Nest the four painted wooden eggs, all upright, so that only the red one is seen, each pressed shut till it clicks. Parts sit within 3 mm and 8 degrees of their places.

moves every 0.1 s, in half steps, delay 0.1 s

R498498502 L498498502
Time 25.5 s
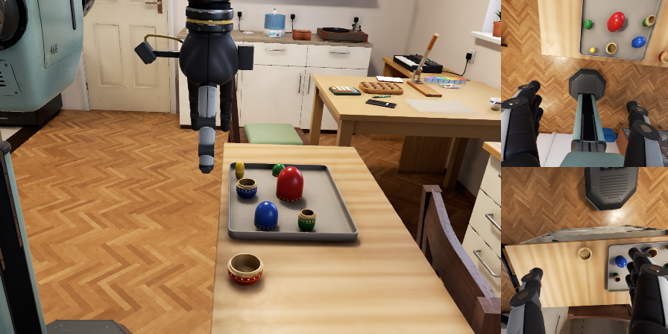C525 R483559387499600500495500600126t500425645i523574647m500574647r477574647e426467343 L473538480500600499504499400126t500576645i523426647m500426647r477426647e437456547

B500495496
B501484485
B503469472
B503457462
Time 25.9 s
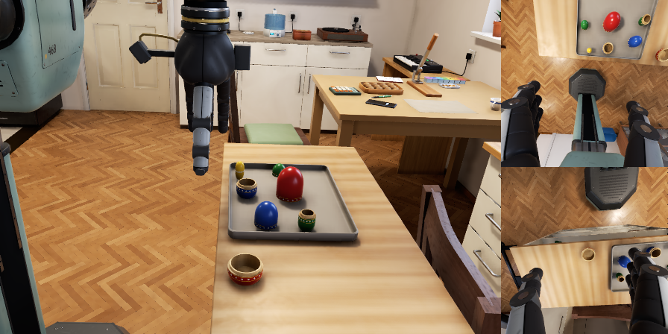C525 R481558381499600499498501600126t500425645i523574647m500574647r477574647e424467339 L474537475500600499502499400126t500576645i523426647m500426647r477426647e439456543

L498500480 B503450456
B503449454
B503456460
B502469471
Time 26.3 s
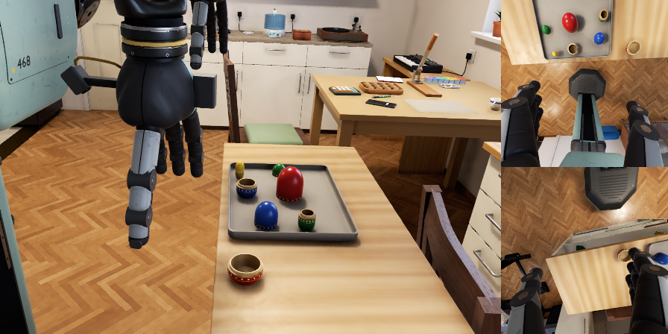C525 R472560343499600501511499599126t500425645i523574647m500574647r477574647e410467313 L477538436500600500488500401126t500576645i523426647m500426647r477426647e451456514

B501485485
hold
hold
hold
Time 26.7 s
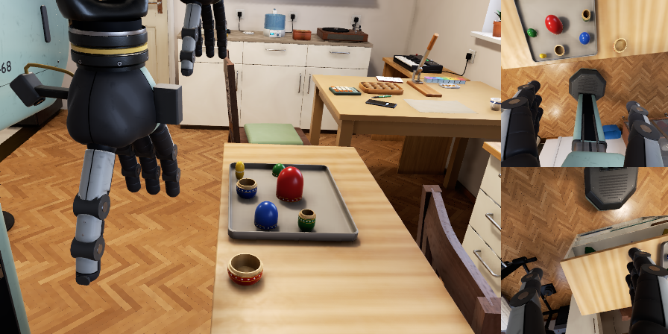C525 R468559335500600500515500599126t500425645i523574647m500574647r477574647e403466303 L476537428500600500485500401126t500576645i523426647m500426647r477426647e455457502

hold
hold
hold
hold
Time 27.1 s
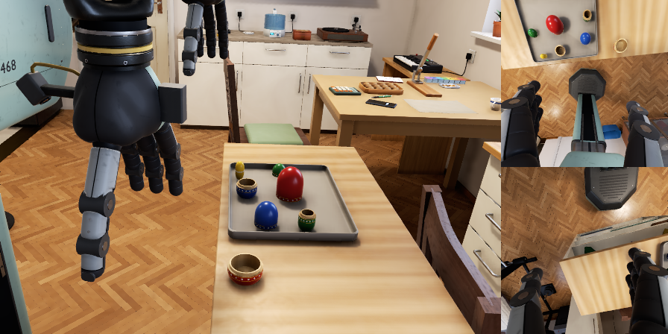C525 R468559335499600500515500599126t500425645i523574647m500574647r477574647e403467303 L477538428500600500484500401126t500576645i523426647m500426647r477426647e455456502

hold
hold
L499502506
L501514512500494500500t500496500i500504500m500504500r500504500
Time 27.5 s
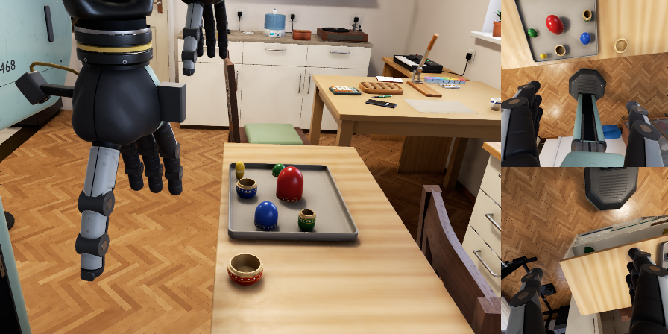C525 R468559335499600500515500599126t500425645i523574647m500574647r477574647e403467303 L477538428500600499485499401126t500576645i523426647m500426647r477426647e455456501

L506530523500488500500t500493500i500507500m500507500r500507500
L510542537500486500500t500490500i500510500m500510500r500510500
L513550545500484500500t500489500i500510500m500510500r500510500
L513552547500482500500t500491500i500511500m500511500r500511500
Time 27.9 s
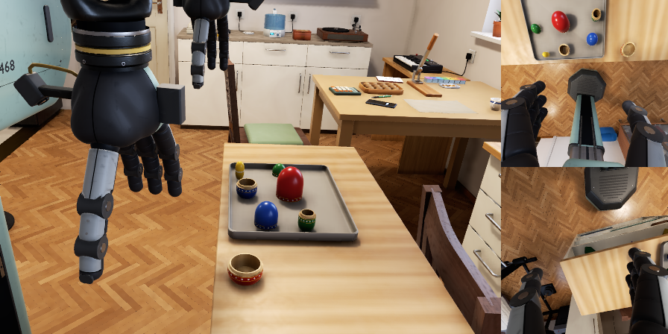C525 R468559335499600500515500599126t500425645i523574647m500574647r477574647e403467303 L479545434500600500493500400115t500568645i523435647m500435647r477435647e457460506

L511552545500482500500t500492500i500511500m500511500r500511500
L510550543500482498500t500494500i500511500m500511500r500511500
L512552543500482498500t500494500i500511500m500511500r500511500
L512552543500482500500t500493500i500511500m500511500r500511500e509528527
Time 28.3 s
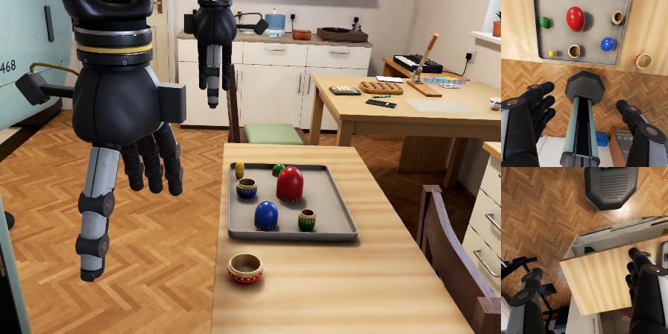C525 R468559335499600500515500599126t500425645i523574647m500574647r477574647e403467303 L482557443500600500507500400093t500559646i523448647m500448647r477448647e461467513

L513552545500482500500t500492499i500511500m500511500r500511500
L512550543500482500500t500491499i500511500m500511500r500511500
L511552545500482500500t500491500i500512500m500512500r500512500
L513550545502482500500t500490500i500512500m500512500r500512500
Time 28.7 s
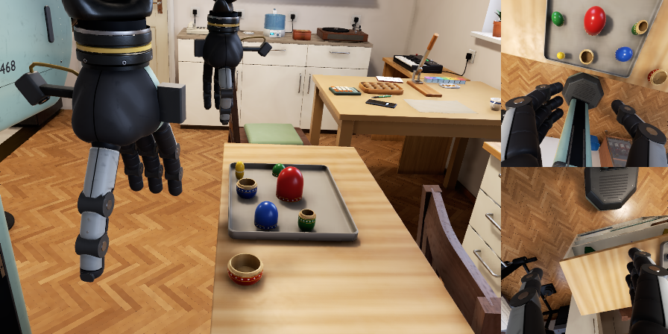C525 R468559335499600500515500599126t500425645i523574647m500574647r477574647e403467303 L485568452499600499521500402072t500550645i523461647m500461647r477461647e463474520

L512550543502482498500t500490500i500512500m500512500r500512500
L512550541500482498500t500490500i500505500m500505500r500505500
L510552543500482500500t500490500i500505500m500505500r500505500
L513552545500482500500t500489500i500503500m500503500r500503500e502530524
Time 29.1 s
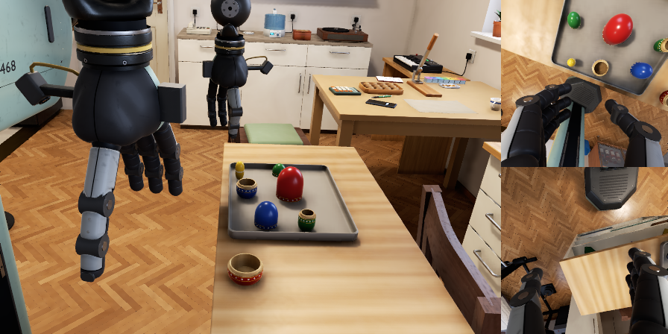C525 R468559335499600500515500599126t500425645i523574647m500574647r477574647e403467303 L488580462500600500534500406051t500540645i523472647m500472647r477472647e464481527

L514550543500482498500t500488500
L512550541500482498500t500497499i500503499m500503499r500503499
L510548539500484500500t500490497i500506498m500506498r500506498
L509540533500486500500t500497500i500501500m500501500r500501500e502536520
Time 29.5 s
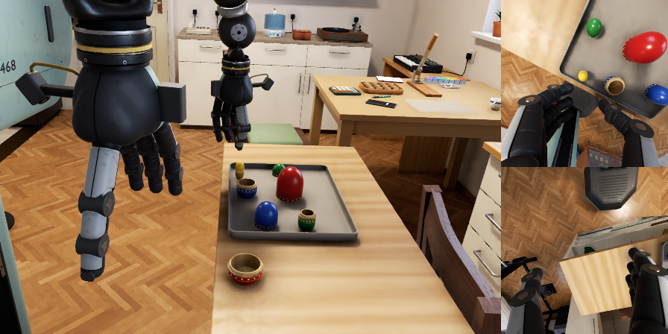C525 R468559335499600500515500599126t500425645i523574647m500574647r477574647e403467303 L492591471500600500546500411038t500531645i523475646m500475646r477475646e464488533

L507528525500490498500t500497500i500501500m500501500r500501500e502538518
L501514514t500493499i500502500m500502500r500502500e503526508
L500502504500498500500t500501500i500499500m500499500r500499500e504510500
L498498500t500500501i500498500m500498500r500498500
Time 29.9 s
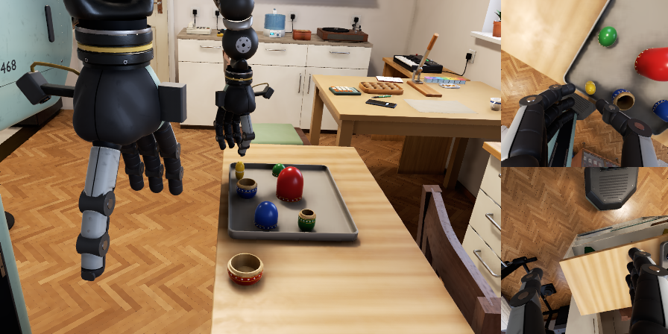C525 R468559335499600500515500599126t500425645i523574647m500574647r477574647e403467303 L493597476500600500552500414029t500525644i523478646m500478646r477478646e464495537

Lt500502501
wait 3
L496496498
hold
hold
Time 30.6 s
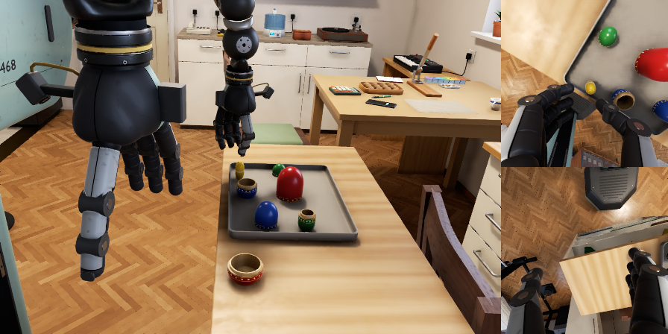C525 R468559335499600500515500599126t500425645i523574647m500574647r477574647e403467303 L493596475500600500552500415033t500526645i523476646m500476646r477476646e464495537

hold
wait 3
L508514497t500499500
L515530492t500496499i500501500m500501500r500501500
L513542493t500499500
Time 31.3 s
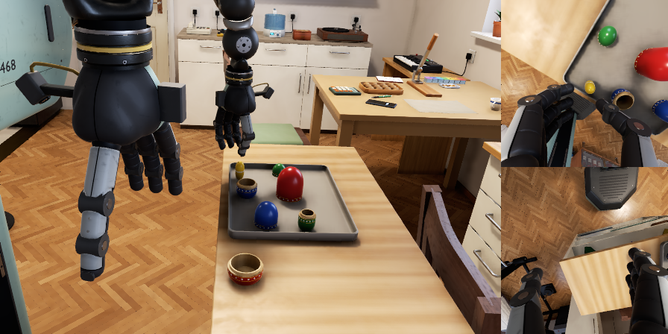C525 R468559335499600500515500599126t500425645i523574647m500574647r477574647e403467303 L494597475500600500552500415033t500526645i523476646m500476646r477476646e465496536

L508542495t500498499
L502534498t500495499i500502500m500502500r500502500
L500520500500500498500t500500501i500499500m500499500r500499500
L496508502t500497500i500501500m500501500r500501500e504514500
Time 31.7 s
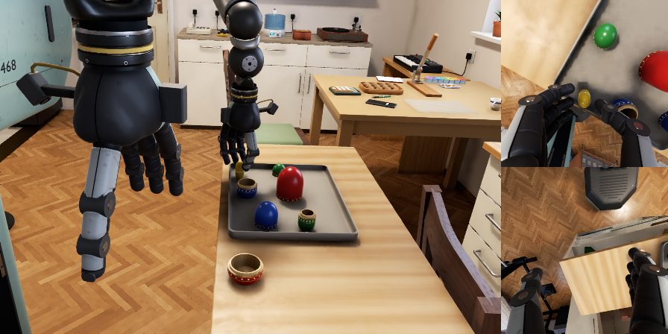C525 R468559335499600500515500599126t500425645i523574647m500574647r477574647e403467303 L496606474499600500552500415030t500524644i523477646m500477646r477477646e468500533

L496502500t500502501i500500501m500500501r500500501
Lt500502500
hold
Lt500498500i500502500m500502500r500502500
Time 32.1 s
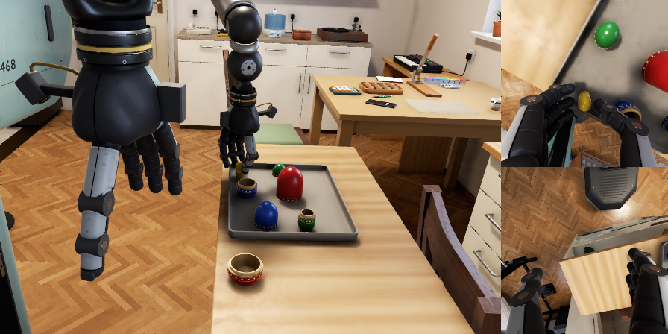C525 R468559335499600500515500599126t500425645i523574647m500574647r477574647e403467303 L496608474500600500552500414030t500524645i523477647m500477647r477477647e469502534

Lt500495500i500506499m500506499r500506499
hold
Lt500495500i500506500m500506500r500506500
Lt500496500i500505500m500505500r500505500
Lt500499500i500501500m500501500r500501500
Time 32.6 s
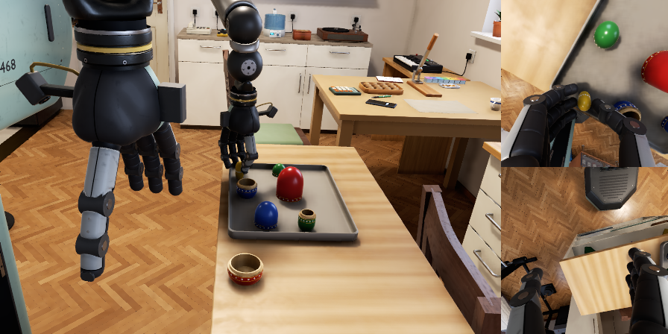C525 R468559335499600500515500599126t500425645i523574647m500574647r477574647e403467303 L496608474500600500552500414020t500520645i523482646m500482646r477482646e469502534

Lt500495499i500502499m500502499r500502499
Lt500492498i500503499m500503499r500503499
L498496500t500492497i500503499m500504499r500503499
L498484500t500493497i500503499m500506498r500503499
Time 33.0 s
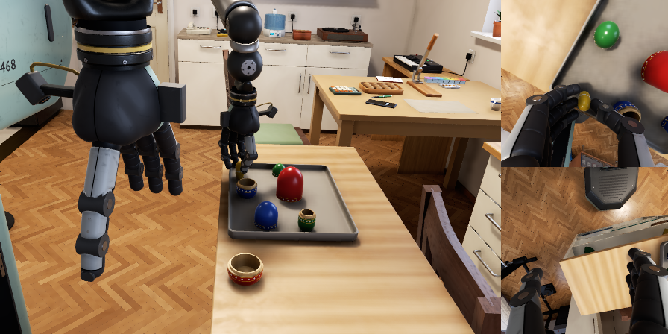C525 R468559335499600500515500599126t500425645i523574647m500574647r477574647e403467303 L496608474500600500552500414016t500517645i523485646m500483647r477485646e469502534

L502468496t500494498m500508498
L514454476500498500500i500502500r500502500
L525450453m500509497
L542462423500496500500
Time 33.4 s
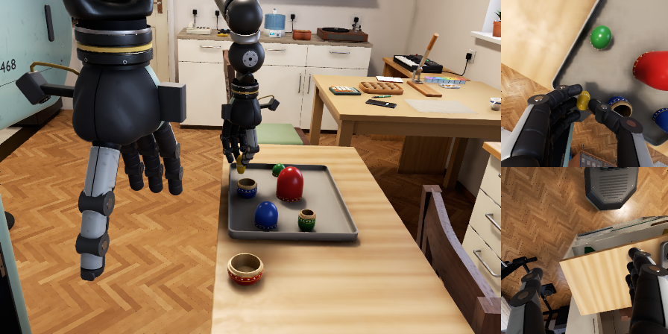C525 R468559335499600500515500599126t500425645i523574647m500574647r477574647e403467303 L497602472500600500552500415014t500514644i523488645m500482647r477488645e469499532

L556478402502494500500t500496499
L561492391502494500500t500497499m500507498e550492382
L561496389500494498500m500506498e540498383
L561496391500494498500t500498499i500499500r500499500
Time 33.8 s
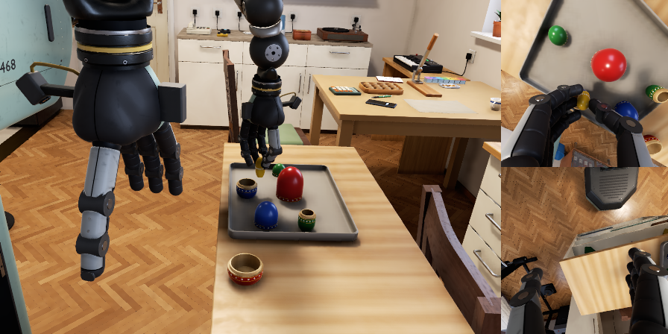C525 R468559335499600500515500599126t500425645i523574647m500574647r477574647e403467303 L509596452500600500555501417015t500515644i523489645m500483647r477489645e478495513

L560496395500494498500
L551496408498496498500
L542496423498496498500m500507498
L531498447t500497499
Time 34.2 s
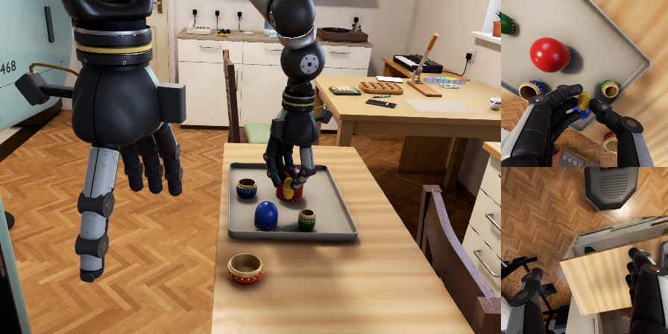C525 R468559335499600500515500599126t500425645i523574647m500574647r477574647e403467303 L522596430500600500559500419015t500515644i523488645m500483647r477488645e484498488

L519498468t500496499m500507498
L509498487
hold
hold
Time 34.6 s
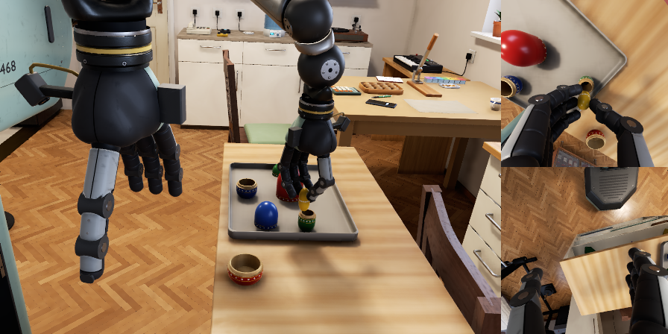C525 R468559335499600500515500599126t500425645i523574647m500574647r477574647e403467303 L527595421500600500560500420015t500515644i523488645m500483647r477488645e484499478

hold
hold
hold
Lt500497499
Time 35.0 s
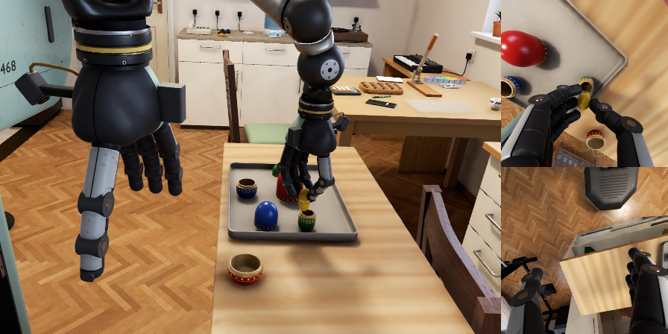C525 R468559335499600500515500599126t500425645i523574647m500574647r477574647e403467303 L527595421500600500560500420015t500515644i523488645m500483647r477488645e484499478

L498500504
hold
hold
hold
hold
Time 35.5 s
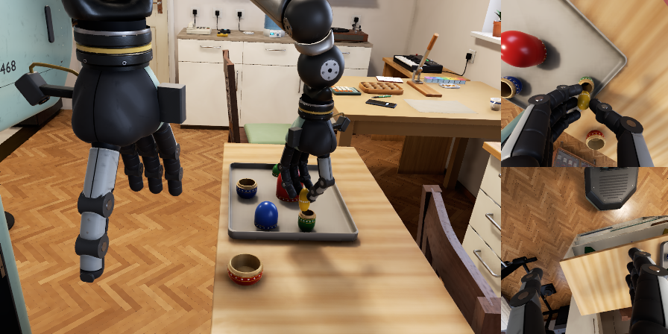C525 R468559335499600500515500599126t500425645i523574647m500574647r477574647e403467303 L527596421500600500560500420015t500515644i523488645m500483647r477488645e484499478

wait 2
L507500505504500502500
L515504507508498503500
L510508503506500503500
L502512502
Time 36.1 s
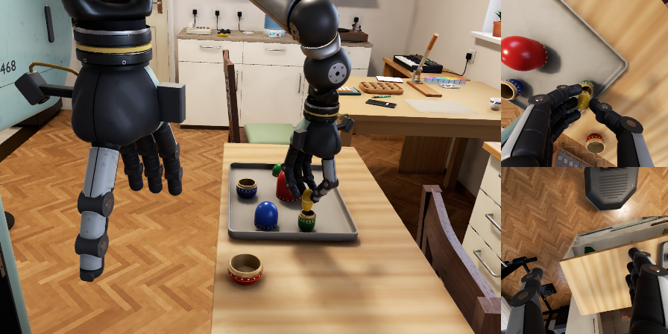C525 R468559335499600500515500599126t500425645i523574647m500574647r477574647e403467303 L529597421499600503560504420015t500515644i523488645m500483647r477488645e484500474

L498516502
L498516504
L498516504
L498516502
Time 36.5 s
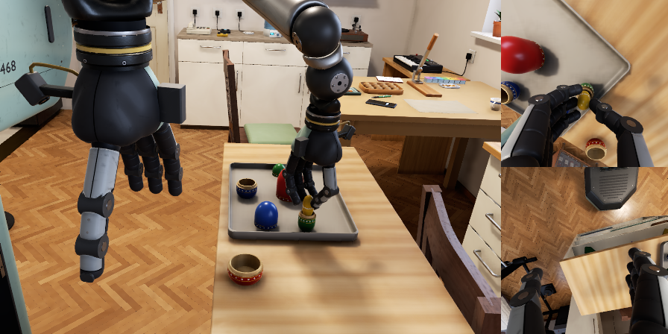C525 R468559335499600500515500599126t500425645i523574647m500574647r477574647e403467303 L529600422498600504560504420015t500515644i523488645m500483647r477488645e485502473

L498514500
L498512502
hold
hold
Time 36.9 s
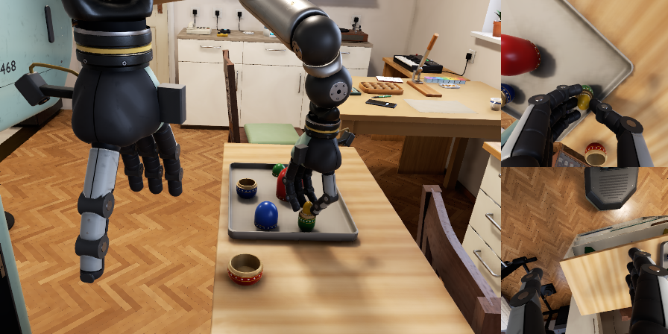C525 R468559335499600500515500599126t500425645i523574647m500574647r477574647e403467303 L529603421498600504560504420015t500515644i523488645m500483647r477488645e485504472

L496498502
hold
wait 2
L498500502t500499500m500504499
L498502502t500499500m500501500
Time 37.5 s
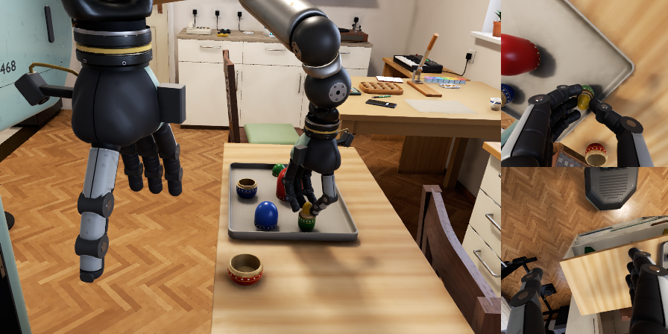C525 R468559335499600500515500599126t500425645i523574647m500574647r477574647e403467303 L529603421498600504560504420015t500515644i523488645m500483647r477488645e485505472

Lt500501500i500499500m500499500r500499500
L498494502
L498484502t500501500i500498500m500499500r500498500
L497474506500498500500t500502500i500498500m500499500r500498500
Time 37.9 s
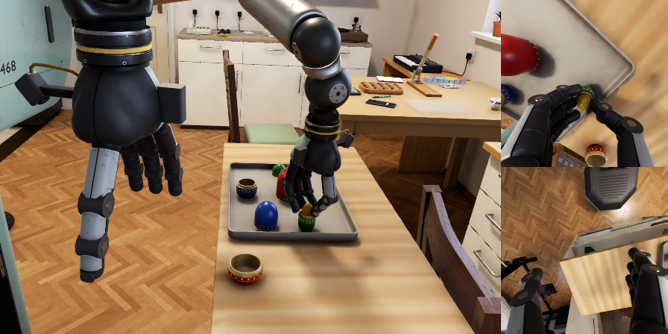C525 R468559335499600500515500599126t500425645i523574647m500574647r477574647e403467303 L529604421498600504560504420017t500516645i523487646m500482647r477487646e485505472

L494460519500488500500t500505499i500494500m500495499r500494500
L494450537498476500500t500509500i500490501m500493500r500490501
L489458569498458498500t500512500i500487501m500490499r500487501
L484478598498444498500t500512501i500487501m500490500r500487501
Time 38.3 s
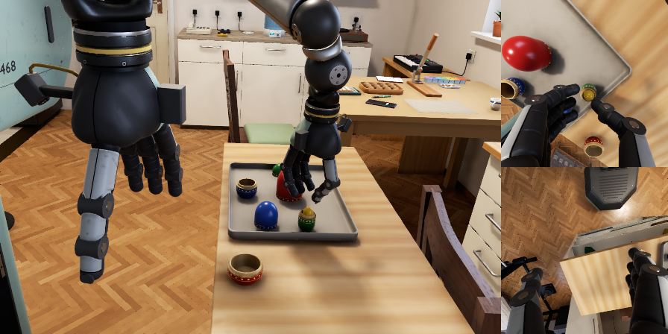C525 R468559335499600500515500599126t500425645i523574647m500574647r477574647e403467303 L529596425498600503567504426025t500520644i523482646m500478647r477482646e485500477

L483496610498438498500t500509500m500494499e491488604
L481506612498436500500m500497500e484488598
L479508611500436500500e480502599
L481508609500436498500e476514599
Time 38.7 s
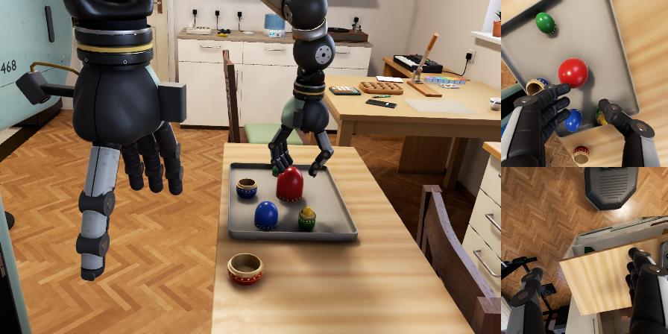C525 R468559335499600500515500599126t500425645i523574647m500574647r477574647e403467303 L526594447498600501592502462045t500531645i523470647m500470646r477470647e482497501

L483510608500436498500e471518593
L483514604500438498500e467518588
L483522592500444498500
L485526572500454498500
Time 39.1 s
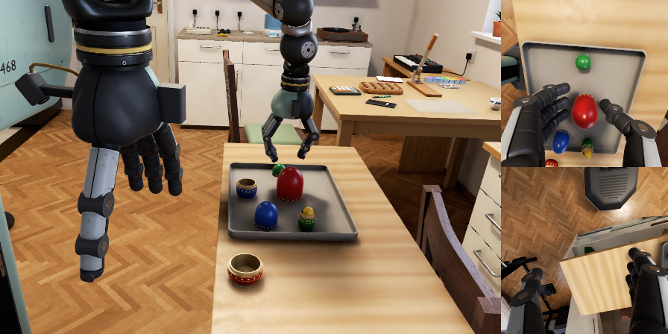C525 R468559335499600500515500599126t500425645i523574647m500574647r477574647e403467303 L522597471499600500600501509046t500533645i523470647m500469647r477469647e475501523

L490528543500468500500
L496526519502478500500
L499514506
L498504500500498500500
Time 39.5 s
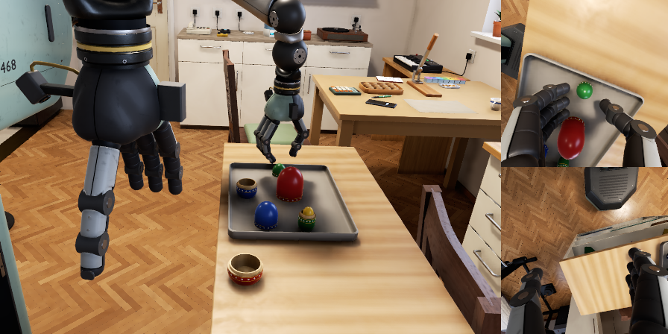C525 R468559335499600500515500599126t500425645i523574647m500574647r477574647e403467303 L520603481500600500593500536046t500533645i523469647m500469647r477469647e472505531

hold
hold
hold
hold
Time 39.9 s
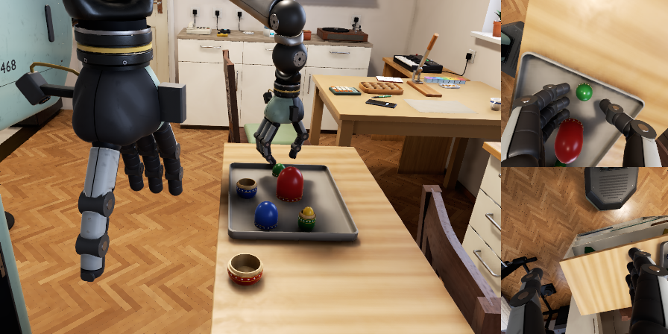C525 R468559335499600500515500599126t500425645i523574647m500574647r477574647e403467303 L520603481500600500593500537046t500533645i523469647m500469647r477469647e472506531

hold
L498498498
L498498498
hold
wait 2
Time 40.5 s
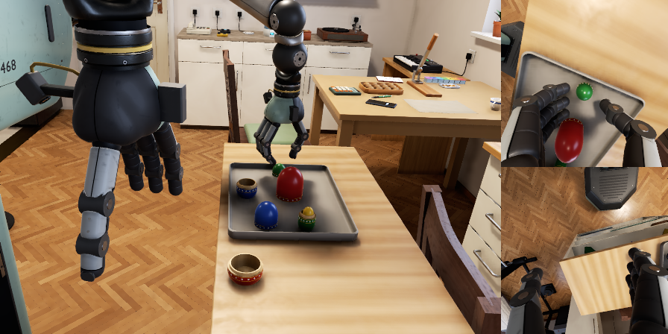C525 R468559335499600500515500599126t500425645i523574647m500574647r477574647e403467303 L520603481500600500593500537046t500533645i523469647m500469647r477469647e472506531

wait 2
L496508502
L496520502t500497500i500502500m500502500r500502500
L498530502t500499500
L498536502t500499500i500501500m500501500r500501500
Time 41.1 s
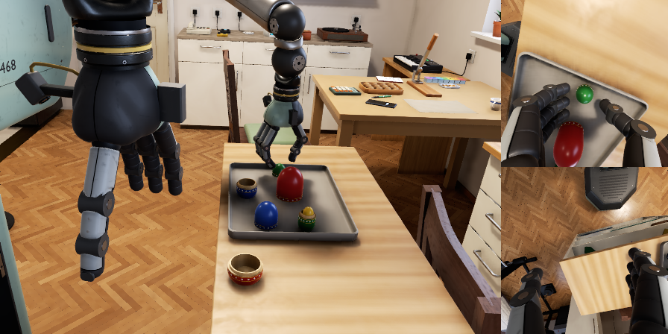C525 R468559335499600500515500599126t500425645i523574647m500574647r477574647e403467303 L520606481500600500593500537045t500532645i523470647m500470647r477470647e472507531

L496532502t500495499i500503499m500503499r500503499
L498518500500500498500t500499500i500501500m500501500r500501500
L498506500t500496500i500502500m500502500r500502500
Lt500501500i500499500m500500501r500499500
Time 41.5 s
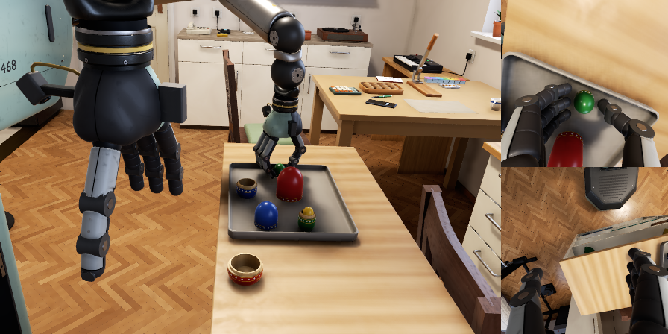C525 R468559335499600500515500599126t500425645i523574647m500574647r477574647e403467303 L520612482500600500593500537040t500530644i523472646m500472646r477472646e473510530

hold
Li500499500r500499500
Lt500499500i500501500m500502499r500501500
Lt500495500i500505500m500506499r500505500
Lt500491500i500509500m500509499r500509500
Lt500489500i500511500m500511500r500511500
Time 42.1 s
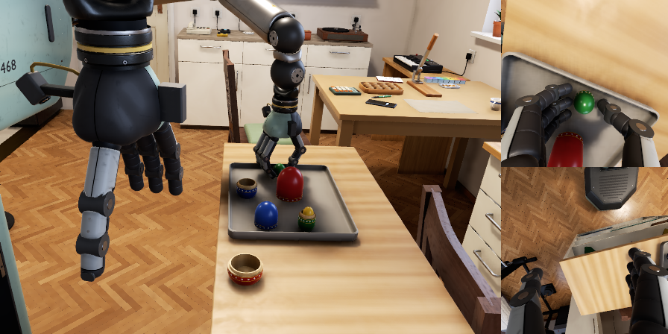C525 R468559335499600500515500599126t500425645i523574647m500574647r477574647e403467303 L520612482500600500593500537036t500528644i523474646m500475646r477474646e473510530

Lt500489500i500511500m500510500r500511500
Lt500499500i500499500m500500499r500499500
Lt500496498i500497499m500502498r500497499
Lt500494497i500498499m500505498r500498499
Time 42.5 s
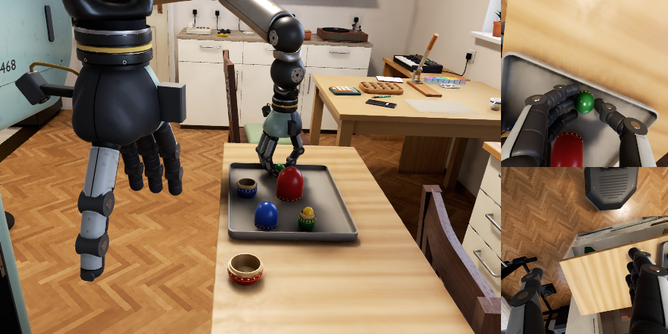C525 R468559335499600500515500599126t500425645i523574647m500574647r477574647e403467303 L520612482501600500593500537028t500523646i523482646m500477647r477482646e473510530

L498498500
L498484500t500492497i500504499m500509498r500504499
L498466498t500493498m500510498
L499440492500502500500i500503500r500503500e497468494
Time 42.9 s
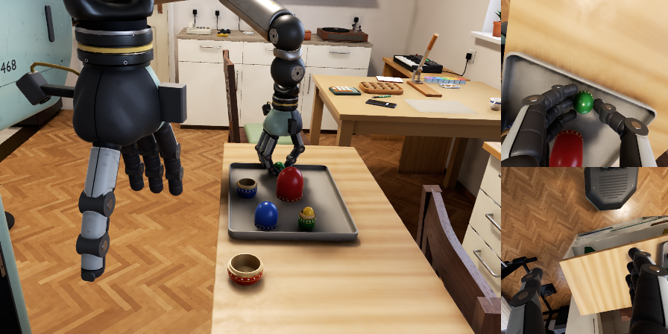C525 R468559335499600500515500599126t500425645i523574647m500574647r477574647e403467303 L520610482501600500593500537027t500521644i523482645m500477647r477482645e473510531

L500422480500506500500e500458484
L505422447500508500500m500511497e514456458
L509434415500508500500i500501500r500501500e527454429
L515460390500508500500e536460404
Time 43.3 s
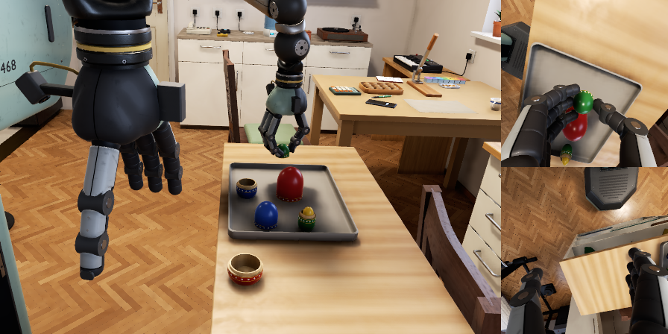C525 R468559335499600500515500599126t500425645i523574647m500574647r477574647e403467303 L521595474501600499595500532027t500521644i523484645m500477647r477484645e473502528

L516486378500510500500
L515500374500510500500
L515506376500510500500
L514506378500510500500
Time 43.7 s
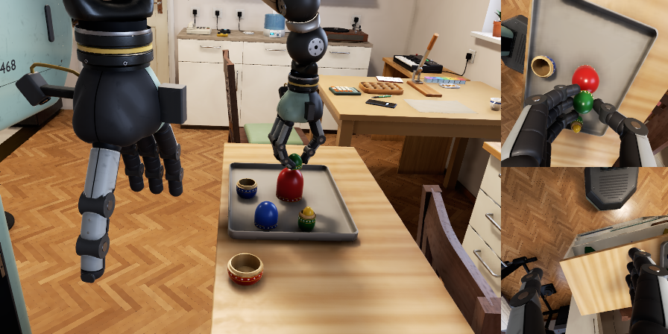C525 R468559335499600500515500599126t500425645i523574647m500574647r477574647e403467303 L525592447500600500597500526027t500521644i523485645m500477647r477485645e481497506

L514506382500510498500
L511508394500508498500e507514389
L509514415498506498500e501514407
L506518443498504500500
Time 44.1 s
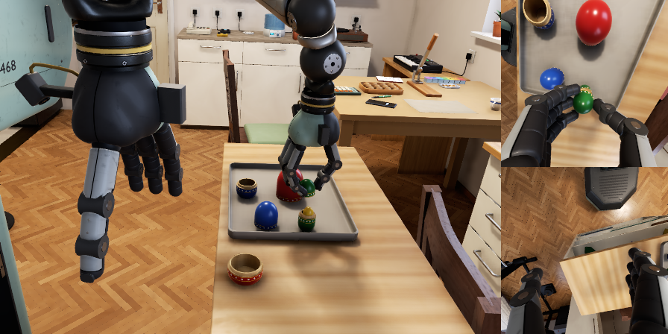C525 R468559335499600500515500599126t500425645i523574647m500574647r477574647e403467303 L528594422500600500598500519027t500521644i523485645m500477647r477485645e485499481

L503518474500504500500
L501512492
L500504500498500498500
hold
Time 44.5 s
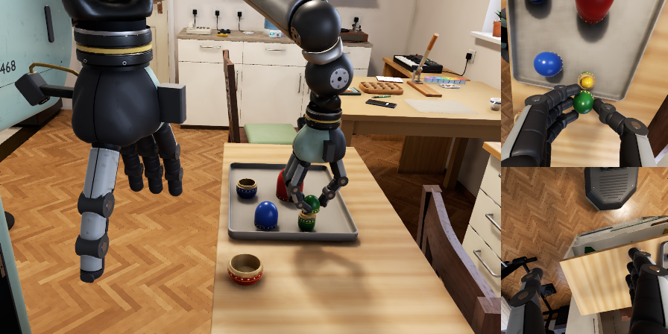C525 R468559335499600500515500599126t500425645i523574647m500574647r477574647e403467303 L529598416500600500599500517027t500521644i523485645m500477647r477485645e484502472

hold
hold
hold
L498498504m500512497
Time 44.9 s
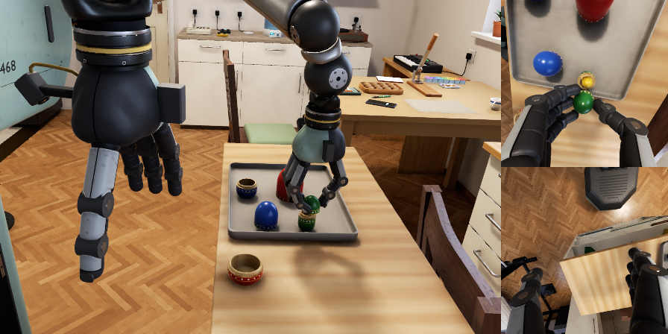C525 R468559335499600500515500599126t500425645i523574647m500574647r477574647e403467303 L529598416500600500599500517027t500521644i523485645m500477647r477485645e485502472

L497498506
hold
hold
hold
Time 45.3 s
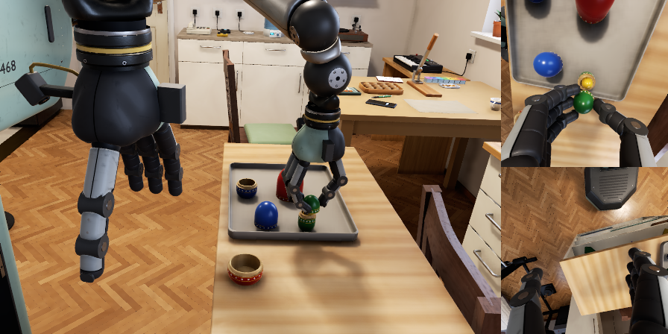C525 R468559335499600500515500599126t500425645i523574647m500574647r477574647e403467303 L529598416500600500599500517026t500521644i523485645m500477647r477485645e485502473

L498498502
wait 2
L498502524501500506500t500491498i500502500m500513496r500502500
L500506540499500512500t500490497i500502499r500502499
L501512532m500514495
L499516514t500490497i500502499r500502499
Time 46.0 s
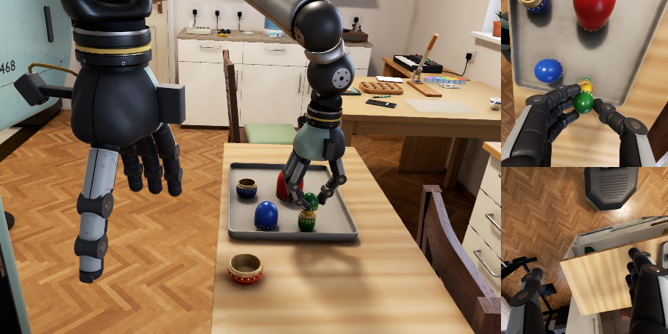C525 R468559335499600500515500599126t500425645i523574647m500574647r477574647e403467303 L529598420496600500598504517026t500521644i523486645m500477647r477486645e485503475

L496516504
L496514502
L498514502
L498512502
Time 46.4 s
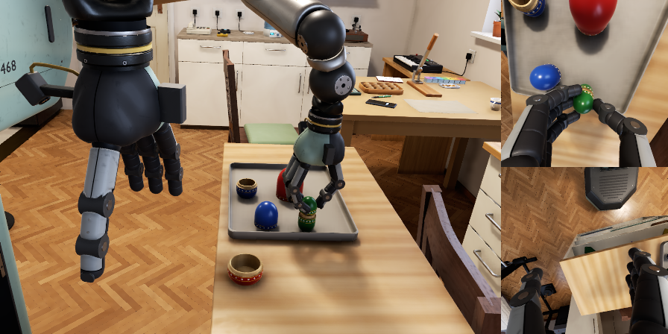C525 R468559335499600500515500599126t500425645i523574647m500574647r477574647e403467303 L529602422495600499598505517026t500520644i523487644m500477647r477487644e486505475

L498510502
L498510502
L496510502
L496512502
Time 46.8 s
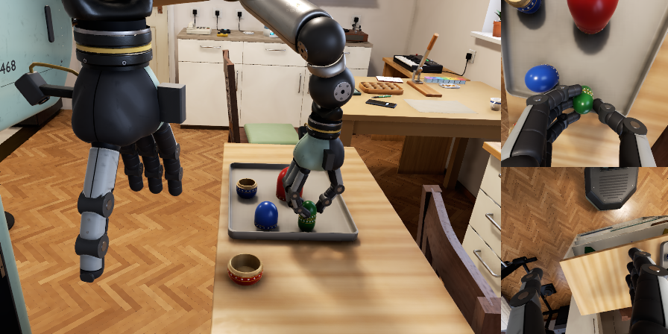C525 R468559335499600500515500599126t500425645i523574647m500574647r477574647e403467303 L530604422495600499598505517026t500520644i523487644m500477647r477487644e486507475

hold
L496508502500500502500
hold
hold
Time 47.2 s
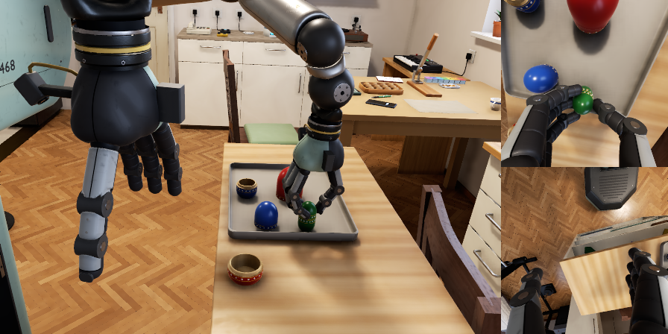C525 R468559335499600500515500599126t500425645i523574647m500574647r477574647e403467303 L530605422495600499598505517026t500520644i523487644m500476647r477487644e486507475

L496496502
L492480505
L482462516
L467448532
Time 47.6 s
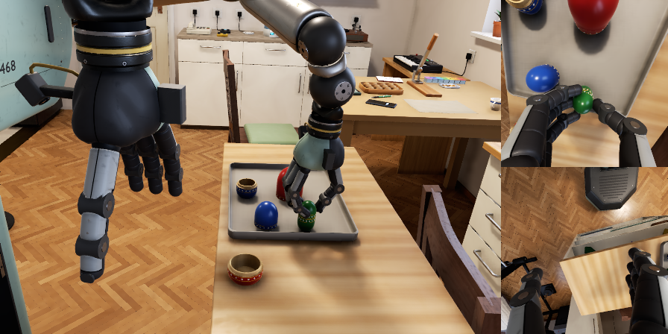C525 R468559335499600500515500599126t500425645i523574647m500574647r477574647e403467303 L529603422494600499598506517026t500520644i523487644m500477647r477487644e486506475

L445454550
L427470568
L419484575
L419492573e481486590
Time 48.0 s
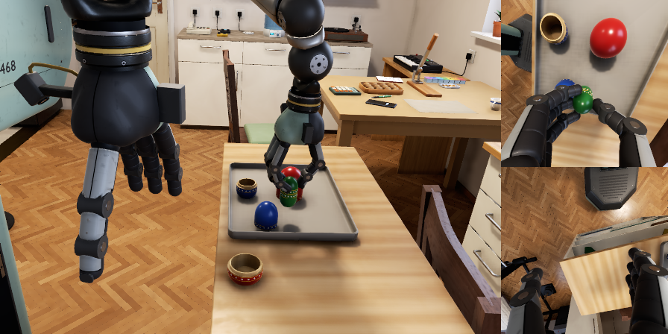C525 R468559335499600500515500599126t500425645i523574647m500574647r477574647e403467303 L519595432495600499598505517026t500520644i523487644m500477647r477487644e484499492

L428498564
L441498552
L458498539
L470498525m500516495
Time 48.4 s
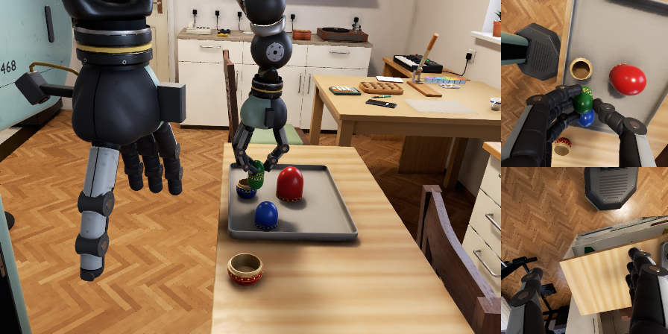C525 R468559335499600500515500599126t500425645i523574647m500574647r477574647e403467303 L504594445495600499598505517026t500520644i523487644m500477647r477487644e480497510

L483498514
hold
hold
hold
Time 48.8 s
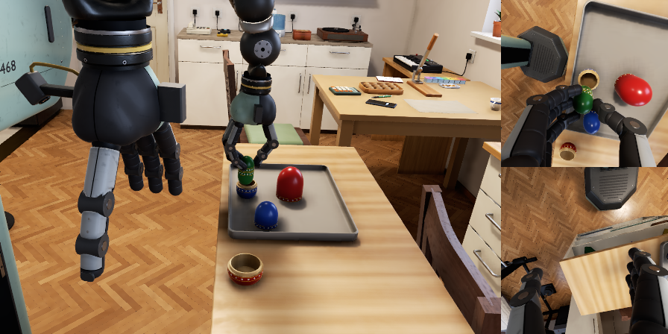C525 R468559335499600500515500599126t500425645i523574647m500574647r477574647e403467303 L500594449495600499598505517026t500520644i523487644m500477647r477487644e478497514

hold
hold
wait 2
L500502520500500498500
L502506536500500496500
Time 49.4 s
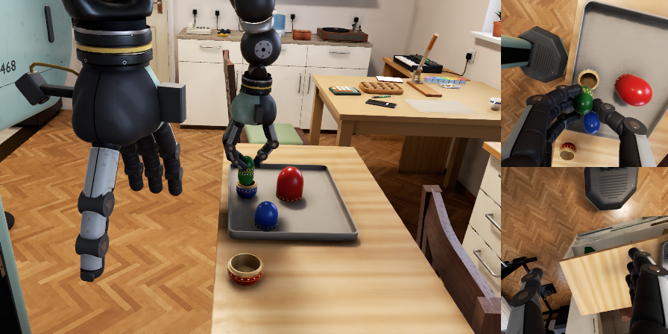C525 R468559335499600500515500599126t500425645i523574647m500574647r477574647e403467303 L500594449495600500598505517026t500520644i523487644m500477647r477487644e478497514

L501514530500500496500
L499520514
L498524504
L500522500
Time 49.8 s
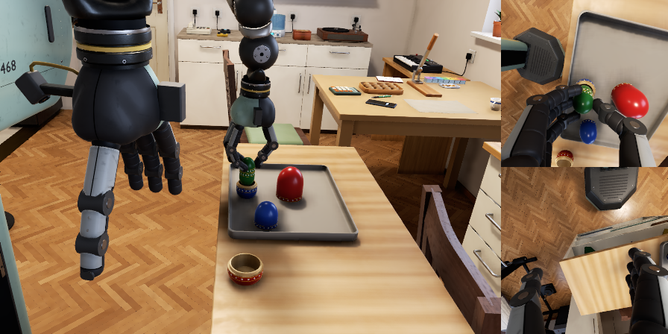C525 R468559335499600500515500599126t500425645i523574647m500574647r477574647e403467303 L500597454497600499598503517026t500520644i523487644m500477647r477487644e477499518

L498520498
L496518500
L498514502
L498510502
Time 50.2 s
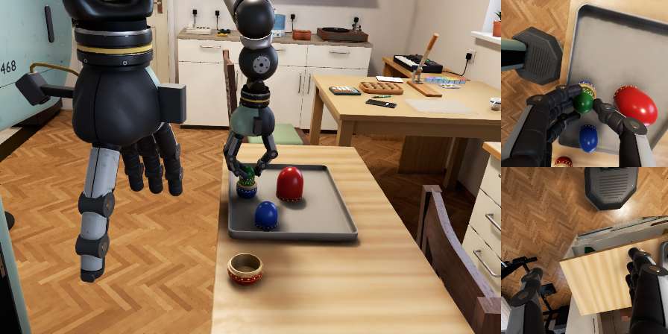C525 R468559335499600500515500599126t500425645i523574647m500574647r477574647e403467303 L500602454497600500598503517026t500520644i523487644m500477647r477487644e478502518

L498508500
hold
L498502500
hold
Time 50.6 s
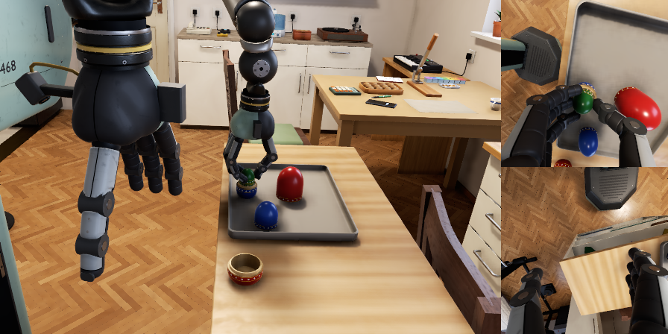C525 R468559335499600500515500599126t500425645i523574647m500574647r477574647e403467303 L500603454497600500598503517026t500520644i523487644m500477647r477487644e478503518

hold
L498498502t500494498m500512496
L498496502t500498499m500504499
Lt500501500m500499500
L498494500i500499500r500499500
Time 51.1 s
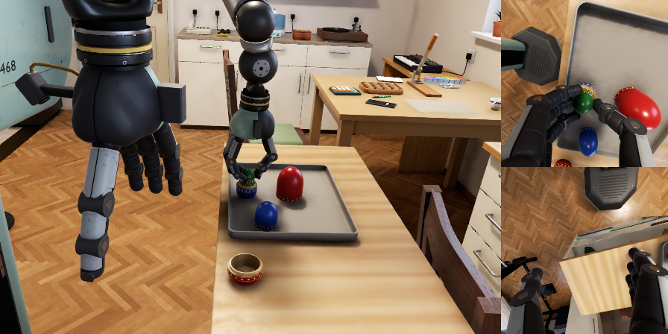C525 R468559335499600500515500599126t500425645i523574647m500574647r477574647e403467303 L500603454497600500598503517027t500521644i523487644m500476647r477487644e478503518

L498486500t500501500i500498500m500499500r500498500e498484498
L500476498t500501500e498482496
L504468481t500503500i500496500m500497500r500496500
L510468459500500498500t500507500i500490501m500494500r500490501
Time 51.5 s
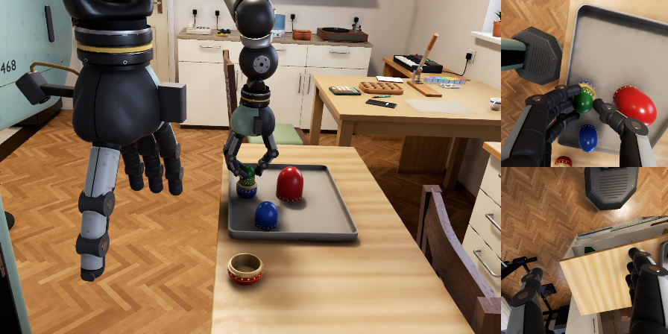C525 R468559335499600500515500599126t500425645i523574647m500574647r477574647e403467303 L501601454497600499598503517030t500522645i523486644m500474647r477486644e478501518

L523482427t500510500i500485502m500491500r500485502
L528498403500500496500t500512500i500483502m500489500r500483502
L526506403t500512500i500485501m500490499r500485501
L524504417500500496500m500494499
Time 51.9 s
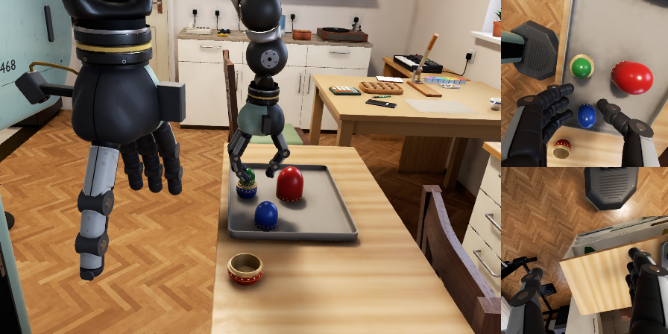C525 R468559335499600500515500599126t500425645i523574647m500574647r477574647e403467303 L505597439498600499598502517046t500530645i523473646m500466647r477473646e482499504

L515504446m500498500e508498437
L509502467500500498500m500501500e503498455
L505498485m500502500
Lm500502500
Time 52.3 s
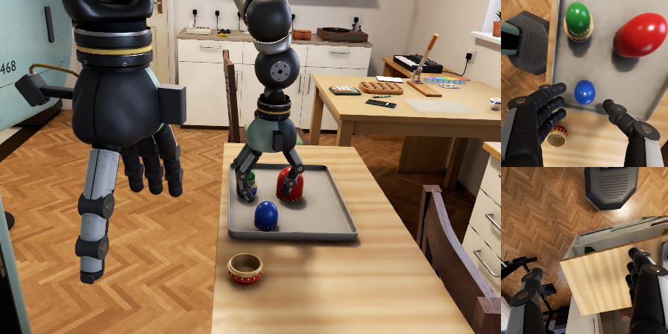C525 R468559335499600500515500599126t500425645i523574647m500574647r477574647e403467303 L509598425500600500598500517060t500538645i523464646m500461646r477464646e484500490

hold
hold
hold
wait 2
L498512502500500498500
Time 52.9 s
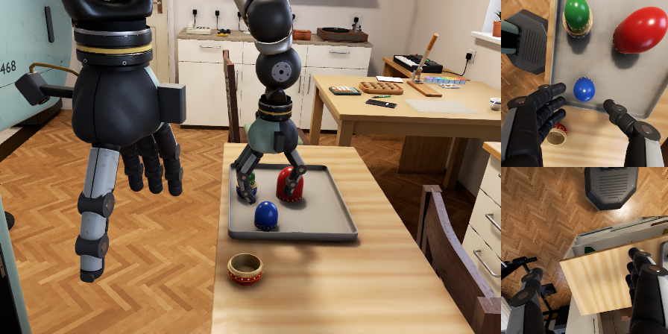C525 R468559335499600500515500599126t500425645i523574647m500574647r477574647e403467303 L510598425500600500598500517058t500539645i523464646m500463646r477464646e484500490

L498526502t500496500i500502500m500502500r500502500
L498542502t500499500i500501500m500501500r500501500
L498548504t500498500
L498538504t500494499i500503500m500503500r500503500
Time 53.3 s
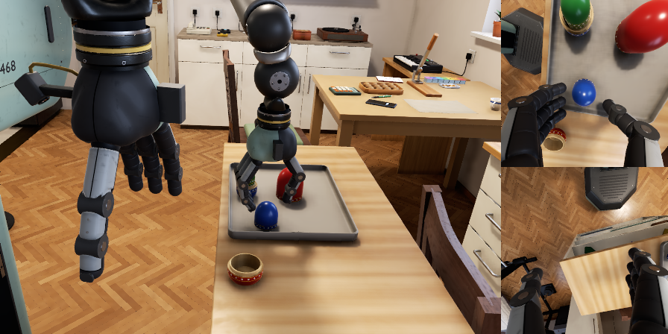C525 R468559335499600500515500599126t500425645i523574647m500574647r477574647e403467303 L510603425501600500598500517056t500537645i523464646m500464646r477464646e485503489

L498524502t500499500i500500501m500501500r500500501
L498510502t500496500i500502500m500503500r500502500
L496502502t500502500i500499500m500501500r500499500
hold
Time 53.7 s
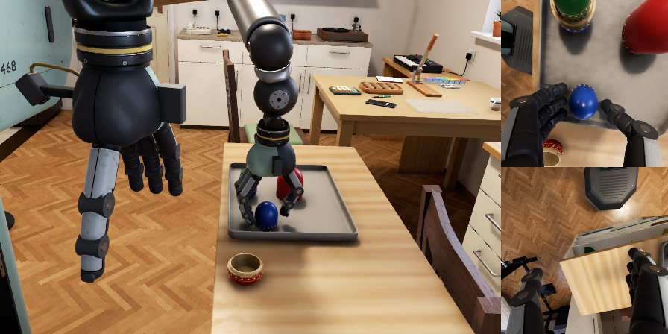C525 R468559335499600500515500599126t500425645i523574647m500574647r477574647e403467303 L510610425501600500598500517052t500535644i523465647m500465646r477465647e486507488

hold
Lt500499500i500502500m500502500r500502500
Lt500494500i500506500m500505500r500506500
Lt500491500i500509500m500508500r500509500
Lt500489500i500511500m500511500r500511500
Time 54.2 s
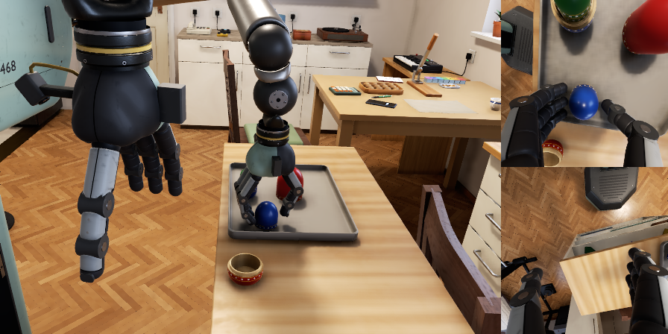C525 R468559335499600500515500599126t500425645i523574647m500574647r477574647e403467303 L510610425501600500598499517050t500535644i523467646m500467646r477467646e486507489

Lt500495500i500503500m500503500r500503500
Lt500497499m500502499
Lt500493498i500500499m500505498r500500499
Lt500490497i500503499m500508498r500503499
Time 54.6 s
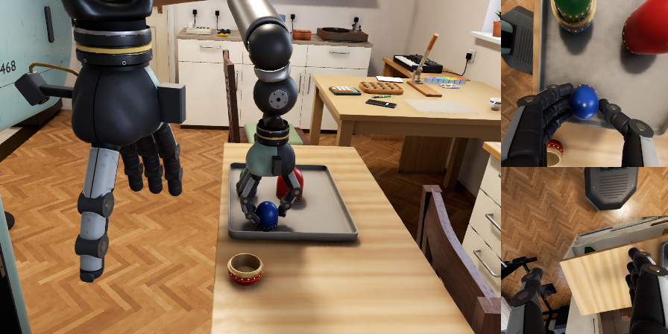C525 R468559335499600500515500599126t500425645i523574647m500574647r477574647e403467303 L510610425501600500598499517042t500529645i523474647m500470647r477474647e486507489

L498496502
L498484502t500489497i500505499m500511498r500505499
L498468502m500512498
L495444511m500513498
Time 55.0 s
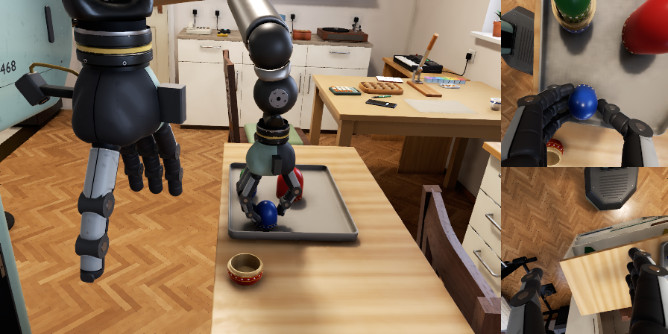C525 R468559335499600500515500599126t500425645i523574647m500574647r477574647e403467303 L510608425501600500598500517039t500527644i523477646m500470647r477477646e486506489

L490428523t500490498i500503500m500514497r500503500
L477432553m500515497
L466444578t500489498e476460581
L465466586
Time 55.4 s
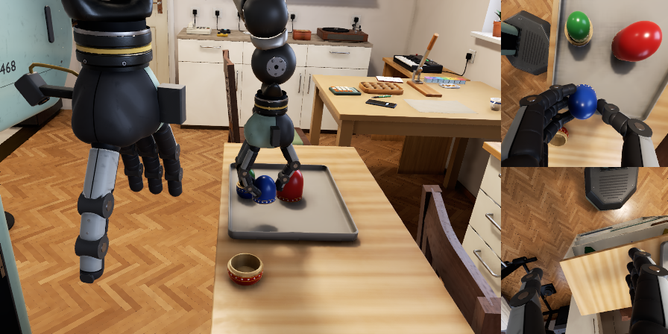C525 R468559335499600500515500599126t500425645i523574647m500574647r477574647e403467303 L508595430501600500598499517039t500526644i523479645m500470647r477479645e483499496

L468484578e475480569
L476498559i500502499m500516496e478480544
L484498538e485484528
L490498517
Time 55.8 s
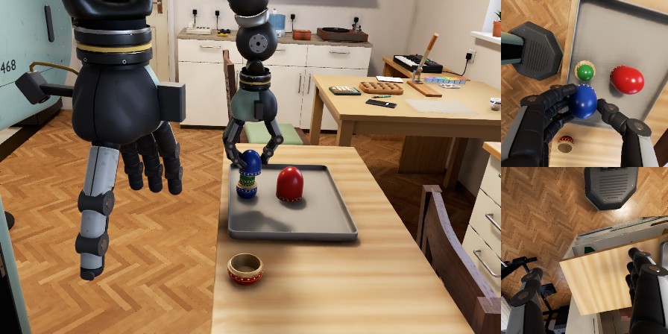C525 R468559335499600500515500599126t500425645i523574647m500574647r477574647e403467303 L501591446501600499598499517039t500526645i523480645m500470647r477479646e477493512

L496498504
hold
hold
hold
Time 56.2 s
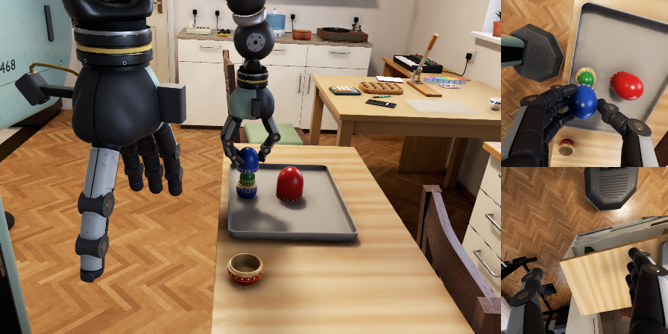C525 R468559335499600500515500599126t500425645i523574647m500574647r477574647e403467303 L500591448501600500598499517039t500526645i523480645m500470647r477480645e476492514

hold
hold
L498502522498500504500
L500508540497500506500
L501514532
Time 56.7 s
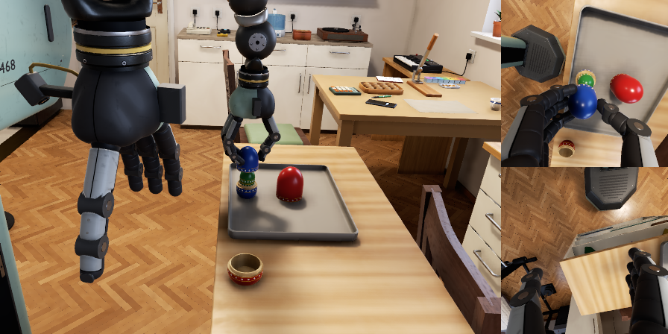C525 R468559335499600500515500599126t500425645i523574647m500574647r477574647e403467303 L500591451499600499598501517039t500526645i523480645m500470647r477480645e476492515

L499518514
L498528504
L498534500
L498530498
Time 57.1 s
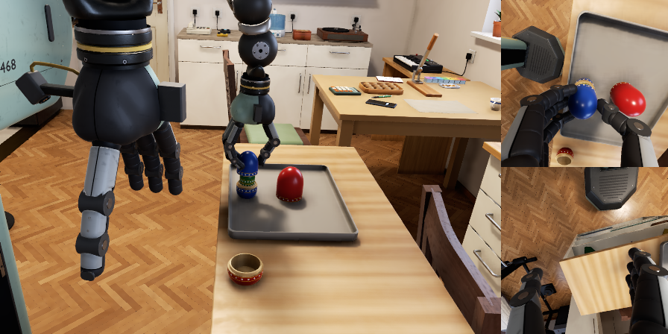C525 R468559335499600500515500599126t500425645i523574647m500574647r477574647e403467303 L501597454498600498598503517039t500526645i523480645m500470647r477480645e476496519

L498522500
L498516502
L498512502
L498510500
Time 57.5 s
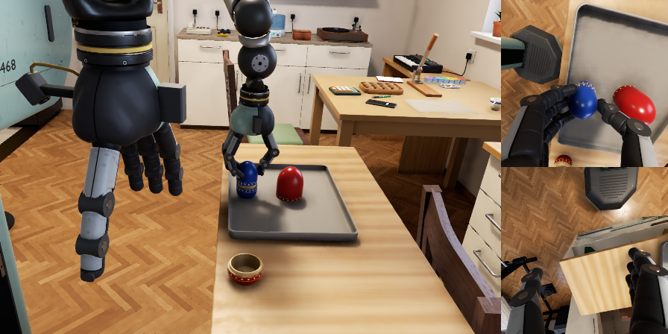C525 R468559335499600500515500599126t500425645i523574647m500574647r477574647e403467303 L501602454498600498598502517039t500526645i523480645m500470647r477480645e477499518

L498512500
L498510500
L498510502t500488496i500500501r500502499
hold
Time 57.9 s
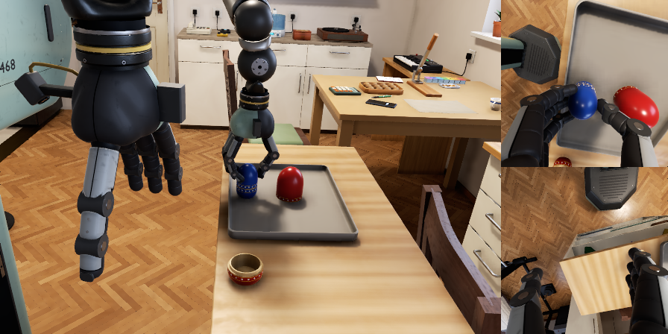C525 R468559335499600500515500599126t500425645i523574647m500574647r477574647e403467303 L501603454498600498598502517039t500526645i523481645m500470647r477480645e477500518

L496508502
hold
hold
L496494502t500489497i500501500m500515497r500502500
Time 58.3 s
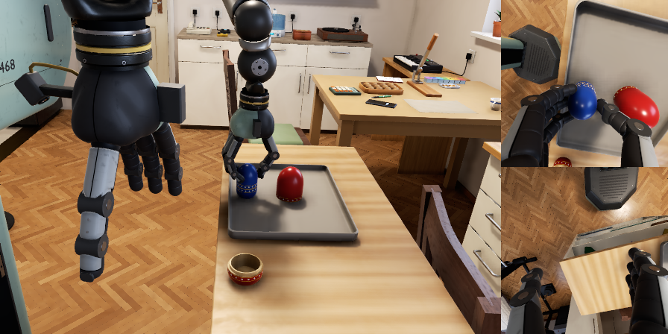C525 R468559335499600500515500599126t500425645i523574647m500574647r477574647e403467303 L501603454498600498598502517039t500525644i523480646m500469647r477480645e477500518

L498478496e497484494
L497464472i500502499m500517496e502474476
L496456442
L497466412
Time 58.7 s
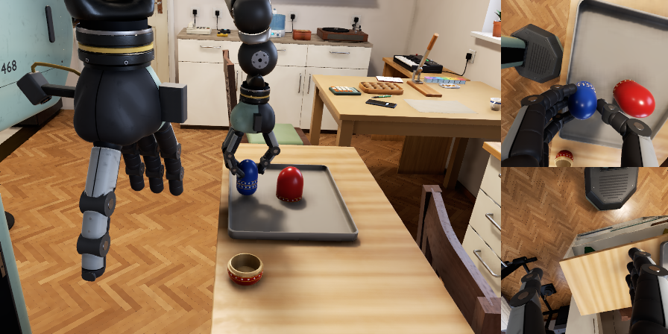C525 R468559335499600500515500599126t500425645i523574647m500574647r477574647e403467303 L501598450498600498598502517039t500526644i523480646m500470647r477480646e477497516

L497482390
L496494380
L496496380e517502388
L496496380e508502385
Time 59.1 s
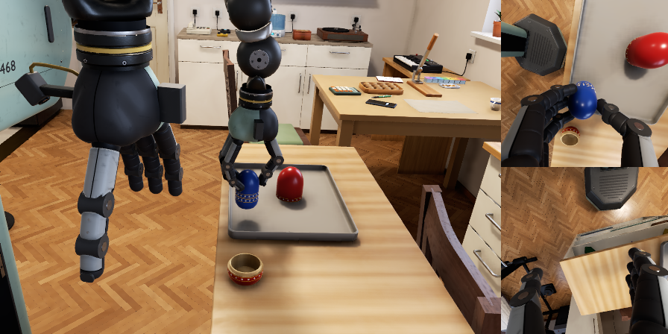C525 R468559335499600500515500599126t500425645i523574647m500574647r477574647e403467303 L500595426497600499598503517039t500526644i523480645m500470647r477480646e482496497

L496496384e500506387
L494496384
L496496386
L497498398
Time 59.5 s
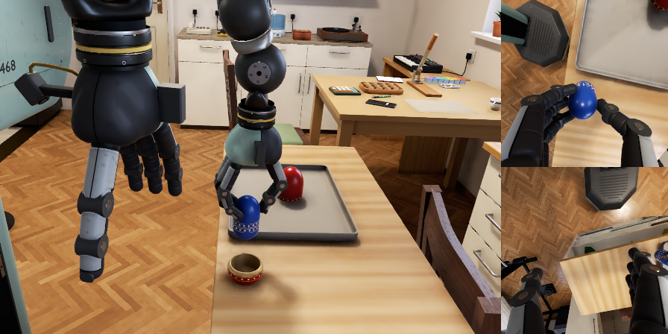C525 R468559335499600500515500599126t500425645i523574647m500574647r477574647e403467303 L500594399497600499598503517039t500526644i523480645m500470647r477480646e483496471

L498498418
L498496442
L496496464
L498498484
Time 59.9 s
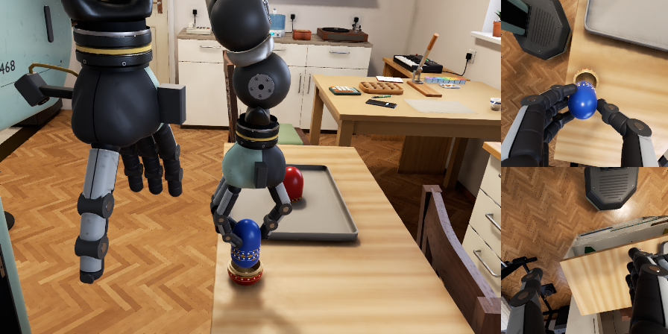C525 R468559335499600500515500599126t500425645i523574647m500574647r477574647e403467303 L500594382497600499598503517039t500526644i523480645m500470647r477480646e479499452

hold
L498498502
hold
hold
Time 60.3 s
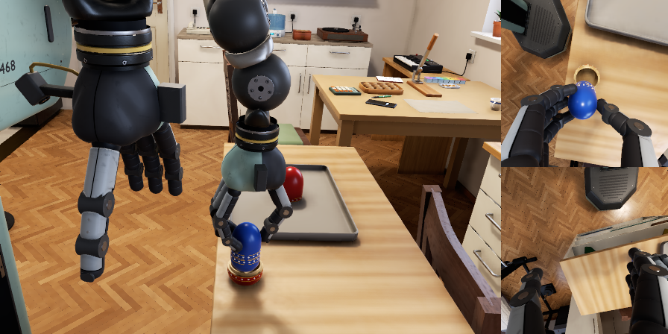C525 R468559335499600500515500599126t500425645i523574647m500574647r477574647e403467303 L500594381497600498598503517039t500526644i523480645m500470647r477480646e478500450

hold
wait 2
L500502522
L500506538498500500500
L499512532
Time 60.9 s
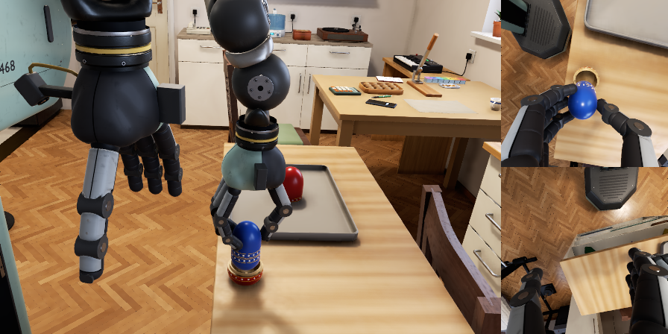C525 R468559335499600500515500599126t500425645i523574647m500574647r477574647e403467303 L500595384498600498598503517039t500526644i523480645m500470647r477480646e479500452

L498516516
L496518504
L498518500
L498516500
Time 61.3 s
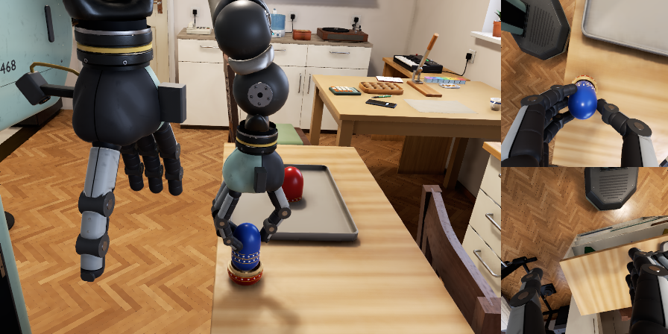C525 R468559335499600500515500599126t500425645i523574647m500574647r477574647e403467303 L500598386497600497598503517039t500526644i523480645m500470647r477480646e481502456

L498516502
L498514504
L498510504
L498506502
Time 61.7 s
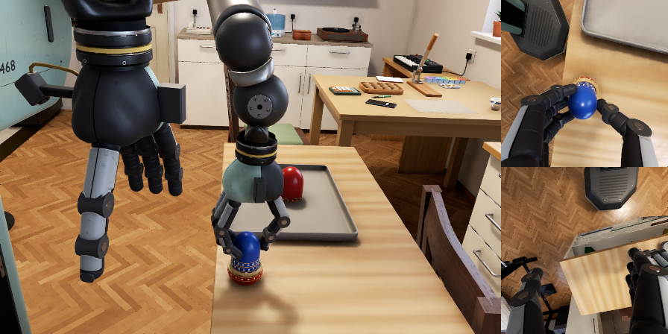C525 R468559335499600500515500599126t500425645i523574647m500574647r477574647e403467303 L500602386497600497598503517039t500526644i523480645m500470647r477480646e481504455

L498504502
hold
hold
hold
Lt500495499i500501500m500509498r500501500
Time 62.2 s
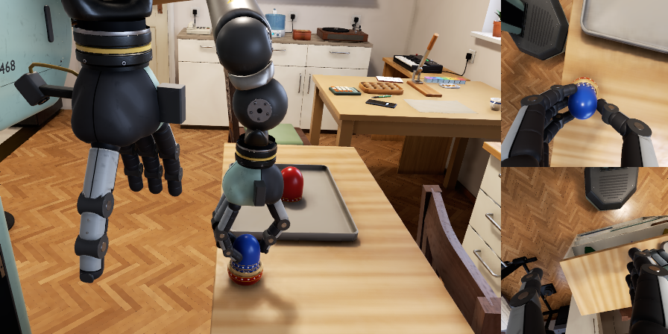C525 R468559335499600500515500599126t500425645i523574647m500574647r477574647e403467303 L500603386497600497598503517039t500526644i523480645m500470647r477480646e481505455

L498496502t500500499i500501500m500501500r500501500
L498494502t500501500i500499500m500499500r500499500
L496492502
L496484502t500501500i500498500m500499500r500498500e496486496
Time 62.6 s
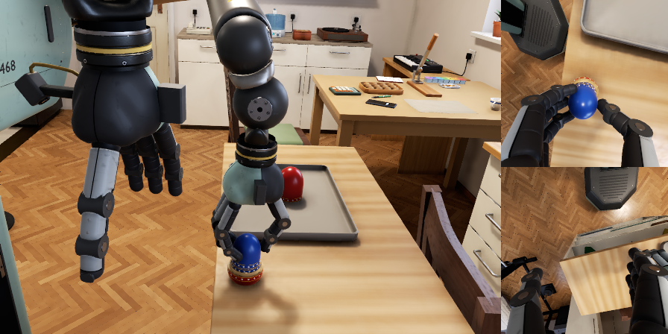C525 R468559335499600500515500599126t500425645i523574647m500574647r477574647e403467303 L500602386497600497598503517042t500528644i523480646m500468647r477479646e481504455

L499474506i500498500m500499500r500498500
L506466523t500505500i500494500m500495500r500494500
L515462545t500508500i500488500m500493499r500488500
L526470580t500511501i500485501m500490500r500485501
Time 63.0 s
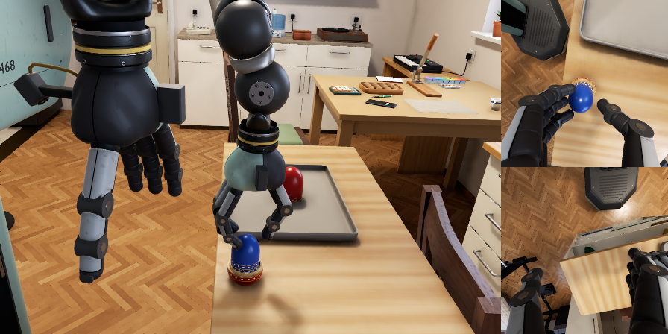C525 R468559335499600500515500599126t500425645i523574647m500574647r477574647e403467303 L501597389498600497598503517047t500530645i523476646m500466647r477475646e481500457

L535484607500500498500t500513501i500485501m500489500r500485501
L541494620t500511501i500488501m500491500r500488501
L540496616502500500500t500507500m500496500r500493500
L540496616i500496500e498488583
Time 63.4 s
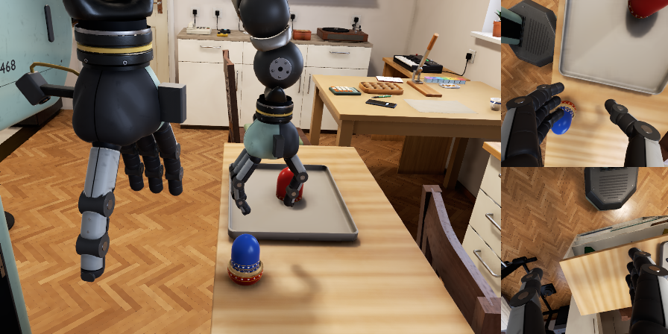C525 R468559335499600500515500599126t500425645i523574647m500574647r477574647e403467303 L509594412499600497598502517070t500542646i523460647m500455647r477459647e484497476

L538496617502500498500m500501500e494488581
L538498619m500502500e490492581
L538498615
L535498603502500500500
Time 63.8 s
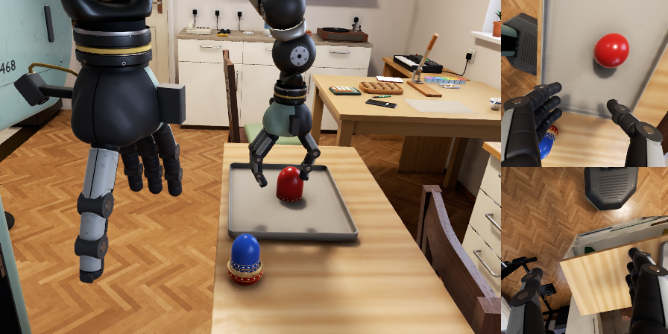C525 R468559335499600500515500599126t500425645i523574647m500574647r477574647e403467303 L518593437500600498599501517072t500544645i523457647m500455647r477457647e482494495

L529496583t500501500
L520498560
L510498539
L504498520
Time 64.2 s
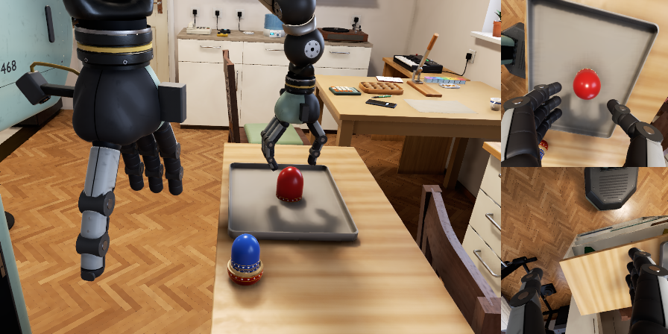C525 R468559335499600500515500599126t500425645i523574647m500574647r477574647e403467303 L524593453500600499599501517071t500545645i523457647m500456647r477457647e479494507

hold
hold
hold
hold
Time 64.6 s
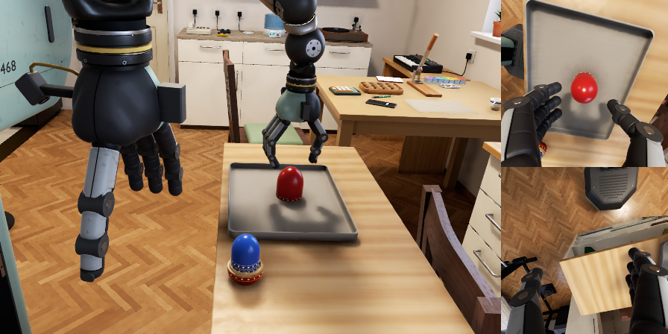C525 R468559335499600500515500599126t500425645i523574647m500574647r477574647e403467303 L524593455500600499599500517072t500545645i523457647m500456647r477457647e479494509

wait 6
L498512500500500498500t500498500i500502500m500503500r500502500
L500530502i500501500m500501500r500501500
L498546504t500493500i500504500m500503500r500504500
L498552502t500498500i500501500r500501500
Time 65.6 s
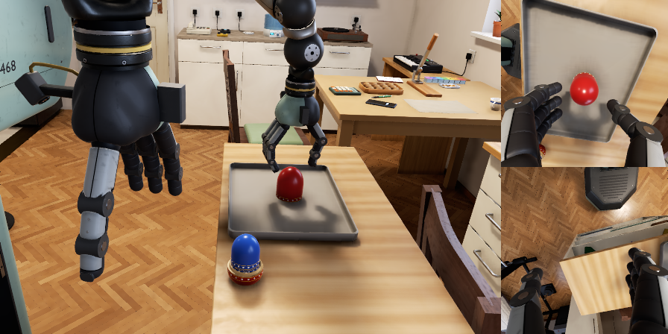C525 R468559335499600500515500599126t500425645i523574647m500574647r477574647e403467303 L524596455500600499599500517069t500544645i523458647m500457647r477458647e480496508

L498544500t500496500i500503500m500503500r500503500
L498526500t500501500i500499500m500501500r500499500
L498510500r500499500
L496502502i500499500r500499500
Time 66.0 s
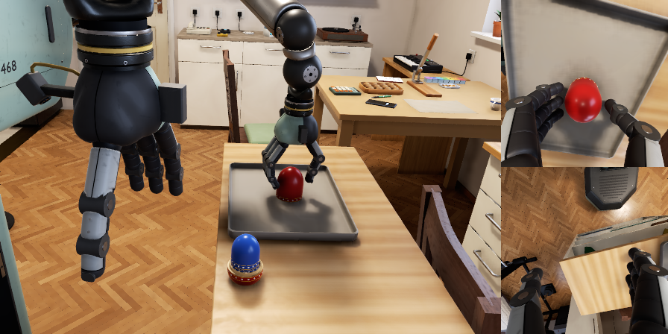C525 R468559335499600500515500599126t500425645i523574647m500574647r477574647e403467303 L524606455500600499599500517064t500541645i523460647m500459647r477460647e481501508

Le501496490
hold
hold
Lt500499500i500502500m500502500r500502500
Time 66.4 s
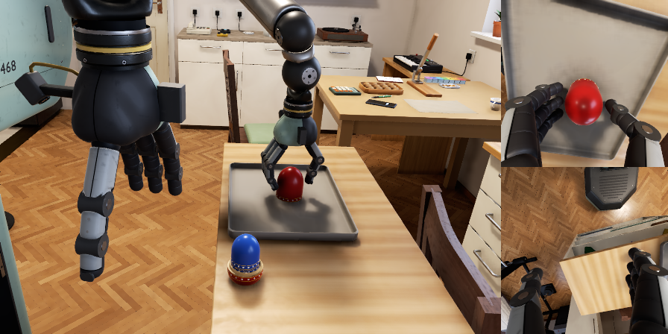C525 R468559335499600500515500599126t500425645i523574647m500574647r477574647e403467303 L524606455500600499599500517065t500542645i523459647m500459647r477459647e481501508

Lt500495500i500505500m500505500r500505500
Lt500492500i500509500m500508500r500509500
Lt500489500i500511500m500511500r500511500
Lt500499500i500501500m500501500r500501500
Lt500496499i500500499m500502499r500500499
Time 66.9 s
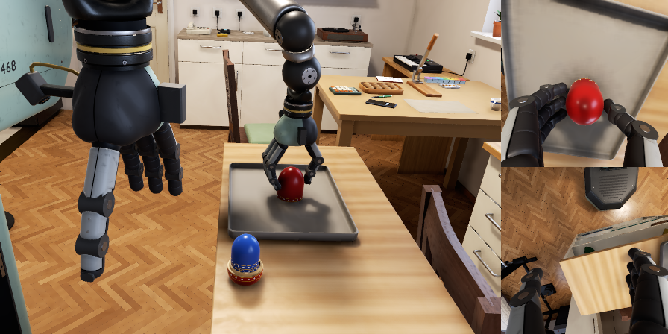C525 R468559335499600500515500599126t500425645i523574647m500574647r477574647e403467303 L524606455501600499599500517054t500536646i523467647m500465647r477467647e481501508

Lt500491497i500501499m500506498r500501499
Lt500487497i500505499m500508498r500505499
L498496500
L498484500t500488498i500506500m500512499r500506500
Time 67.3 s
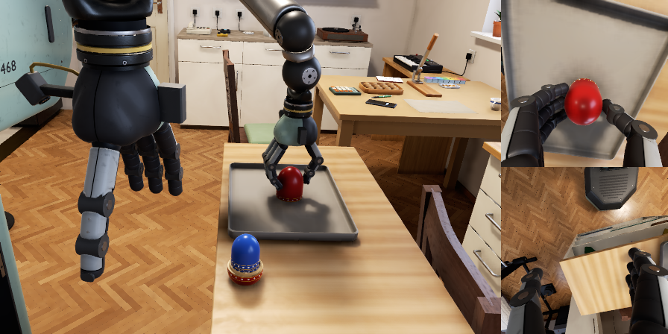C525 R468559335499600500515500599126t500425645i523574647m500574647r477574647e403467303 L524606455500600499599500517052t500533644i523469646m500464647r477468646e481501508

L498468500m500515498
L495444494t500488498r500506500
L490426481i500504499r500505499
L483422451i500503499e494454464
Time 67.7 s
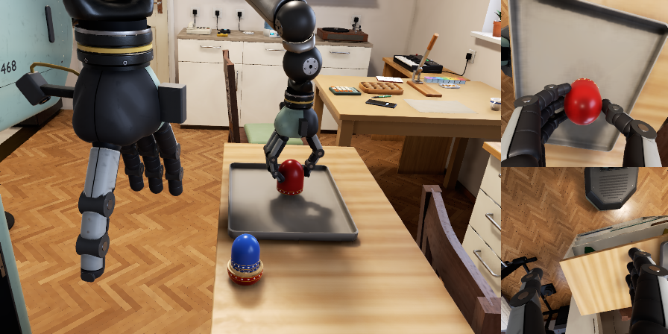C525 R468559335499600500515500599126t500425645i523574647m500574647r477574647e403467303 L524600454501600499599500517051t500533645i523472646m500464647r477471646e480498508

L472432422502500500500e500460442
L464458403e509482429
L461482391e512496418
L460496387e511502410
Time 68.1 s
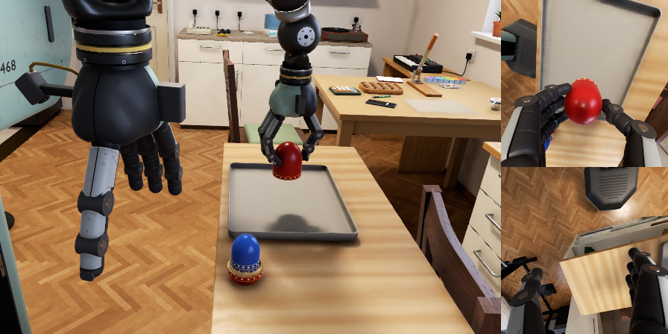C525 R468559335499600500515500599126t500425645i523574647m500574647r477574647e403467303 L519586439501600500599499517051t500533645i523472646m500464647r477471646e480490498

L460498387e506506407
L460496387e502510405
L458496390e496508404
L458498390e490510401
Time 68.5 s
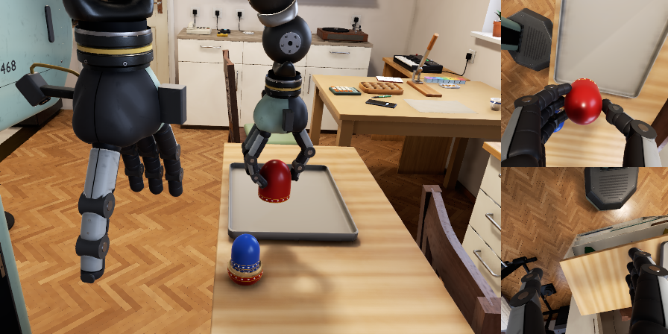C525 R468559335499600500515500599126t500425645i523574647m500574647r477574647e403467303 L511585414501600500599499517051t500533645i523472646m500464647r477471646e481490479

L461498391e482510401
L466496405
L472496422
L478498446
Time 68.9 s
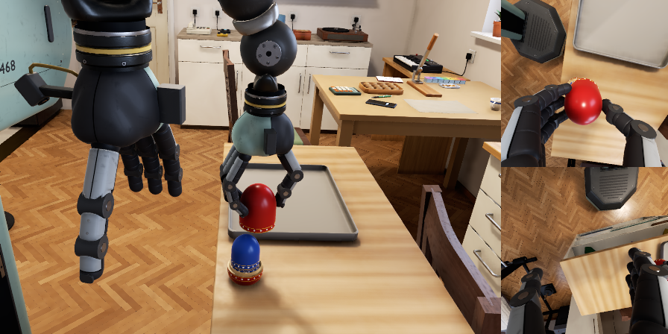C525 R468559335499600500515500599126t500425645i523574647m500574647r477574647e403467303 L503585390500600500599500517051t500533645i523472646m500464647r477471646e478492458

L484498465
L492498485
hold
hold
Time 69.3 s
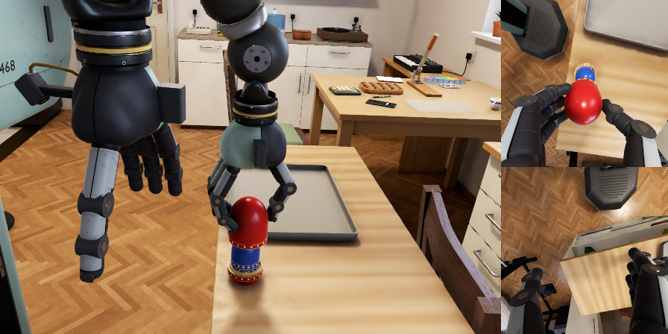C525 R468559335499600500515500599126t500425645i523574647m500574647r477574647e403467303 L499585381500600500599500517051t500533645i523472646m500464647r477471646e475493449

L498498502
hold
hold
hold
hold
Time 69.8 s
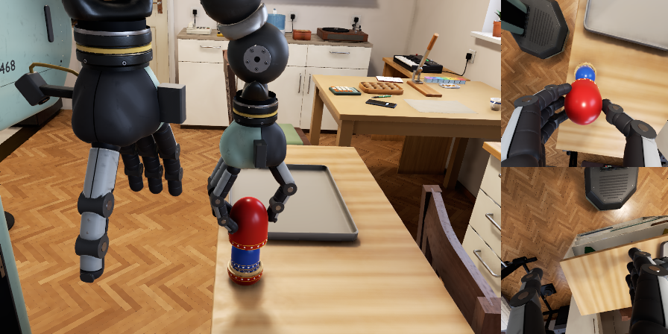C525 R468559335499600500515500599126t500425645i523574647m500574647r477574647e403467303 L500585381500600500599500517051t500533645i523472646m500464647r477471646e475493449

L498498504
hold
L499498506
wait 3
L496502522498498502500
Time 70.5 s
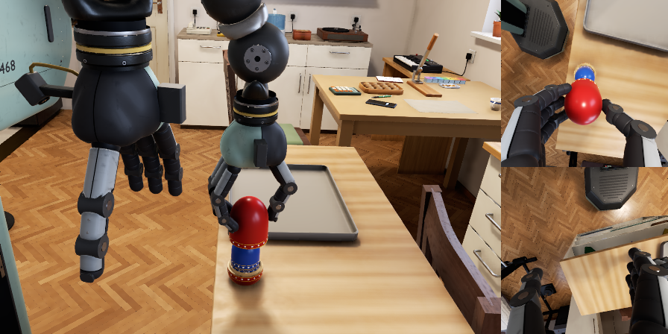C525 R468559335499600500515500599126t500425645i523574647m500574647r477574647e403467303 L500585381500600500599500517051t500533645i523472646m500464647r477471646e475493450

L496506541
L500512534498500502500
L500518516
L496530504
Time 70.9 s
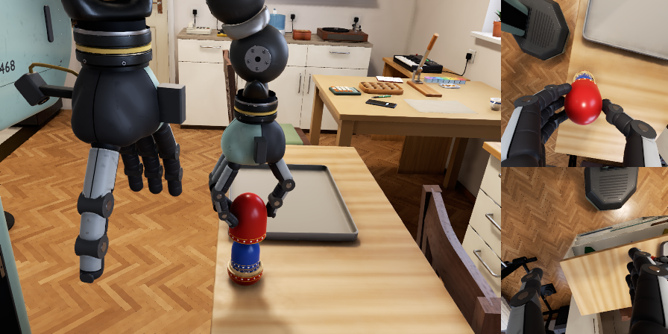C525 R468559335499600500515500599126t500425645i523574647m500574647r477574647e403467303 L500587386499600499598501518051t500533645i523472646m500464647r477471646e478494456

L496540500
L498544500
L498542502
L498532504498500500500
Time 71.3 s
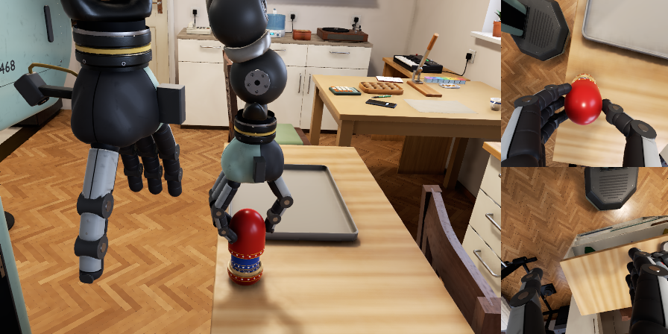C525 R468559335499600500515500599126t500425645i523574647m500574647r477574647e403467303 L500595386499600499598501518051t500533645i523472646m500464647r477471646e480499455

L498522504
L498516502
L498512500
L498510502
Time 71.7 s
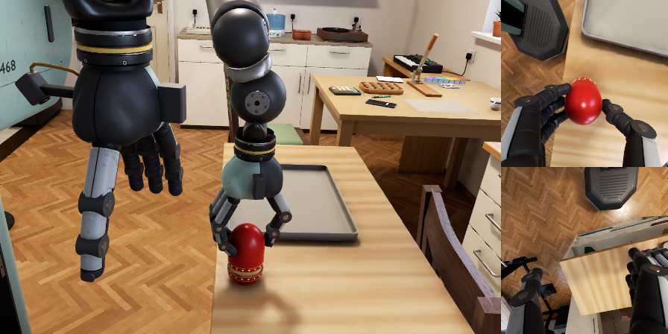C525 R468559335499600500515500599126t500425645i523574647m500574647r477574647e403467303 L500601387498600498598502518051t500533645i523472646m500464647r477471646e481503455

L498514502
L498514502
L498512504
hold
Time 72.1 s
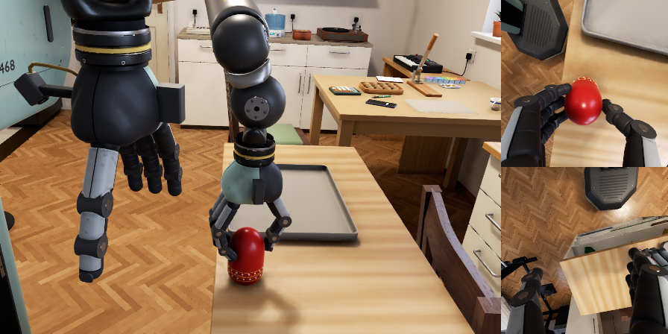C525 R468559335499600500515500599126t500425645i523574647m500574647r477574647e403467303 L500602386499600498598502518051t500533645i523472646m500465647r477472646e481504455

hold
hold
L496502504
L496496504
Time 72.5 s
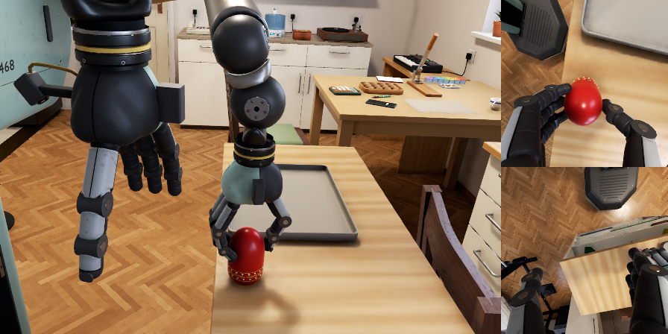C525 R468559335499600500515500599126t500425645i523574647m500574647r477574647e403467303 L500602386499600498598502518051t500533645i523472646m500464647r477472646e481504455

L496492504
L496488504
hold
hold
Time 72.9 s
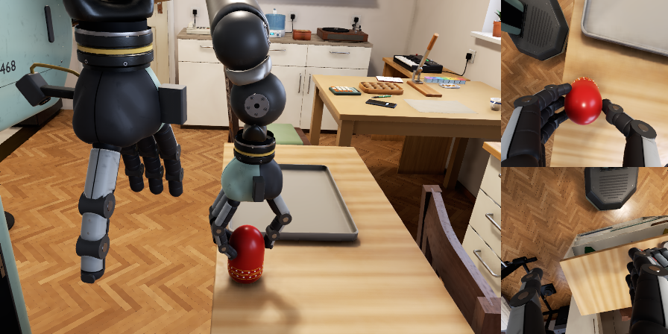C525 R468559335499600500515500599126t500425645i523574647m500574647r477574647e403467303 L500601387499600499598502518051t500533645i523472646m500465647r477472646e481503455

L498496502
hold
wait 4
L498498500
hold
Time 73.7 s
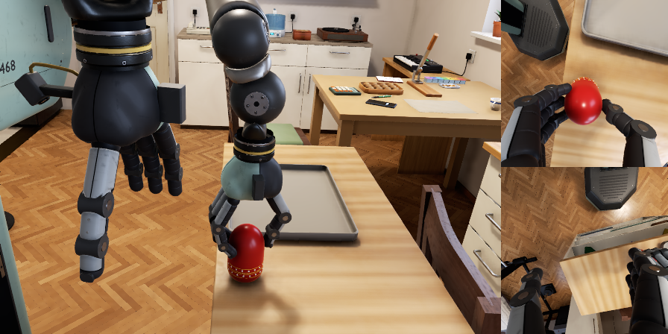C525 R468559335499600500515500599126t500425645i523574647m500574647r477574647e403467303 L500601387499600498598502518051t500533645i523472646m500465647r477472646e481503455

hold
hold
L498502504
L498506504
L498506502
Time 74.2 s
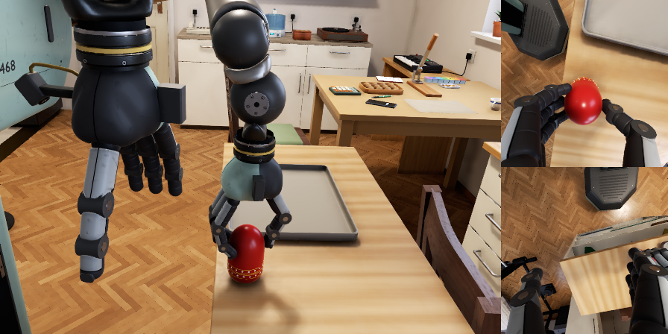C525 R468559335499600500515500599126t500425645i523574647m500574647r477574647e403467303 L500601386499600499598502518051t500533645i523472646m500465647r477472646e481503455

L496504502
L496502502
hold
hold
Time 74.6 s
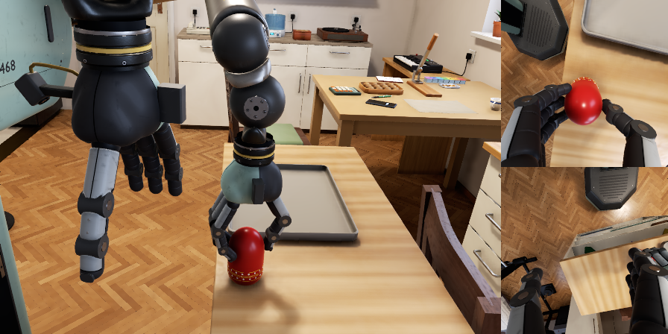C525 R468559335499600500515500599126t500425645i523574647m500574647r477574647e403467303 L500602386499600498598502518051t500533645i523472646m500465647r477472646e481504455

hold
R498498502 L498498504t500494499i500501500m500507499r500502499
L498496504t500501500i500501500m500501500r500501500
Li500499500m500499500r500499500
L496494502i500499500e495490494
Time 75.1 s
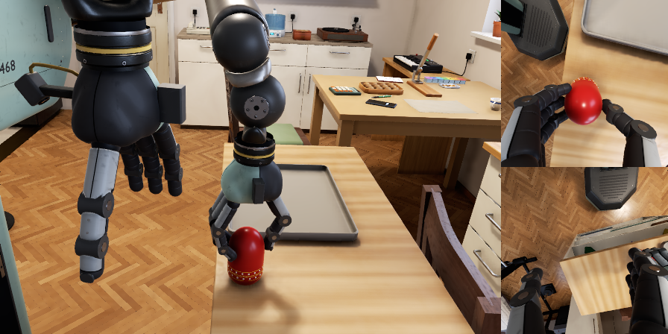C525 R468559335499600500515500599126t500425645i523574647m500574647r477574647e403467303 L500602386499600499598502518052t500534645i523472646m500464647r477471646e481504455

L496484502t500501500i500498500m500499500r500498500e495488494
L498472502i500498500m500499500r500498500e496486496
L500452502t500505500i500494500m500495500r500495500
L496434504t500508500i500489500m500492500r500490500
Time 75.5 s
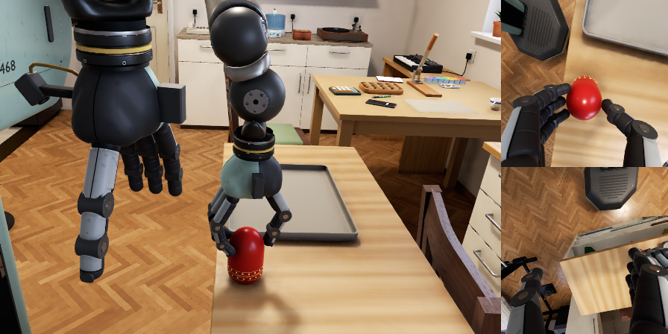C525 R468559335499600500515500599126t500425645i523574647m500574647r477574647e403467303 L499599386499600499598502518055t500535645i523470646m500463647r477470646e480501455

L483420508t500510500i500486501m500489500r500487501
L465418514t500511500i500487501m500490500r500487501e479434514
L450434519m500494500r500491500e482438520
L440458522m500498500
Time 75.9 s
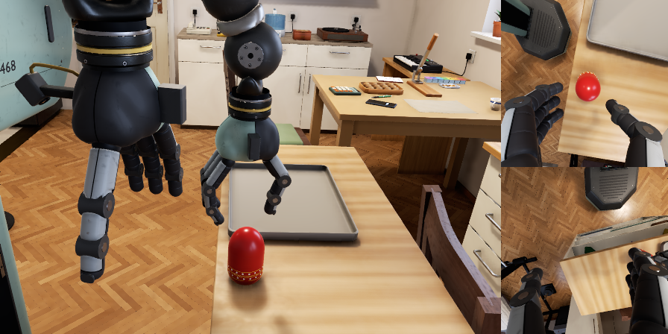C525 R468559335499600500515500599126t500425645i523574647m500574647r477574647e403467303 L496583387499600498598502518074t500544645i523457647m500453647r477458647e477490458

L450480517m500501500
L465490514m500502500
L483496508i500499500
hold
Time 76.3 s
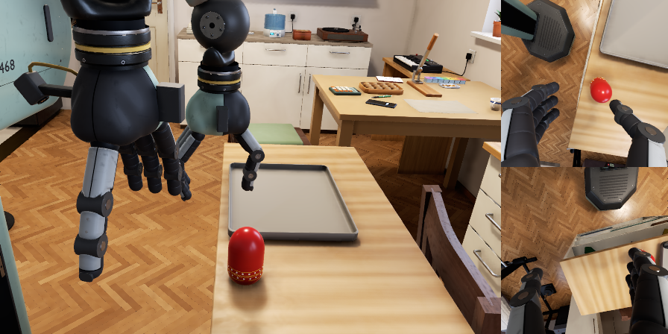C525 R468559335499600500515500599126t500425645i523574647m500574647r477574647e403467303 L486578391499600498598501518080t500549645i523454647m500451647r477453647e477485463

hold
hold
hold
hold
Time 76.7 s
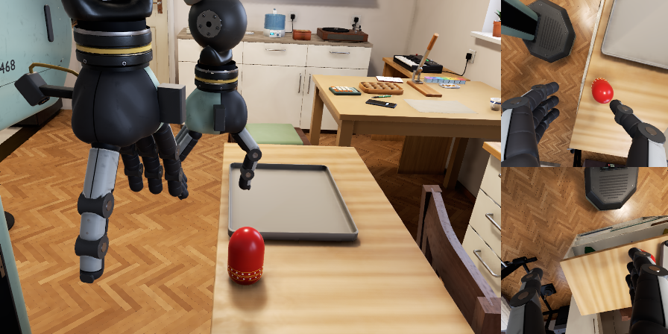C525 R468559335499600500515500599126t500425645i523574647m500574647r477574647e403467303 L485577391499600499598502518079t500549645i523453647m500452647r477453647e477484463

hold
hold
hold
hold
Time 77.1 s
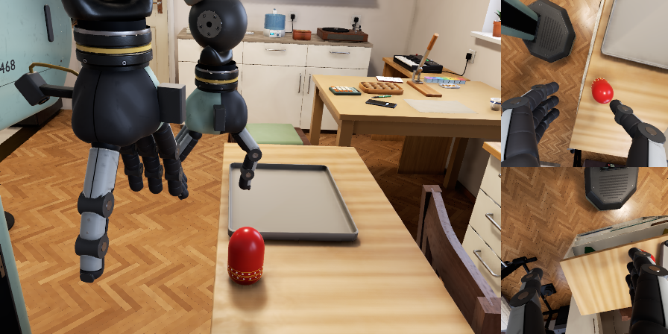C525 R468559335499600500515500599126t500425645i523574647m500574647r477574647e403467303 L485577391498600499598502518079t500549645i523453647m500452647r477453647e477485463

hold
hold
hold
hold
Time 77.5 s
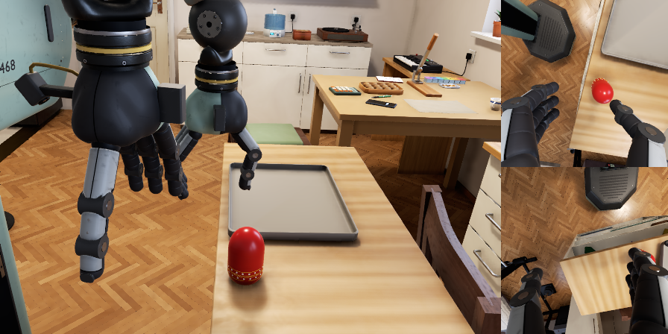C525 R468559335499600500515500599126t500425645i523574647m500574647r477574647e403467303 L485577391498600499598502518079t500549645i523453647m500452647r477453647e477485463

done
